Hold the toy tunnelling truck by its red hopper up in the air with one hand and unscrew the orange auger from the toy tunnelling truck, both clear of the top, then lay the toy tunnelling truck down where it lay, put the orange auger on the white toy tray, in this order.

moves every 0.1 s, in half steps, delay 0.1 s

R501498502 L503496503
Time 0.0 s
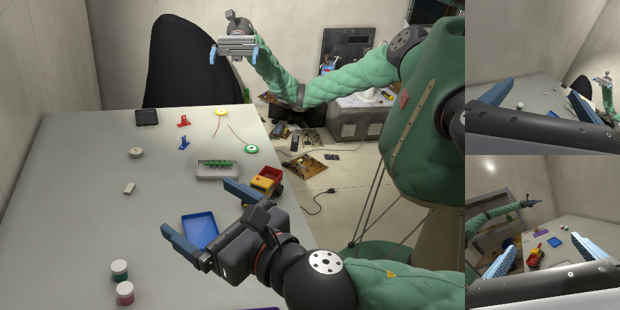C534 R506612537489507401401508512110e581695651 L492601370430507571570486570110e655593311

R501498502e501486513 L503496503
Re506464537
Re509446555
Re509442557
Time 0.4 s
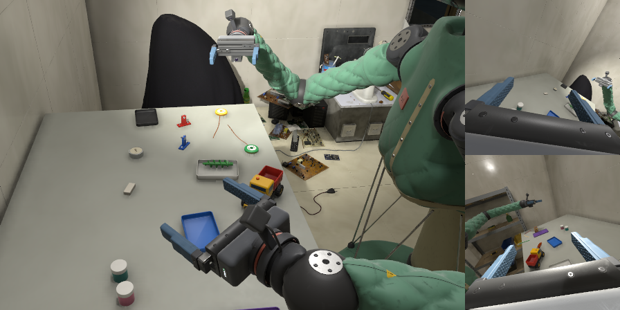C534 R506612537489507401401508512110e582691654 L492601370430507571570486570110e655593311

Re508440552
Re507440548
Re508440544
Re507442540
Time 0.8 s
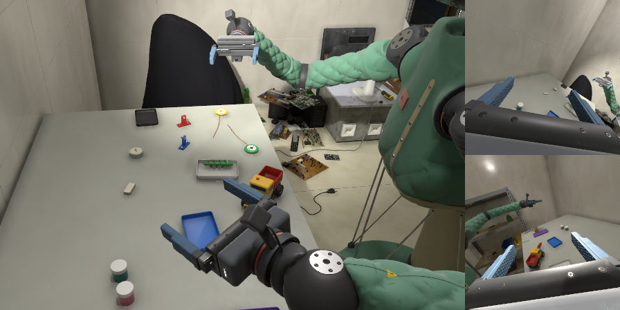C534 R506612536489507401401508512110e584679666 L492601370430507571570486570110e655594311

Re504454528
hold
hold
hold
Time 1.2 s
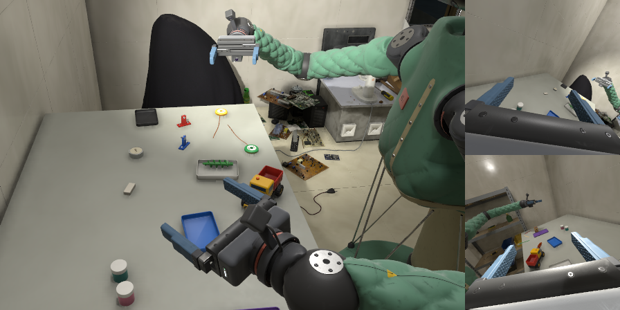C534 R506612537489507401401508512110e586669672 L492601370430507571570486570110e655593311

hold
Le490514497
Le488524497
hold
Le488526497
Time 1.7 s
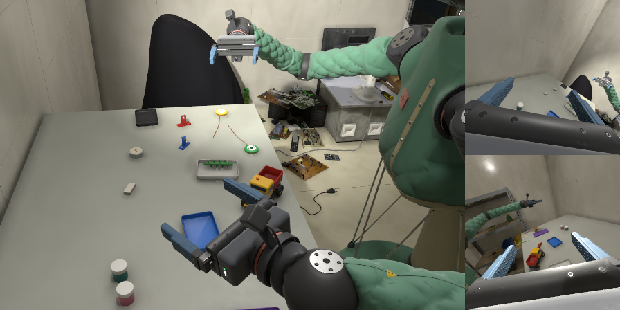C534 R506612537489507401401508512110e586669672 L492601370430507571570486570110e655595311

hold
Le488526497
Le488526497
hold
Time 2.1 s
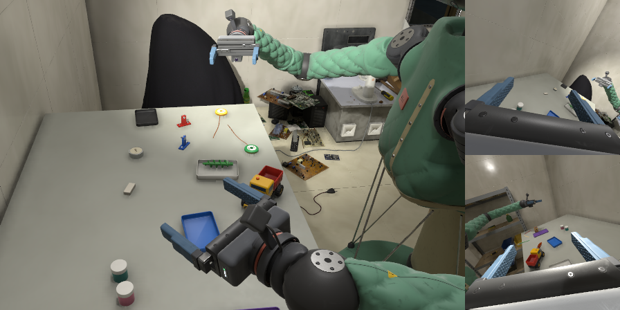C534 R506612537489507401401508512110e586669672 L492601370430507571570486570110e655599311

Le490520497
Le490524497
hold
Le490520497
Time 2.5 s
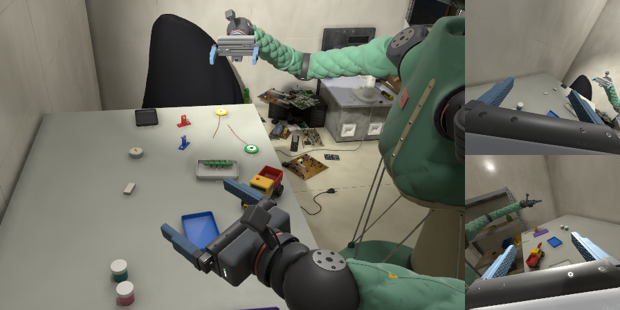C534 R506612537489507401401508512110e586670672 L492601370430507571570486570110e655603310

hold
Le486520498
hold
Le490518497
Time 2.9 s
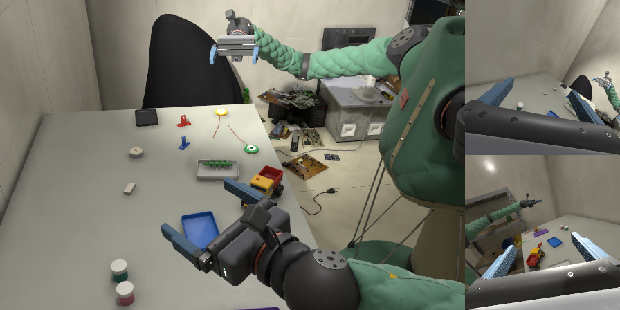C534 R506612537489507401401508512110e586669672 L492601370430507571570485570110e655606310

hold
Re495504495 Le488520499
hold
Re495506495 Le488518499
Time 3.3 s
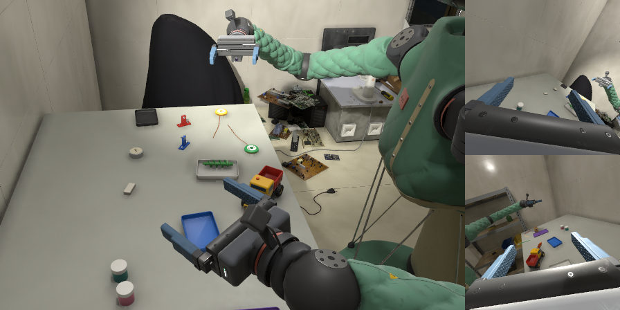C534 R506612537489507401401508512110e586670672 L492601370430507571570486570110e654609310

Re496498499
Le488512497
hold
hold
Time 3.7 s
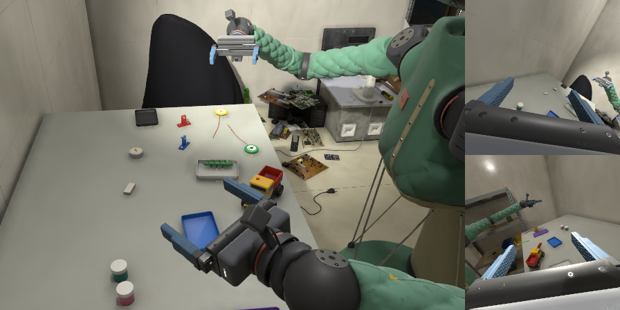C534 R506612537489507401401508512110e586669673 L492601370430507571570486570110e654612310

hold
hold
R512510480509502498500 L513508518495508505495
R522524459518506497495 L527520537488518511485
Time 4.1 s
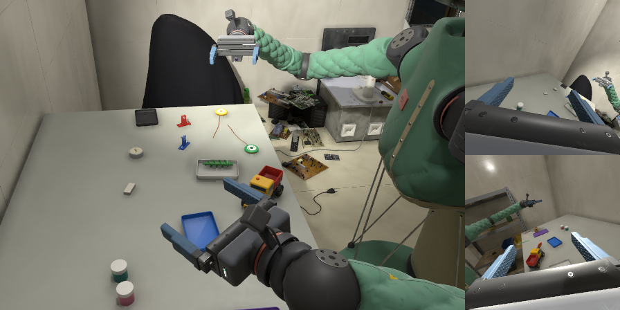C534 R506612536489508401401508512110e586669673 L492601371430507571570486570110e654612310

R535538437527510493500 L538530555482526520500
R541546429533512493492 L545534563478532525492
R543550423538512492500 L547538569477536529500
R543554421538512492497 L548540574479536529491
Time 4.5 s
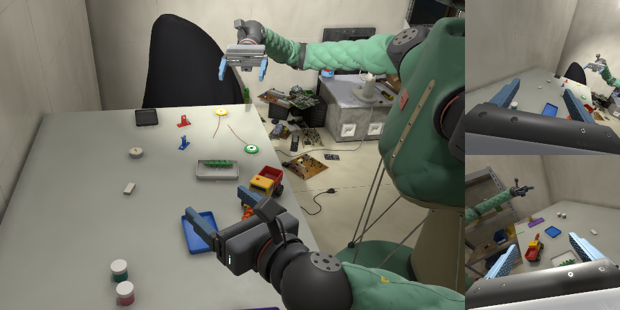C534 R513621523483527405402509520102e581659674 L499608381444508582583505556087e654613310

R543556423538512492500 L544540573481536532500
R544556427538512492497 L544538573482538532491
R543556429538512490500 L542534572484538533500
R543558429538512490497 L540534572486538534490
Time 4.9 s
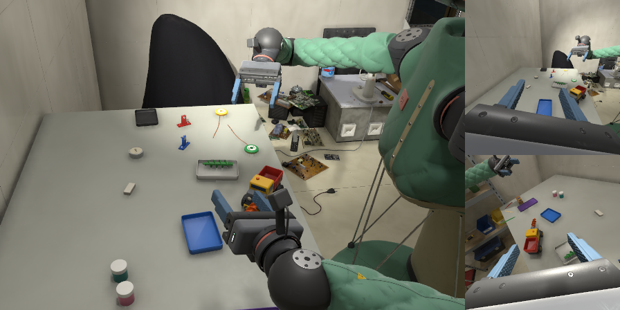C534 R521633507478552418405508531096e565652667 L508617396465510593590531531069e649613310

R543560431538512492500 L536534571488536534500
R544560432538514492496 L534532570490538535491
R543558435538514492500 L532530569495536534500
R542558439536512491500 L528530568496536534496
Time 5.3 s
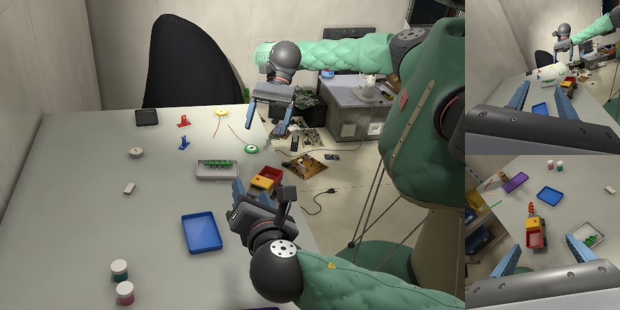C534 R529646493475573436409505541089e546650648 L515624410487511599584554505050e641613310

R535548452529508492500 L524524555498530529500
R524532467522506496500 L516512540498522520500
R515514485 L510504522499510512500
R507502496504502499500
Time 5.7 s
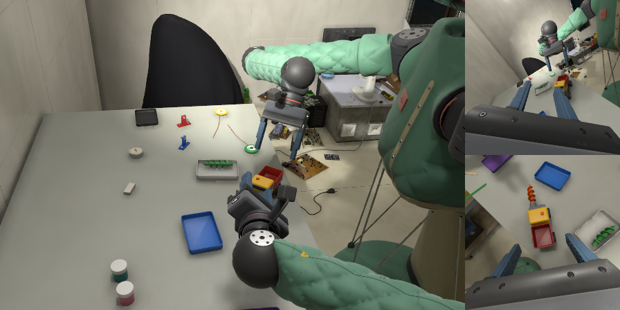C534 R535655483475584453412500547089e532647628 L518629420504512599573568489046e630613310

hold
hold
hold
hold
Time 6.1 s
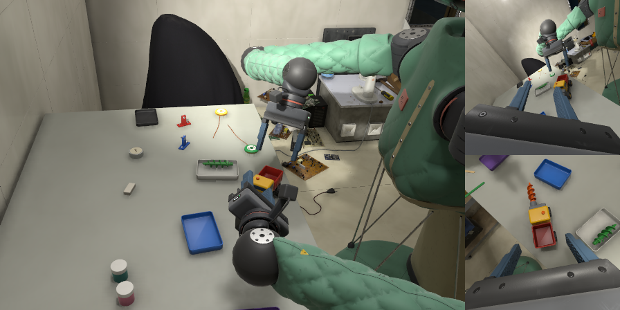C534 R535655483475585454412500547089e531647626 L519629420504512599572569489046e630613310

L503494503
R503496503
hold
L501496502
hold
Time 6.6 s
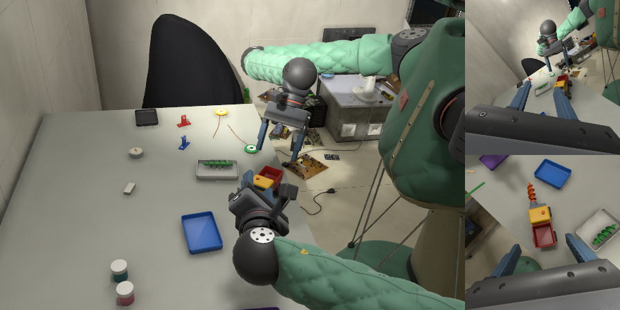C534 R535655483475585454412500547089e531647627 L519629421504512599572569489046e630613310

hold
R497516495500500500496
R493534488500500500491
R490556478
R486562475499502502485
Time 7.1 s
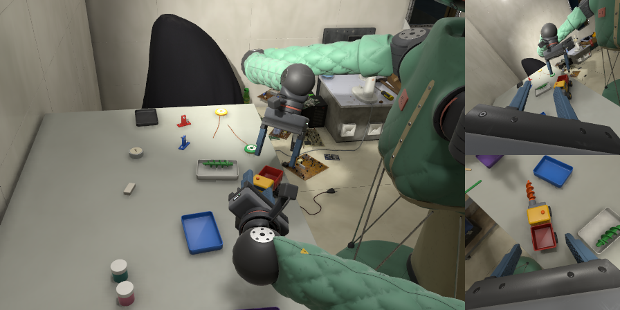C534 R534660481475585454412500547080e531649626 L519629421504512599572569489046e630613310

R488558478
R492542485
R498522493
hold
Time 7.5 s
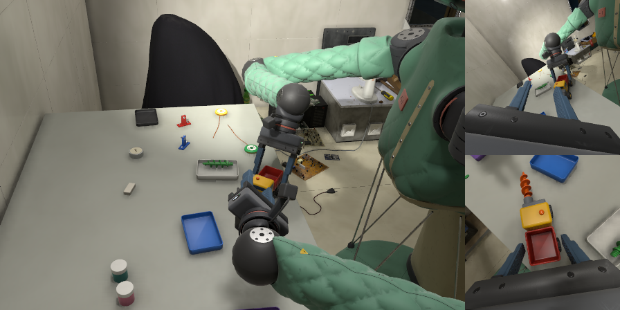C534 R532671477474585454412499548073e532657623 L519629421504512599572569489046e630613310

hold
R502496501500500500460
R502496501500500500460
R502496501500500500460
R501496502498500499460
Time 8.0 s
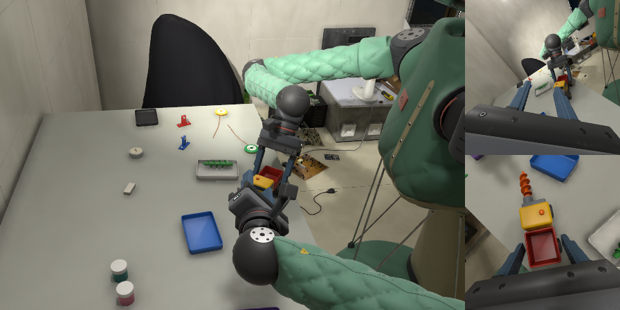C534 R532671477474585454412499548062e533657622 L519629421504512599572569489046e630613310

R501498502498500499490e501494502
R501498502500500500490e500494500
R502498501500500500490
hold
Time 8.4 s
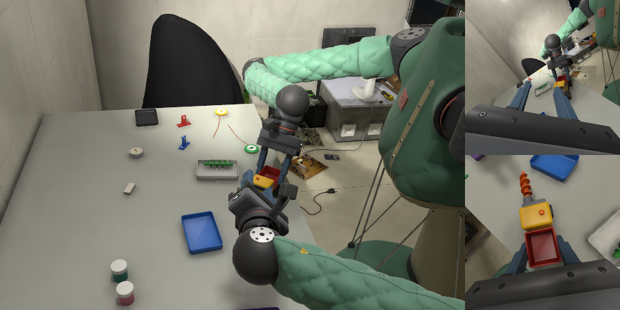C534 R532671477474585454412500548054e533656623 L519629421504512599572569489046e630612310

hold
hold
hold
R501482502 L503496503499502502500
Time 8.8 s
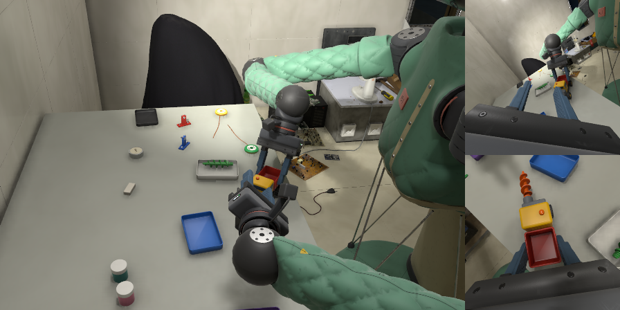C534 R532671477474585454412500548054e533657623 L519629421504512599572569489046e630612310

R501466502500498500500 L501496502500502506500
R496446499498494501500 L502496501500500506500
R488434497496488501500 L502498501500500506500
R479428494493480502500 L504496501500500506500
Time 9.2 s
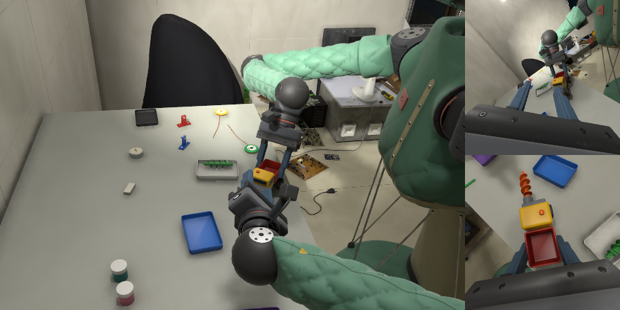C534 R531664476476585453411500545054e531653622 L519629420504512599570571489046e629612310

R471424494491472504500 L501496502500502506500
R469424493491468504500 L501496502500502506500
R467422493491468504500 L501498502500500508500
R467424493491468504500 L504498501500500506500
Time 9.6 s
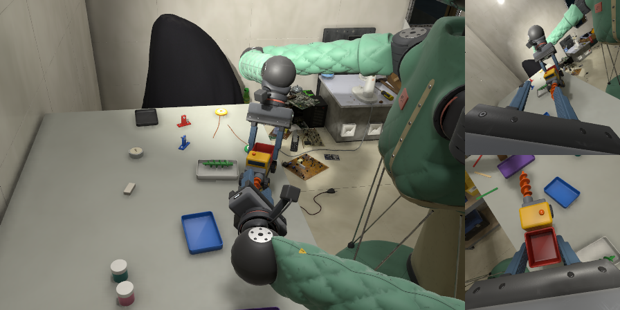C534 R525649475485582444404500527054e530646624 L519629421505512599566574488046e629612310

R469428493491470504500 L504496501500500506500
R474438495491474502500 L501496502500502506500
R484458498494482500500 L501496502500502506500
R492476500 L501498502499500504500
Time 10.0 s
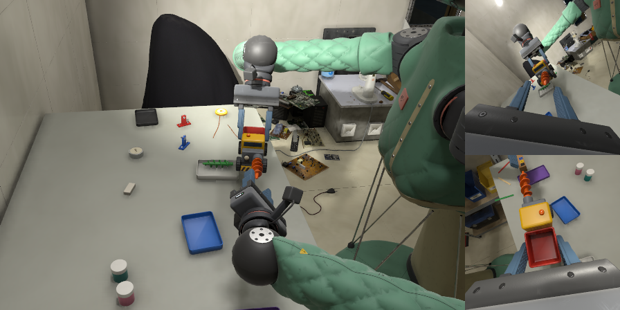C534 R519637473496578438400500507054e528641623 L519629421505512599562577488046e630612310

hold
R502496501499500502500 L504496501
hold
hold
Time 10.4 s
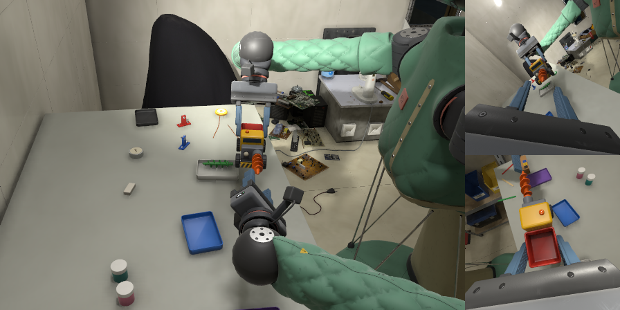C534 R518635473497578438400500505054e528641623 L519629420504512599562578488046e630612310

hold
L503498518
L503500534
L505502549
L506504554500500500495
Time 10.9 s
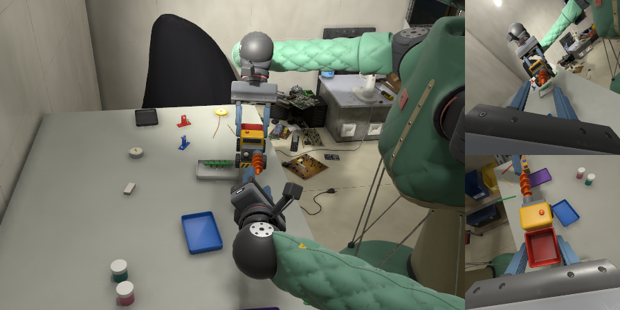C534 R518635473497578438400500505054e528641623 L519629425504512599562578488046e628612310

Re499508496 L506504554e463494506
Re499500498 L505502549500500500491
L505500547
L503502547
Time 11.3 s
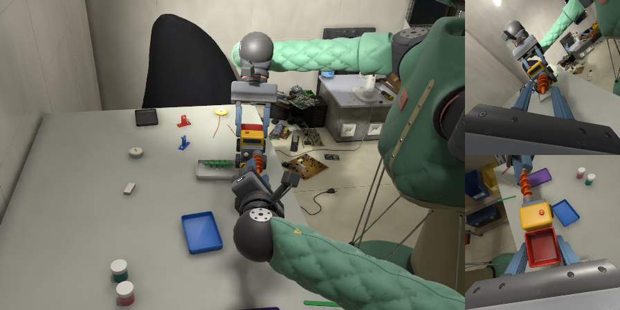C534 R518635473497578438400500505054e528640623 L519631435504512599562578488037e623612311

L504502528
hold
hold
L502496501499500502463
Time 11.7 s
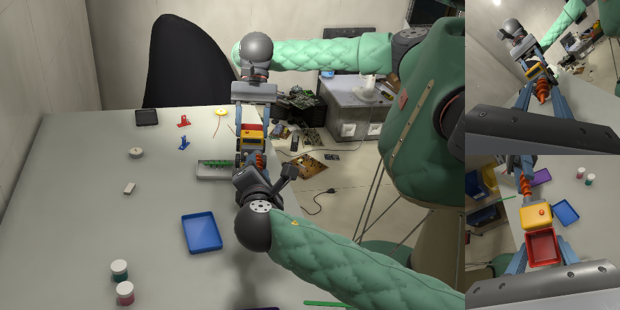C534 R518635473497578438400500505054e527640623 L520631439504512599562578488037e620612312

L501496502
hold
hold
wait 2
L501496502499494454500
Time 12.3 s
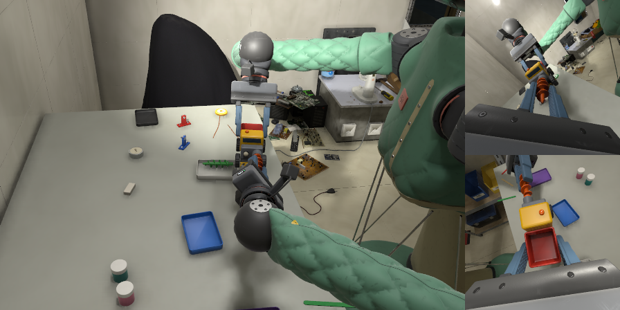C534 R518635473496578438400499505054e528640623 L520631439504512599561578488024e620612312

L501496502495490407500
L501496502495486386500
L501496502495486386500
Re499504496 L501496502494484382500e491492502
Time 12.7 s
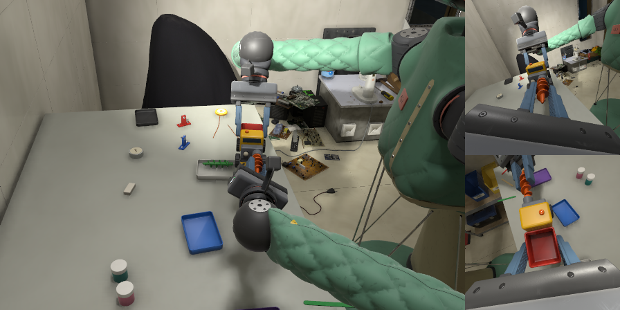C534 R518635473497578438400500505054e528640623 L520631439505512599592538491024e619612312

L501496502494486384500
L501496502494486384500
L501498502494484384500
L502496501493484386500
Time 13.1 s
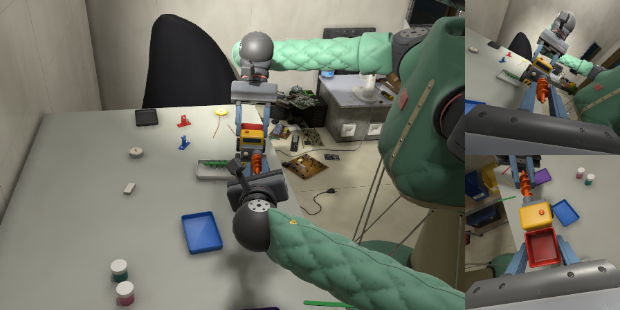C534 R518635473496578438400500505054e528640623 L520631439505512599590457501024e619611312

L504496501494486384500
L501496502494486384500e491492504
L501496502494486384500
L501496502494486384500
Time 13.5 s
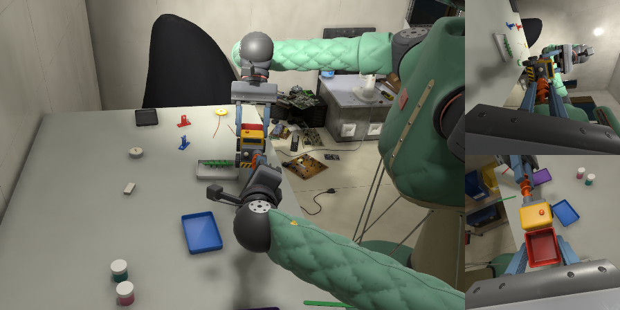C534 R518635473497578438400500505054e528640623 L520631439505512599530405510024e619610312

L503498503494484384500
Re497504495 L502496501494486384500e491492502
L502496501494486384500
L501496502493486379500
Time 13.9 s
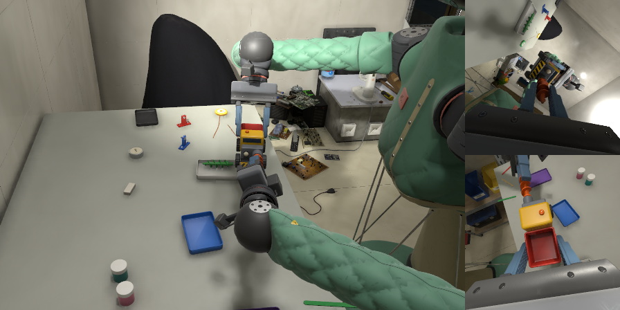C534 R518635473497578438400500505054e528640623 L520631439504512599452413513024e620610312

L501496502493486379500
L502496501495486386500
L502496499494486384500e493490502
L502496499493486386500
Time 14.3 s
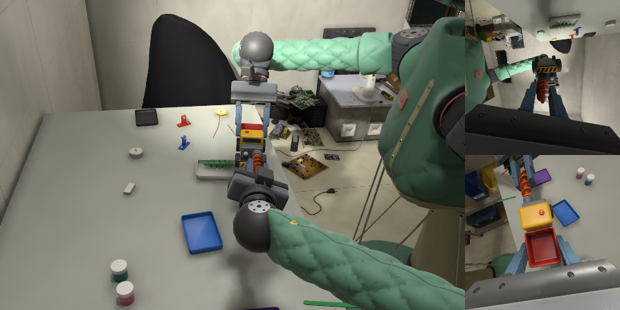C534 R518635473496578437400500505054e528640623 L520631439505512599402480507024e620609312

L502496499494486384500
R503496503500498500500 L502498499496486384500
R501496502 L501496496496486391500
L501494496496492432500e491490504
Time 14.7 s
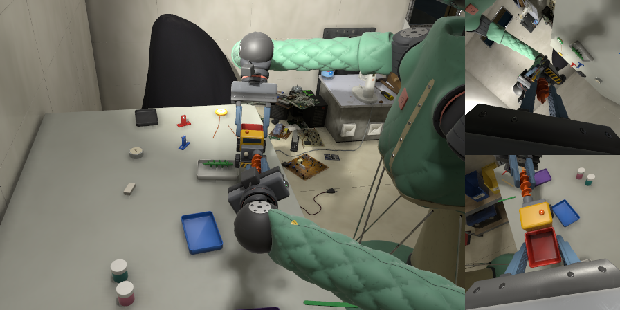C534 R518635473497578437400500505054e528640623 L520631438504512599419559496024e620608312

L501496498500498471500
hold
R503496505 L502496499
L502496501500500500500
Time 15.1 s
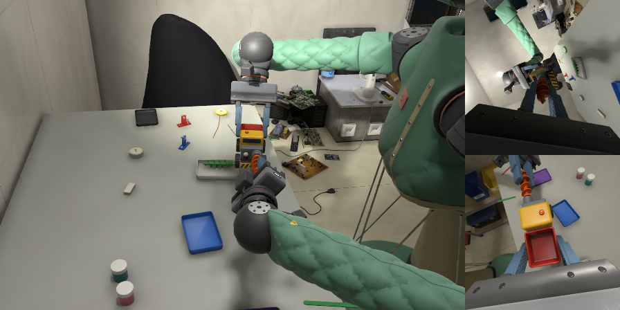C534 R518635473497578438400500505054e528639623 L519631438504512599441581493024e620607312

hold
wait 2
L502496501499500502514
hold
hold
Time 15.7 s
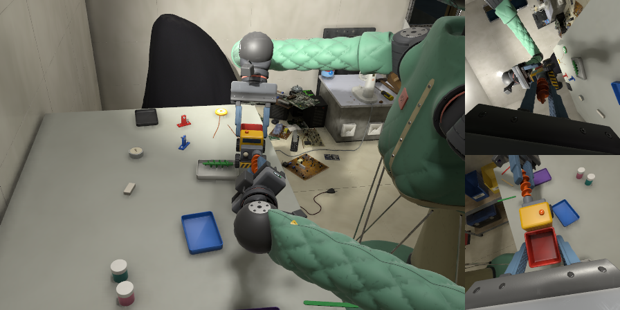C534 R518635473497578437400500505054e528639623 L520631438504513599441581492024e620607312

hold
L502498501501502502500
L502496501503506534500
L502494501504510574500
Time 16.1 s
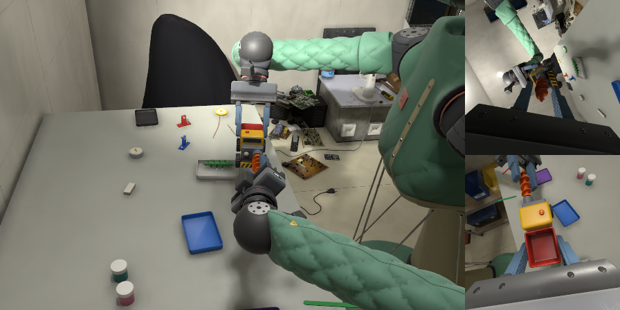C534 R518635473497578437400500504054e528640623 L519631438505512599439579493038e620607312

L504496501504512601500
L504496501506512612500
L503496503507514614500
L501496502506514616500e489498503
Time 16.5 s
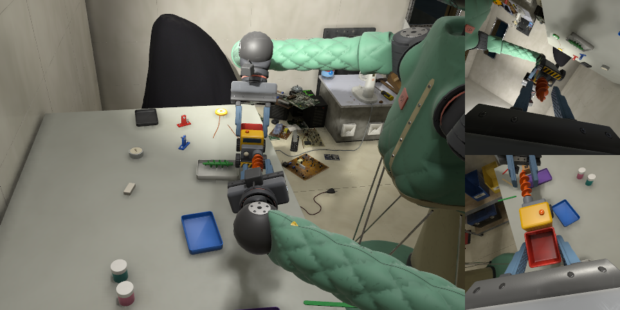C534 R518635473497578437400500504054e528640623 L520631438504512599402519502038e620608312

L501498502504514616500
L501496502504514616500
L503498503506514616500
L503498503507514614500
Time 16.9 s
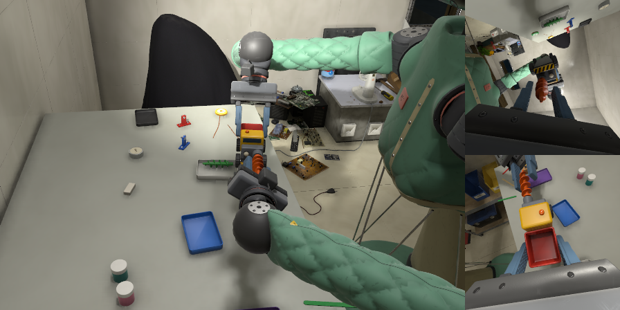C534 R518635473497578437400500504054e528639623 L519631438505512599420441511038e620609312

L503498503506514616500
L501496502506514618500e491498504
L501496502506512616500
L501496502506514616500
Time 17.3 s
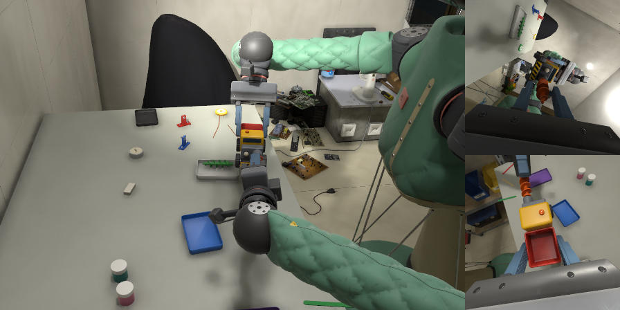C534 R518635473497578437400500504054e528639623 L519631438505512599490401512038e620610312

L503498503504514616500
L501496502504514616500
L503496503506514616500
Re499506498 L503498503506514616500e491498502
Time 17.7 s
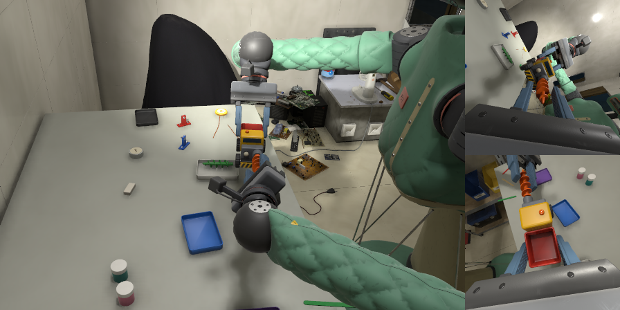C534 R518635473497578437400500504054e528639623 L519631438505513599567426506038e620611312

L501498502506514616500
L501494502506514616500
L502498501506514618500
L504498501506514616500
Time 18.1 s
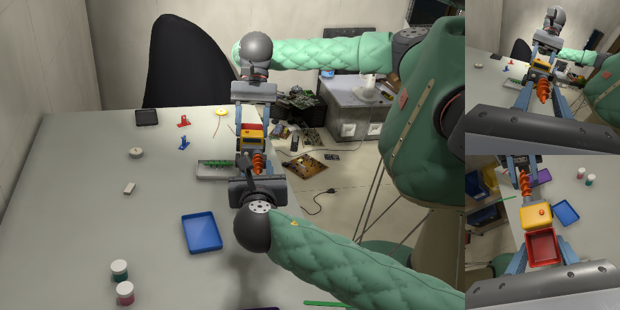C534 R518635473497578437400500504054e528639623 L520631439505512599600498496038e620611312

L503498503506514616500
L501496502504514616500
L501496502504510588500e489500501
L501496502502506544500
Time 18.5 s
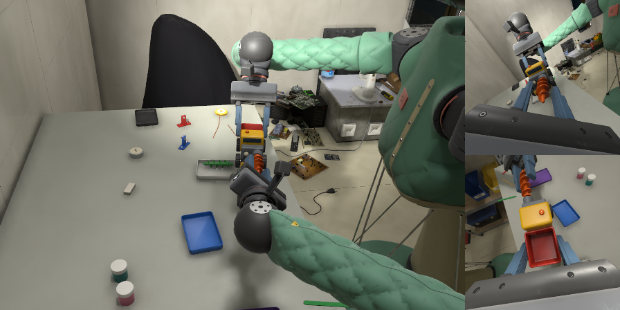C534 R518635473497578437400500504054e528639623 L520631439504512599569571488038e620612312

hold
L501498502500500500462
hold
hold
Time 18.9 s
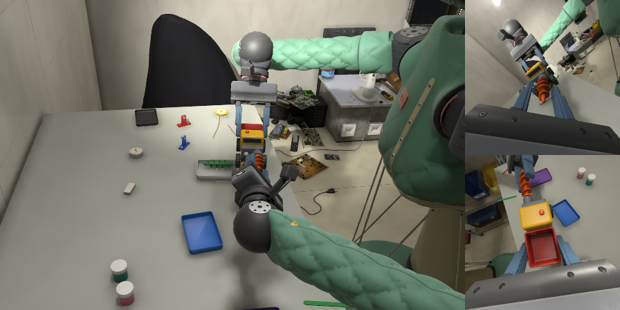C534 R518635473497578437400500504054e528639623 L519631439505512599562578488030e620612312

hold
hold
L502496501498496472500
L502496501496492428500
L502496501494488396500
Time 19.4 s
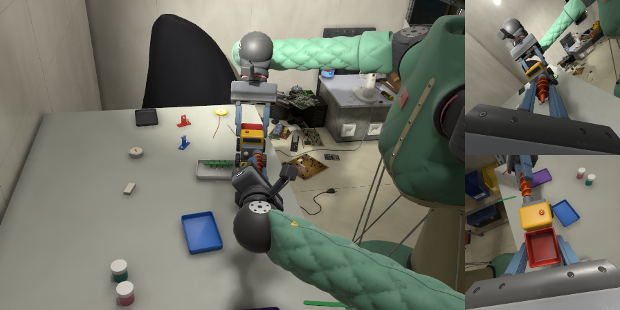C534 R518635473497578437400500505054e528639624 L520631439505512599567574488024e620612312

L502496501494486384500
Re499504498 L502496501494484382500e491492502
L504496501495486386500
L502496501495486380500
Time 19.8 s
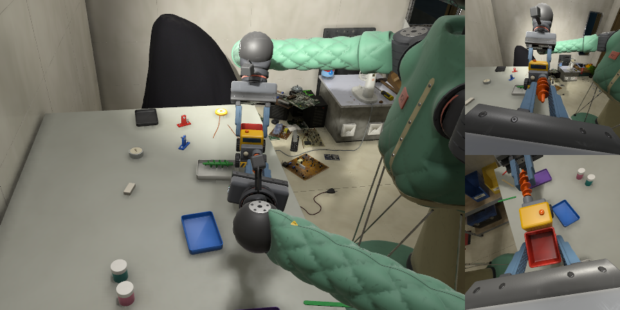C534 R518635473497578437400500505054e528639624 L520631438505512599600507494024e620611312

L501498502493486379500
L502498501492486381500
L502496501493486386500
Re499508496 L502496501494484384500e491492502
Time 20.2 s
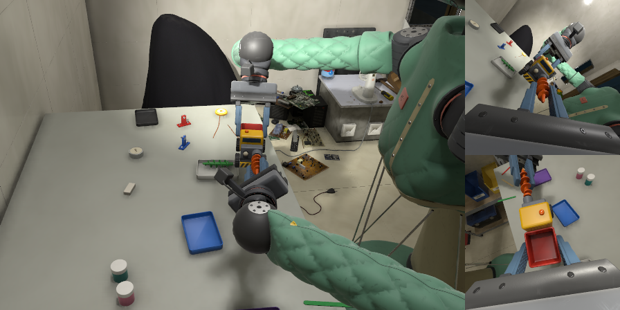C534 R518635473497578437400500505054e528639624 L520631438505512599572431505024e620611312

L501496502494484384500
L501496502494486384500
L502498501494486384500
L500498500493486386500
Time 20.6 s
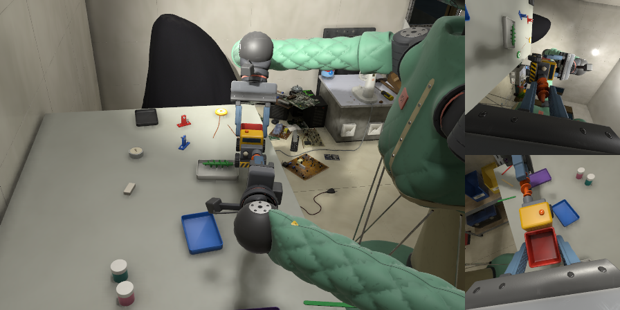C534 R518635473497578437400500505054e528639624 L520631438505512599496401512024e620610312

L502498501494486384500
Re501508498 L502496501494486384500e489490503
L502496501494486384500
L502496501493488386500
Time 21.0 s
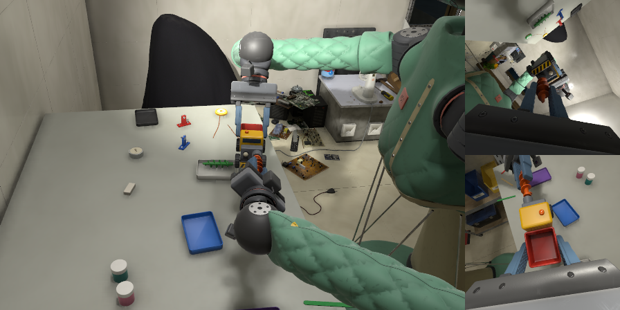C534 R518635473497578438400500505054e528639623 L520631438504511599424436511024e620609312

L502498501493486386500
L501498498494486382500
L501496496494488384500
L501496496494488382500e491490504
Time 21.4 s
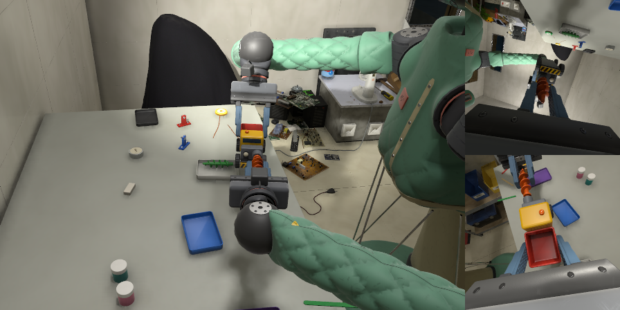C534 R518635473497578438400500505054e528639623 L520631438504512599401512502024e620609312

L503496497494486384500
L503496497496490412500
L503498497499496458500
hold
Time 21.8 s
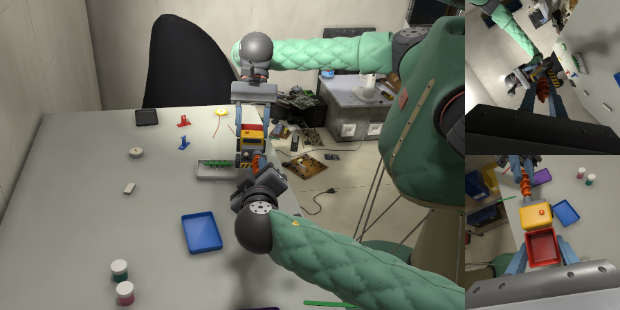C534 R518635473497578438400500505054e527639623 L520631438504513599437577493024e621608312

hold
L501496502500500500500
hold
hold
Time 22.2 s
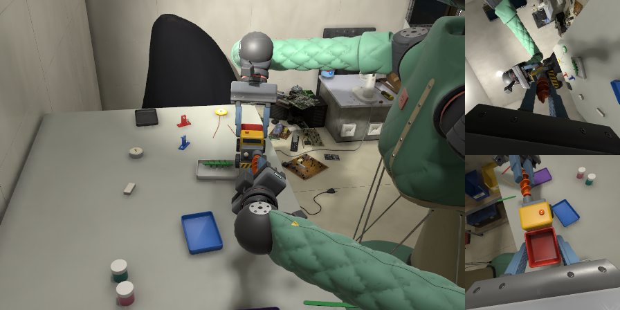C534 R518635473497578438400500505054e527639623 L519631438504512599441580492024e621608312

hold
hold
L501496502500500500500
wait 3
L504498501500500500514
hold
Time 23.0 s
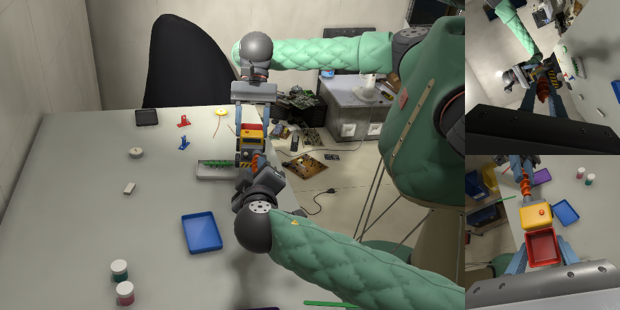C534 R518635473497578438400500505054e528639623 L519631438504513599441581492024e620608312

hold
hold
hold
L502496501501504525500
L503496497503510563500
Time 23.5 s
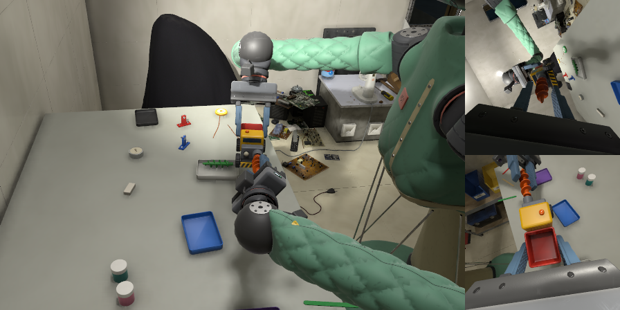C534 R518635473497578437400500504054e528639623 L519631438504512599440580492038e620608312

L503496497505512591500
L502496499505514605500
L501496502506514610500
L501498502505514614500
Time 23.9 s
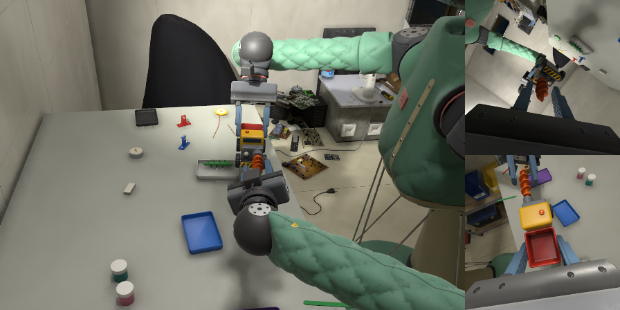C534 R518635473497578437400500504054e528639623 L520631437505512599404527501038e621609312

L503498503506514616500e491500504
L503496503506514616500
L503494503506514616500
L501498502504514616500
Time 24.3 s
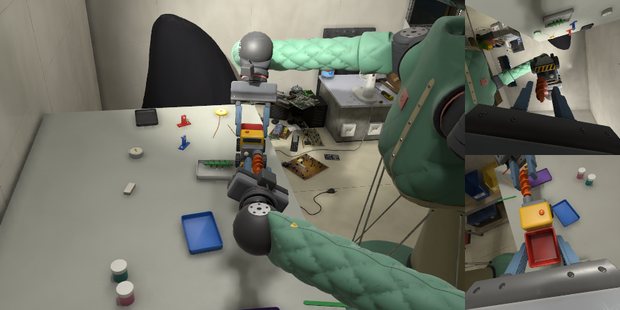C534 R518635473497578437400500504054e528639623 L520631437505512599415448510038e620609312

L501498502506512616500
L501496502506514618500e493500502
L503496503506514616500
L503496503506514616500
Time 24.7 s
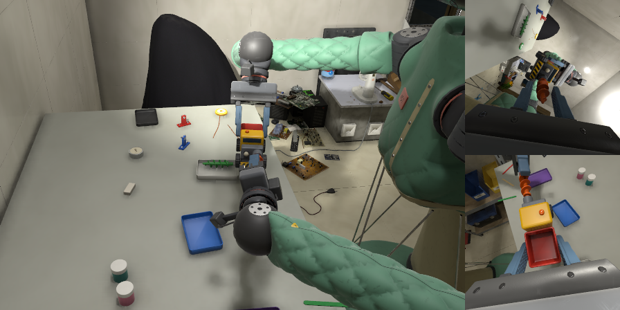C534 R518635473497578437400500504054e528639623 L519631437505512599482402513038e621610312

L501498502505514614500
L501496502504514616500e493500502
L501496502506514618500
L503498503507514614500
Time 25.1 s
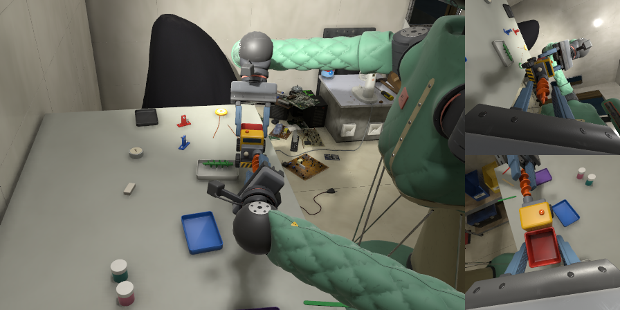C534 R518635473497578437400500504054e528639623 L520631438505512599561421507038e620611312

L501498502507514614500
L501498502506514616500
Re499506498 L501496502506514616500e491498502
L503496503506514618500
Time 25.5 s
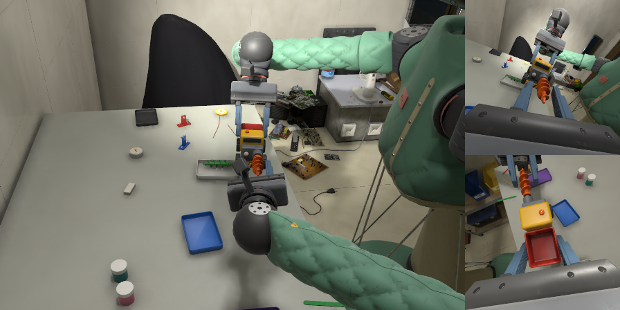C534 R518635473497578437400500504054e528639623 L519631438505512599599489497038e620612312

L503494503505514620500
L503498503506514618500
L502498501504512601500
L502498501503508563500
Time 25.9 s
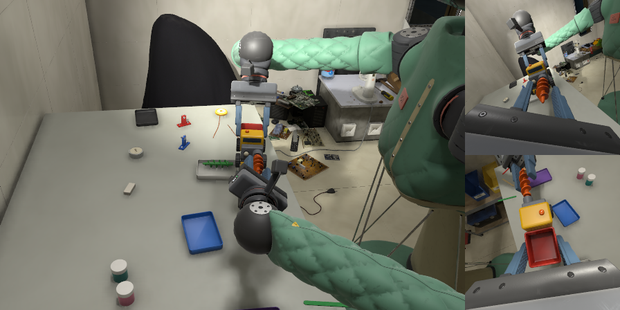C534 R518635473497578437400500504054e528639623 L520631438504512599575565489038e621612312

hold
hold
L501496502500500500462
hold
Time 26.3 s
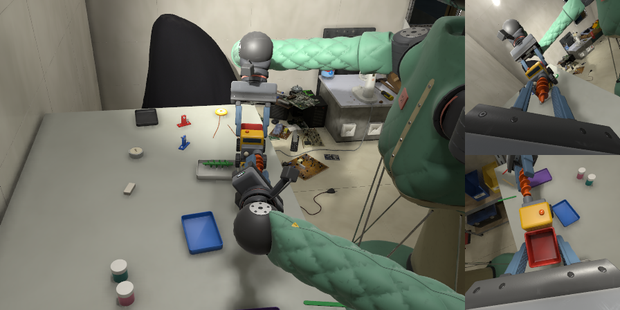C534 R518635473497578437400500504054e528639623 L520631438505512599561578488038e621612312

hold
hold
L503496503498498485500
L502496501497494445500
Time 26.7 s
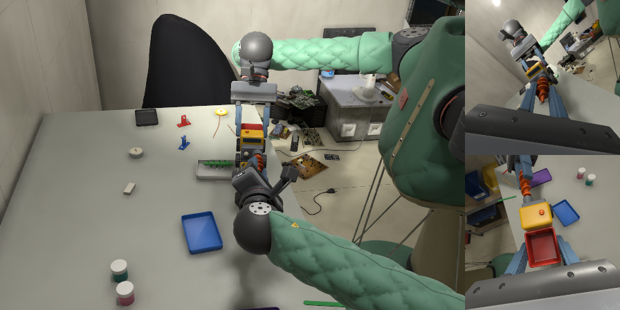C534 R518635473497578437400500504054e528639623 L520631438505512599562578488024e620612312

Re499504496 L502496501495488407500e489492501
L502498501494486388500
L501496502494486384500
L501498502494486384500
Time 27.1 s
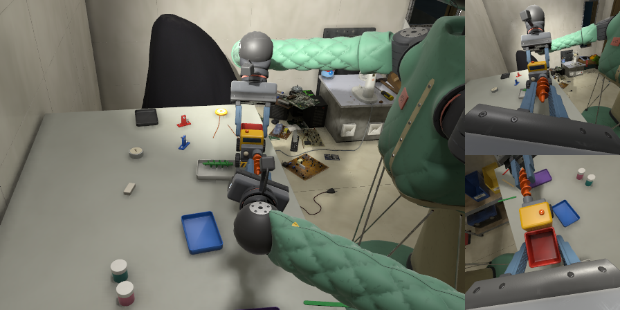C534 R518635473497578437400500505054e528639624 L520631438504512599597524493024e621611312

L502496501494486384500
L504496501494486384500
L504496501495486386500
Re499504496 L501496502496486382500e489492503
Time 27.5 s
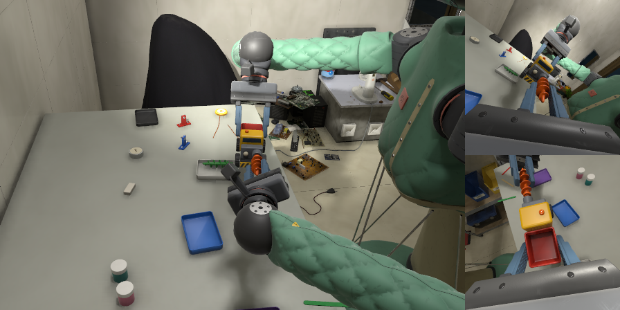C534 R518635473497578437400500505054e528639624 L520631438504513599584445503024e621611312

L501496502496486382500
L502496501494486384500
L502498501494486384500
L502496501496486384500
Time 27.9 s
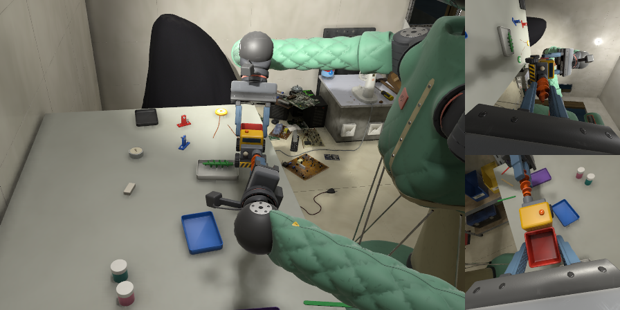C534 R518635473497578438400500505054e528639624 L520631437504513599515402512024e621610312

L502496501495486386500
L501496502495486386500
Re501506498 L501496502496486382500e487490502
L501496502496486382500
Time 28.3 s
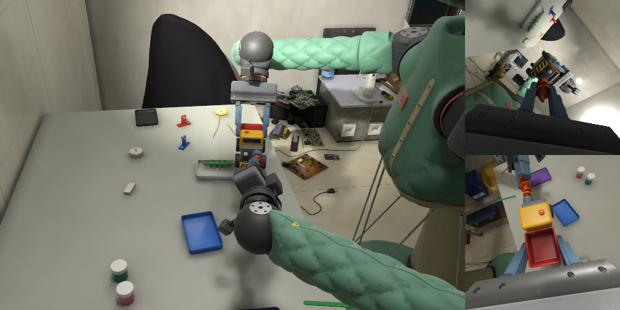C534 R518635473497578438400500505054e528639623 L520631437505513599438422513024e621610312

L502496501496486382500
L502496501494484382500
L501496498494484384500
L501496498494486384500
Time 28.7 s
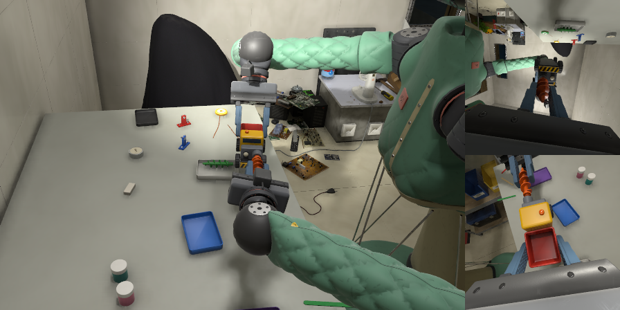C534 R518635473497578438400500504054e527638623 L520631437505512599400495506024e621609312

L501498498495486386500e493492502
L501496496494484384500
L501496496494486398500
L501498496496492441500
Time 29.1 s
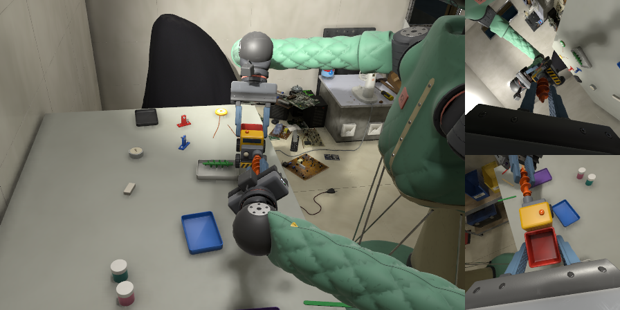C534 R518635473497578437400500504054e528638623 L520631437505512599428569495024e621608312

hold
hold
L501496502500500500500
hold
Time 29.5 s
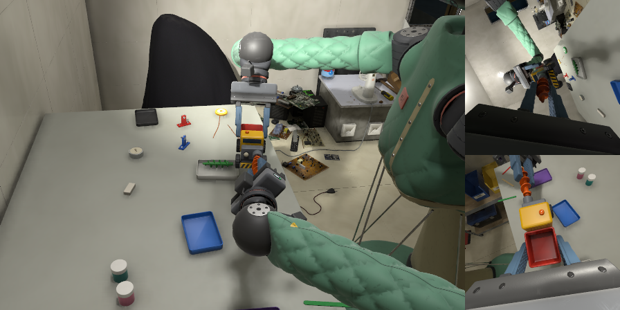C534 R518635472497578437400500505054e528639623 L519631437505512599441580493024e621608312

hold
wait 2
L501496502500500500500
hold
hold
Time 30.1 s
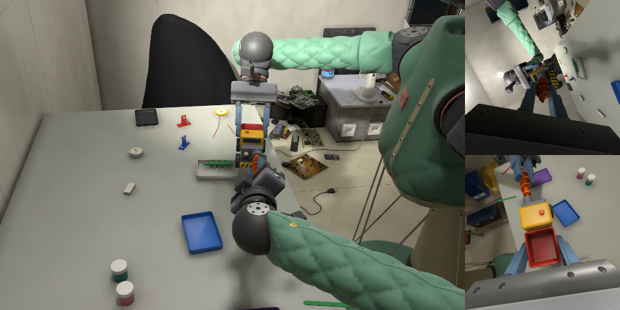C534 R518635473497578437400500505054e528639624 L519631437505512599442581493024e620608312

hold
L504498501500500500514
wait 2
L502496501
L502496501499500502500
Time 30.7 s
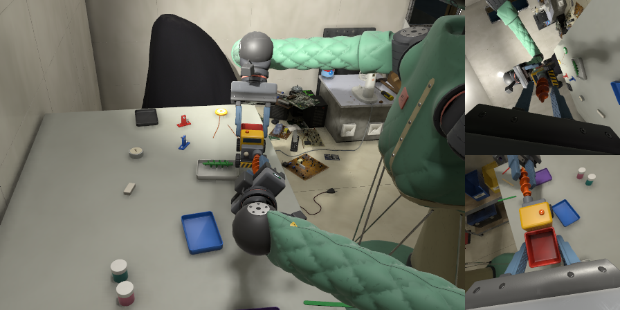C534 R518635473497578437400500504054e528639624 L520631437505512599442581493038e620608312

L502496501501502532500
L502498499504508572500
L502498499504512601500
L502498501506512612500
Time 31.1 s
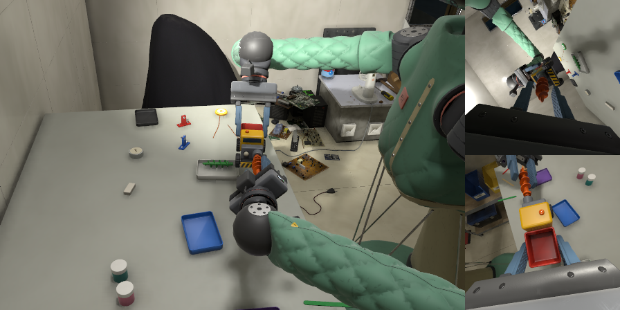C534 R518635473497578437400500504054e528639624 L520631437505512599424565496038e621609312

L501496502507514614500
L501496502505514614500
L501496502505514614500
L504498501506514618500e493498502
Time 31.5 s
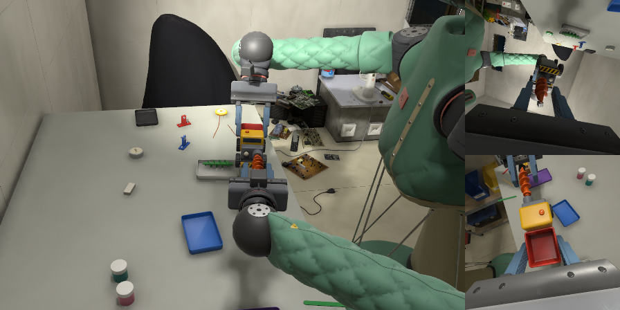C534 R518635473497578437400500504054e528639624 L519631436505512599401492506038e621610312

L504498501506514618500
L503496503506514618500
L501498502507514614500
L501496502506514616500
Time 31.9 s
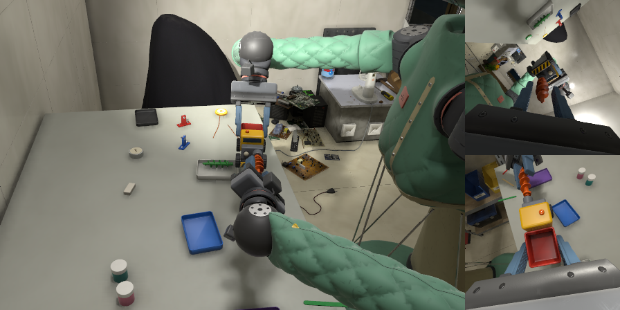C534 R518635473497578437400500504054e528638624 L520631436505512599440421513038e621610311

L501496502506514616500
L503496503506514618500
Re499506498 L503498503506514616500e491498502
L503498503504512616500
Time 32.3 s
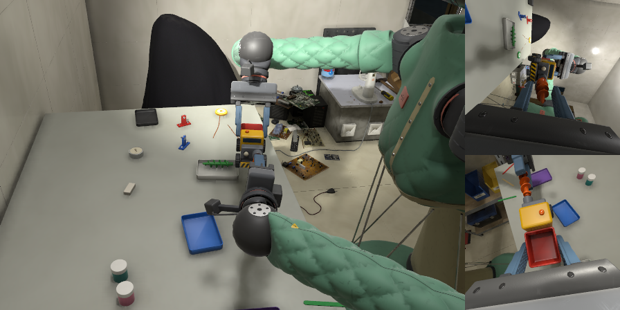C534 R518635473497578437400500504054e528638624 L519631437505512599519402511038e621611312

L501494502506514618500
L501496502506514618500
L501498502506514616500
L501498502506514618500
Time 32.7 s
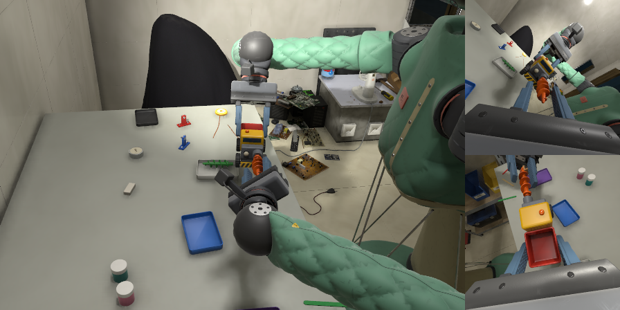C534 R518635473497578437400500504054e528638624 L519631437505512599585447503038e621611312

L501496502506514618500
L503496503505514614500e487500501
L503498503505514614500
L501496502506514616500
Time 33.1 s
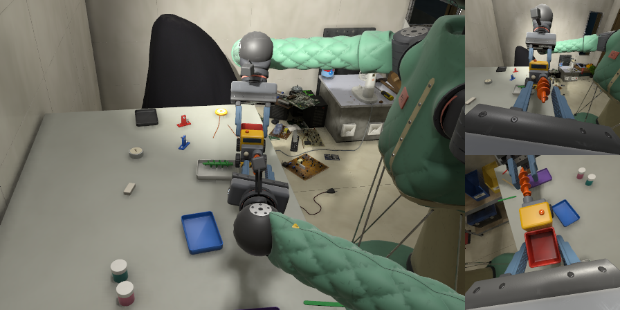C534 R518635473497578437400500504054e528638624 L520631437504512599596527493038e621612311

L501498502505512593500
L502496501501506546500
L504496501500502515500
hold
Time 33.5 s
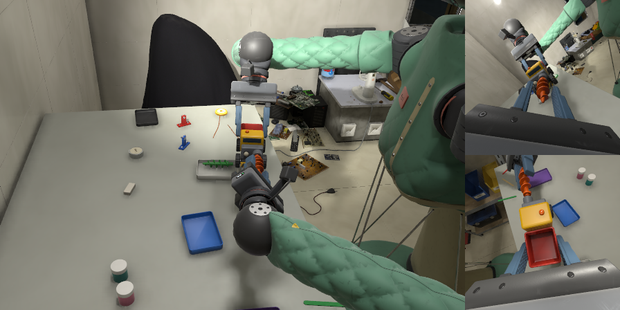C534 R518635473497578437400500504054e528638624 L519631437505512599562577488038e621612312

L501498502500500500462
hold
hold
hold
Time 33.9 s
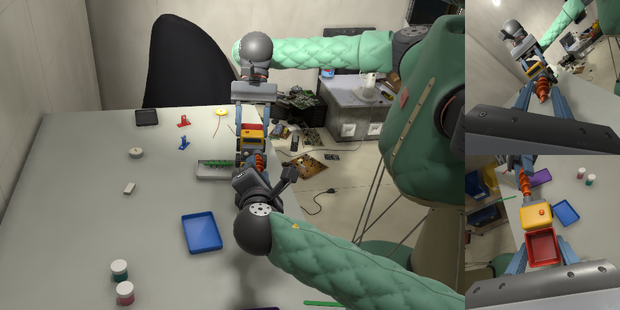C534 R518635473497578437400500504054e528638624 L519631437505512599561578488027e621612312

L503496503
hold
L503496503499498475500
L502496501496492432500
L502498501494488398500
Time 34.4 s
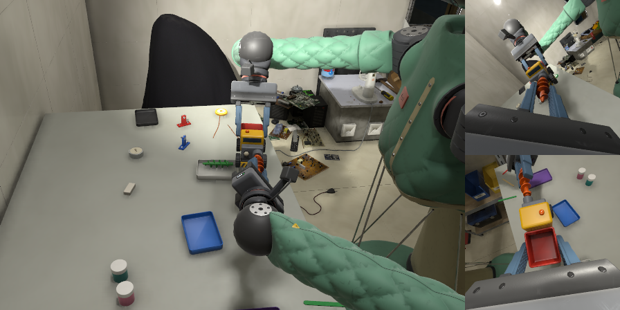C534 R518635473497578437400500504054e528638624 L520631437505512599566574488024e621612312

Re497504495 L502496501494486388500e489492501
L501496502494486384500
L502494501492486375500
L503494503493486371500
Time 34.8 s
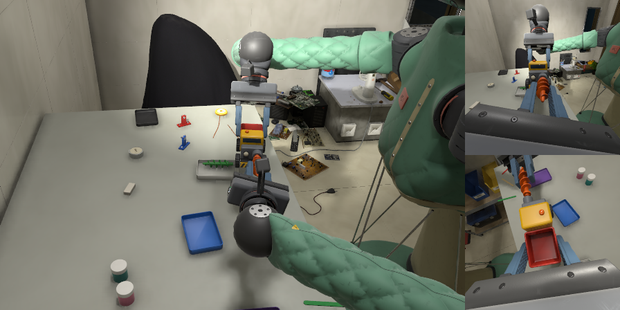C534 R518635473497578437400500505054e528638624 L519631437504512599599513494024e621612311

L503498503495486378500
L502498501494486384500
L502496501493488386500
L502496501494486384500
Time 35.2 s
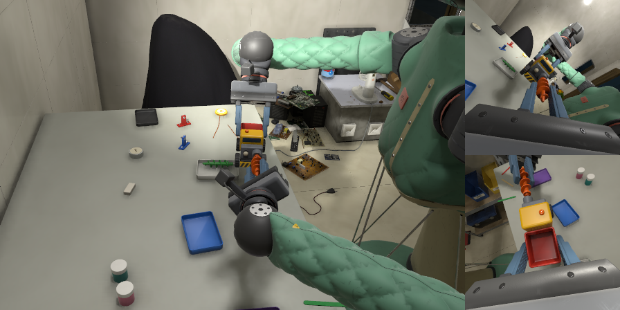C534 R518635473497578437400500505054e528638624 L520631437504512599573432505024e621611311

L501496502496486382500e489494503
L501496502496486384500
L501496502496486384500
L502498501496486384500
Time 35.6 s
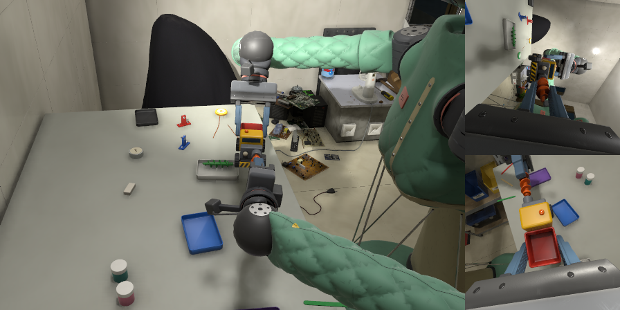C534 R518635473496578438400500506054e528637624 L519631437504513599499401513024e621610311

L502496501496486382500
L502496501496486382500
Re501510498 L501496502494484382500e489492501
L502496501495484386500
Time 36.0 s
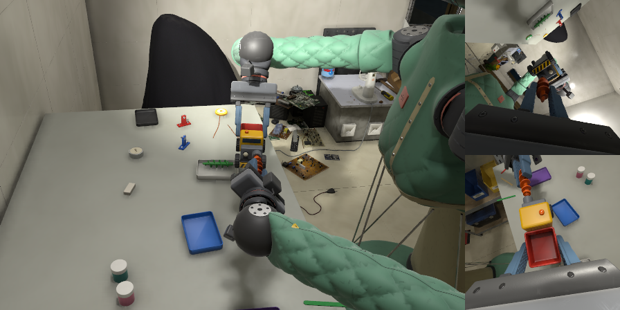C534 R518635473497579438400500505054e528637624 L520631436505512599425435512024e621610312

L500494500493484377500
L501494498493484377500
L501496498495484386500
L502498499494484384500
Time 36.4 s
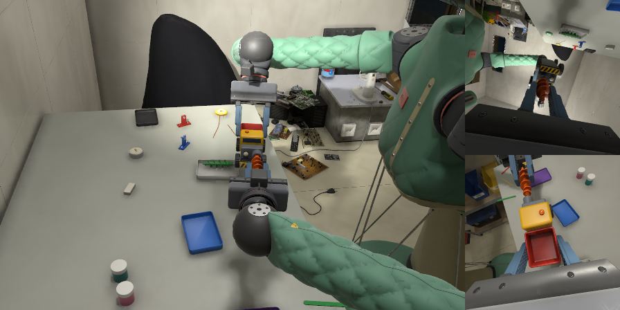C534 R518635473497578438400500505054e528638624 L519631436505512599401510504024e621609312

Re499504496 L502496499494486382500e491492502
L502496499495490407500
L502496501498496456500
L502498501499498487500
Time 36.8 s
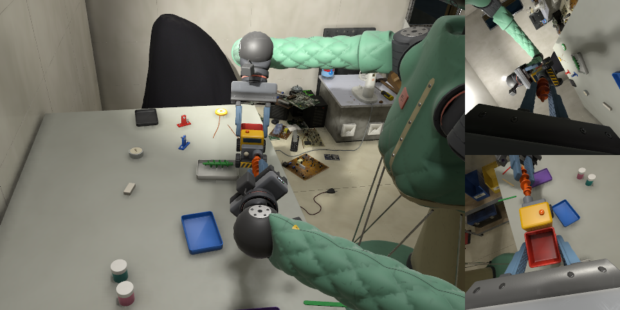C534 R518635473497578437400500504054e528638624 L519631435505512599436577494023e622609311

hold
hold
R504498509 L501494482
R504502516500502500500 L500492465500502508500
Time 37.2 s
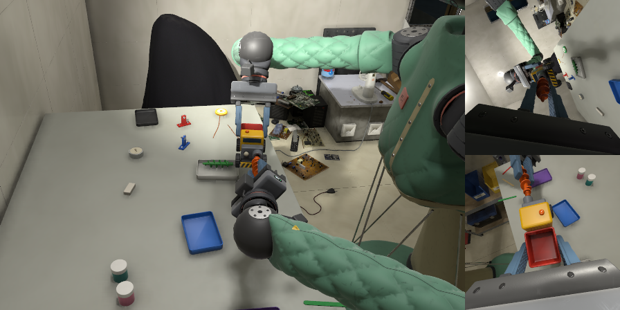C534 R518635473497578437400500504054e528638624 L519631435504512599441580493023e622609311

R514520516502510499500 L501492469501506542500
R524542511504520499500 L501494490503510578500
R531560507507528498500 L501496502506512597500
R536568506507532498500 L501498502506512604500
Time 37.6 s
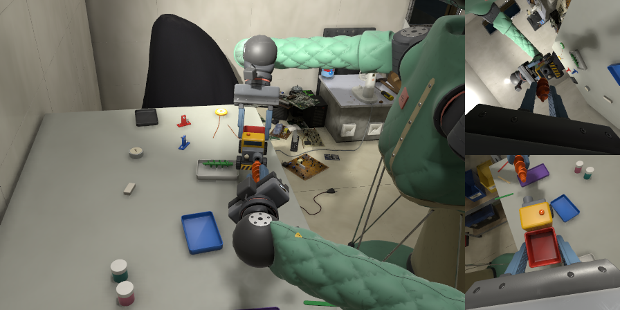C534 R520640475493579439401500511054e529639627 L519630430505512599421561496023e625610311

R538570505509534498500 L504498501506512604500
R538568505509534498500 L504498501504512601500
R536568504509534498500 L501496502506512604500
R532568505507530498500 L501496502505512605500
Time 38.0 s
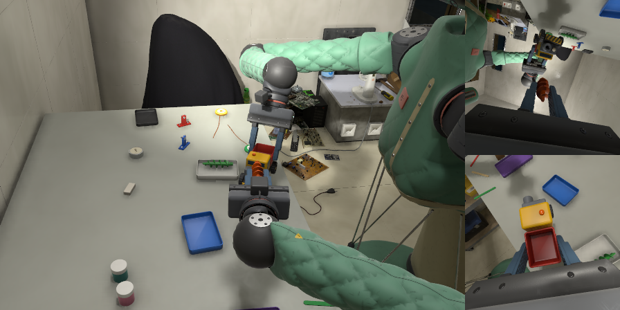C534 R527654476481583447406500535054e530645625 L519630430505512599400493505023e625611311

R522564504504518499500 L501498502504512603500e489496501
R513556504 L501496502504512603500
R505536504500502500500 L501496502504512601500
R503522503 L503498503506512597500
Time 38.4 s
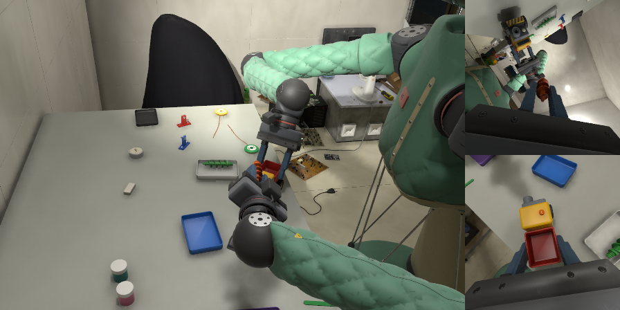C534 R532668477474585454412499548054e532652623 L519630430505512599432428512023e625610311

R502506501 L504496501504508566500
hold
hold
L501498502
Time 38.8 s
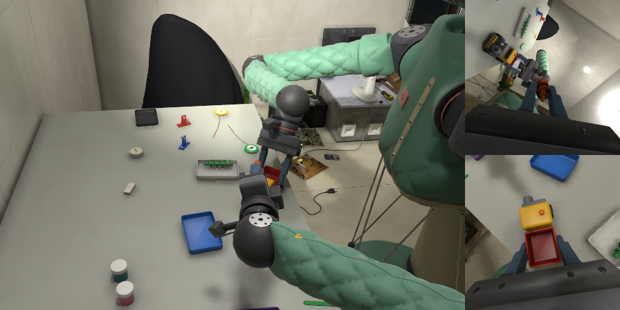C534 R532671477474585454412500548054e532654623 L519630430505512599472405513023e625611311

R501498502500500500526
hold
L502496501499500502500
hold
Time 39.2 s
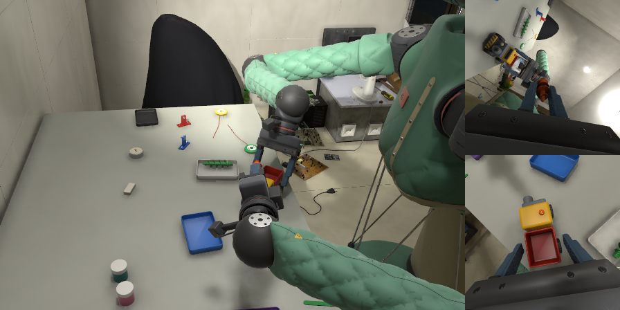C534 R532671477475585454412500548080e532654623 L519630430505512599472405513023e625611311

R501494502 L500494506500500508500
R505478510 L491482524499498541500
R510458517 L481470546496496580500
R515436527 L473468567486496600500
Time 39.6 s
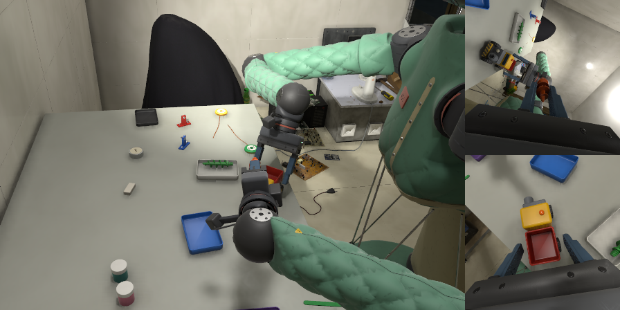C534 R532669478475585454412500548080e532653624 L518628433501513599491401513023e624610311

R518426538 L470476577477492595500
R515426558501502498500 L469484579474486563500
R511432578503504497500 L470490577474480526500e442478515
R507436593505508497500 L470494577476476506500e432464518
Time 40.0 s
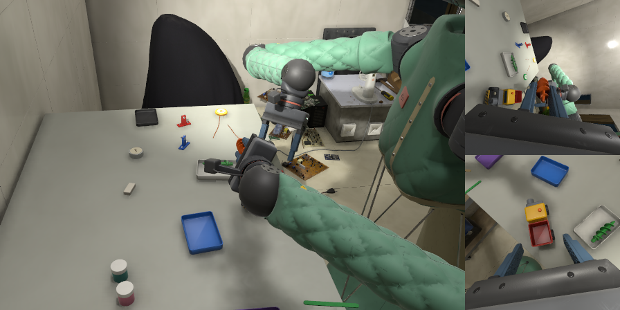C534 R535655487475585454413500549080e533645629 L511625448485525596542414529023e616609312

R507438598507508498500 L470498577475474501500e422454526
R506442597507508498500 L471506571473476501500
R507440600505508495500e553448584 L472510569471476500500
R507442600505508495500 L474514568470476498500
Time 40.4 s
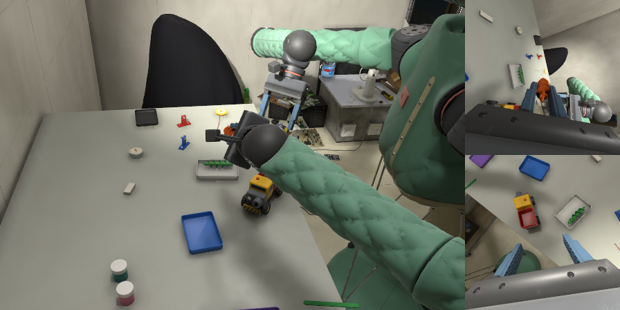C534 R536643507474587459416500554080e540635646 L504626463470542586536422551023e602600317

R507442593505506495500 L477518566467478499500
R505450578505506497500 L477526564465478498500
R504468553 L479532560465478498500
R502482528502502499500 L477536558465478500500
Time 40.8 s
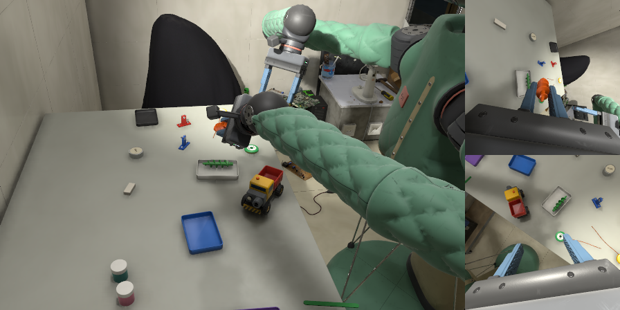C534 R537633524474589463418500557080e552625661 L499631476459560569526435572023e585582327

L479540559462480502500e391428598
L480544555460480501500e390434608
L483546553458482501500e391438619
L485552552458482501500e392444631
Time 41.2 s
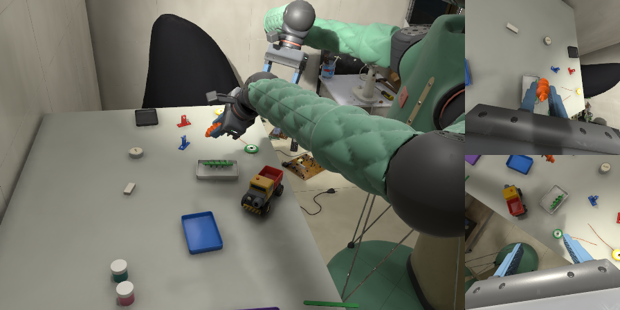C534 R537631526475590464418500558080e554624664 L494640487450575544515457589023e564568345

R504498501 L488560549456482500500e397448641
L491570537456484502500e405462643
L495576526456486502500e414476642
L499564510466488503500e435492612
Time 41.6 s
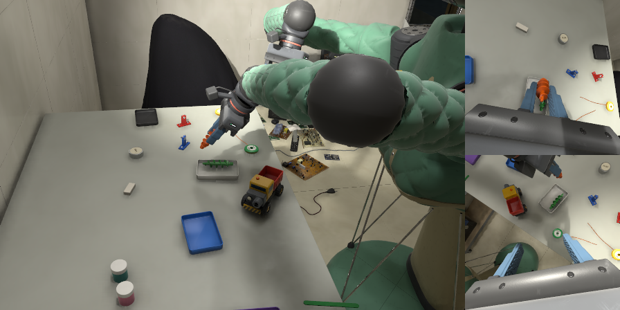C534 R537631527475590464418500558080e554624664 L491653496447583514504486599023e544557371

L502542501479490502500
L504518495491494502500
hold
hold
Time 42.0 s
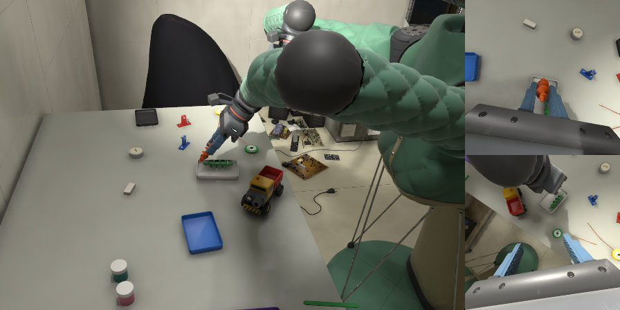C534 R537631527474590464418500558080e554624664 L491661497445584499498500600023e535555387

hold
hold
hold
R502496494
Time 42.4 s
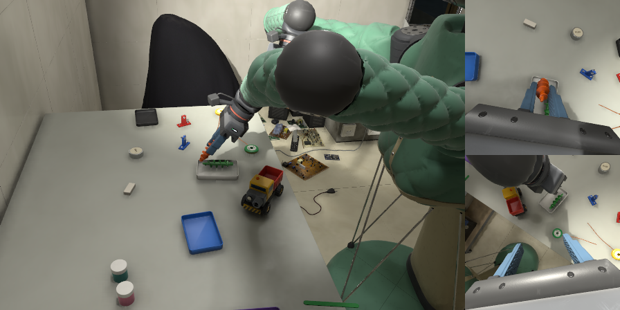C534 R537631527474590464418500558080e554624664 L491661497445584499498500600023e535555387

R502496492 L502498494
hold
L503498497
hold
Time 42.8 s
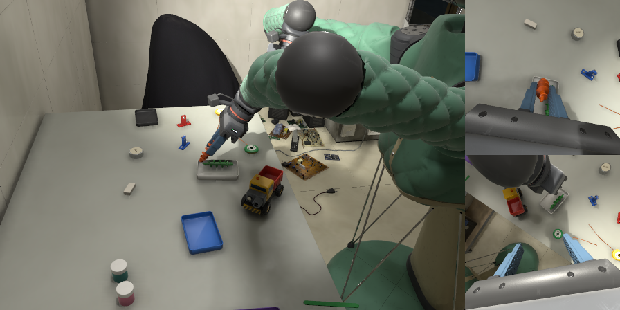C534 R537631526474590464418500558080e554624663 L491661496445584499498500600023e535555386

hold
L502510499500500500507
L502522499
L502536499e482526513
L502540499
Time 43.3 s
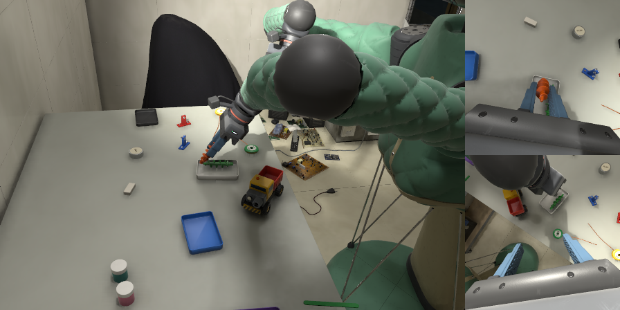C534 R537631526474590464418500558080e554624663 L492664496445584499498500600023e534557387

L502534499
L505526497
L511518497
L519514499
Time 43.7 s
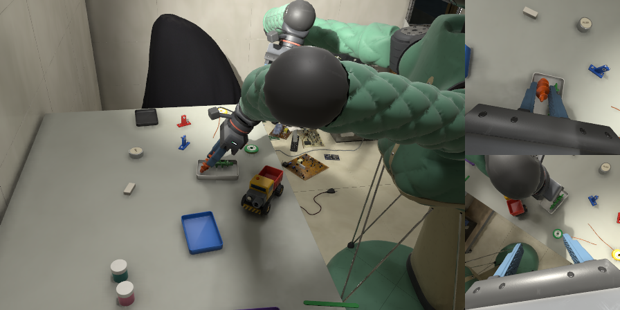C534 R537631526475590464418500558080e554624663 L492671496445584499498500600024e532561388

L521514500e490512512
R501498498 L521516500
L519520499
L515520498
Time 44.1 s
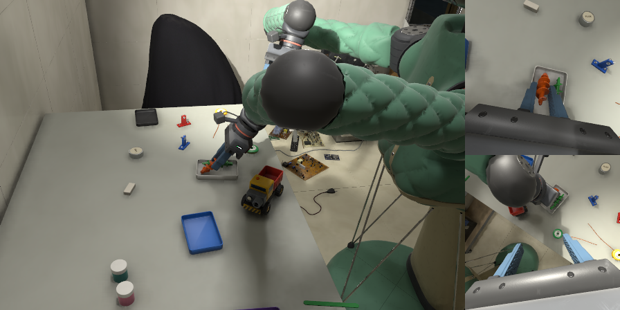C534 R537631526474590464418500558080e554624663 L495674496445583499498500600023e531563389

L511518497
L509514496
L507508498
hold
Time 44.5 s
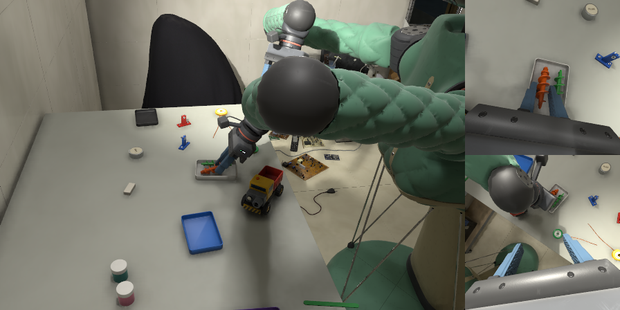C534 R537631526474590464418500558080e554624663 L497677496445583500498499600024e529565389

L502502499
hold
L502498499500500500500
hold
hold
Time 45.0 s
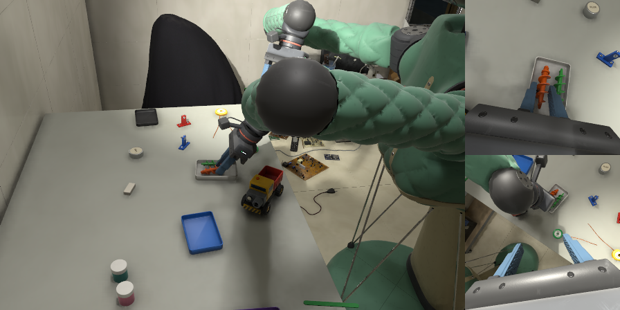C534 R537631526474590464418500558080e554624663 L498678496445583499498500600023e529566389

hold
L501498498500500500510
L501498498500500500504
hold
L502490499
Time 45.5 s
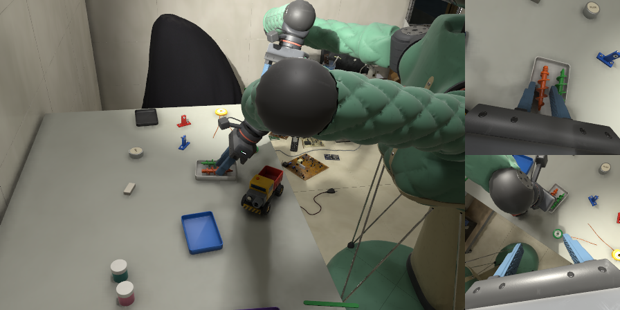C534 R537631526474590464418500558080e554624663 L498678496445583499498500600027e529566389

L502478499
L506456500501500498500e512476495
L515438500501500498519e519464493
L525422499500500500500e526454491
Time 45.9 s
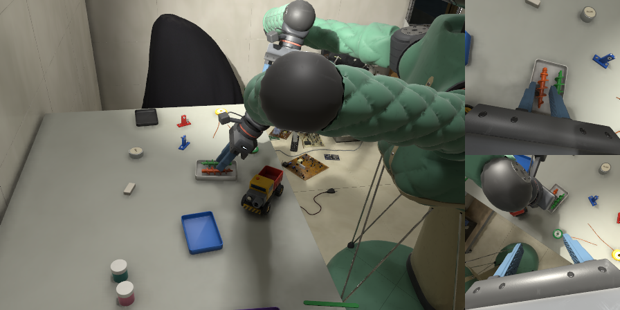C534 R537631526475590464418500558080e554624663 L498672496446584499498500600027e531563389

L534414499500500500539e530452488
L532422499e528458489
L523442498
L513468498
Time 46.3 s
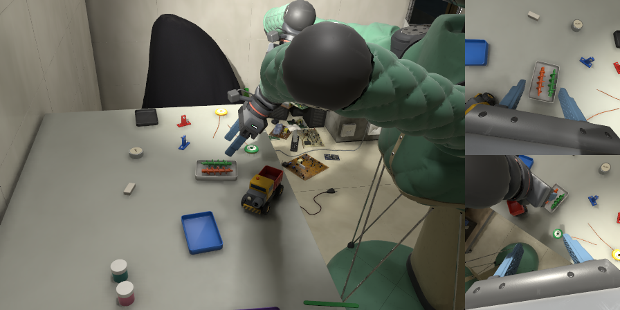C534 R537631526474590464418500558080e554624663 L504657497445584499498500600066e537552386

hold
hold
hold
L502496499
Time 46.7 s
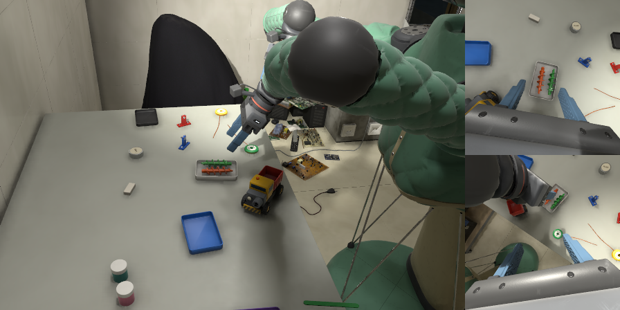C534 R537631526475590464418500558080e554624663 L505654496446584499498500600066e539550385

hold
hold
L504496501
hold
hold
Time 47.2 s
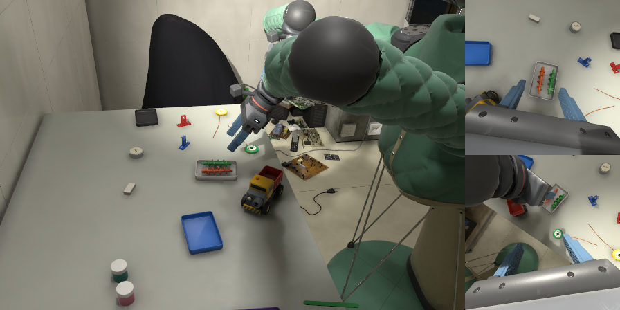C534 R537631526474590464418500558080e554624663 L505654496446584499498500600066e539550385

hold
hold
hold
hold
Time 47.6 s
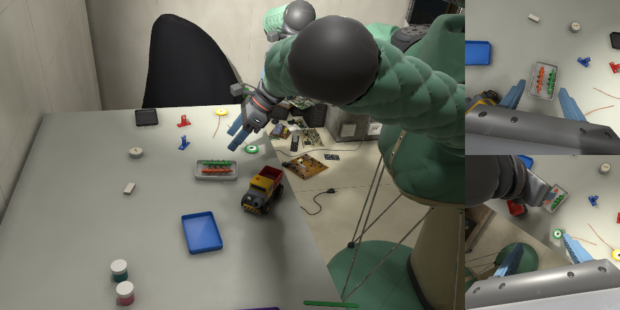C534 R537631526474590464418500558080e554624663 L505654497446584499498500600066e539550385

hold
hold
hold
hold
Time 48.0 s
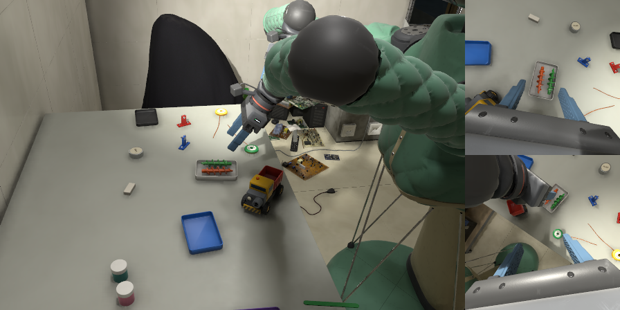C534 R537631526474590464418500558080e554624663 L505654497446584499498500600066e539550385

done
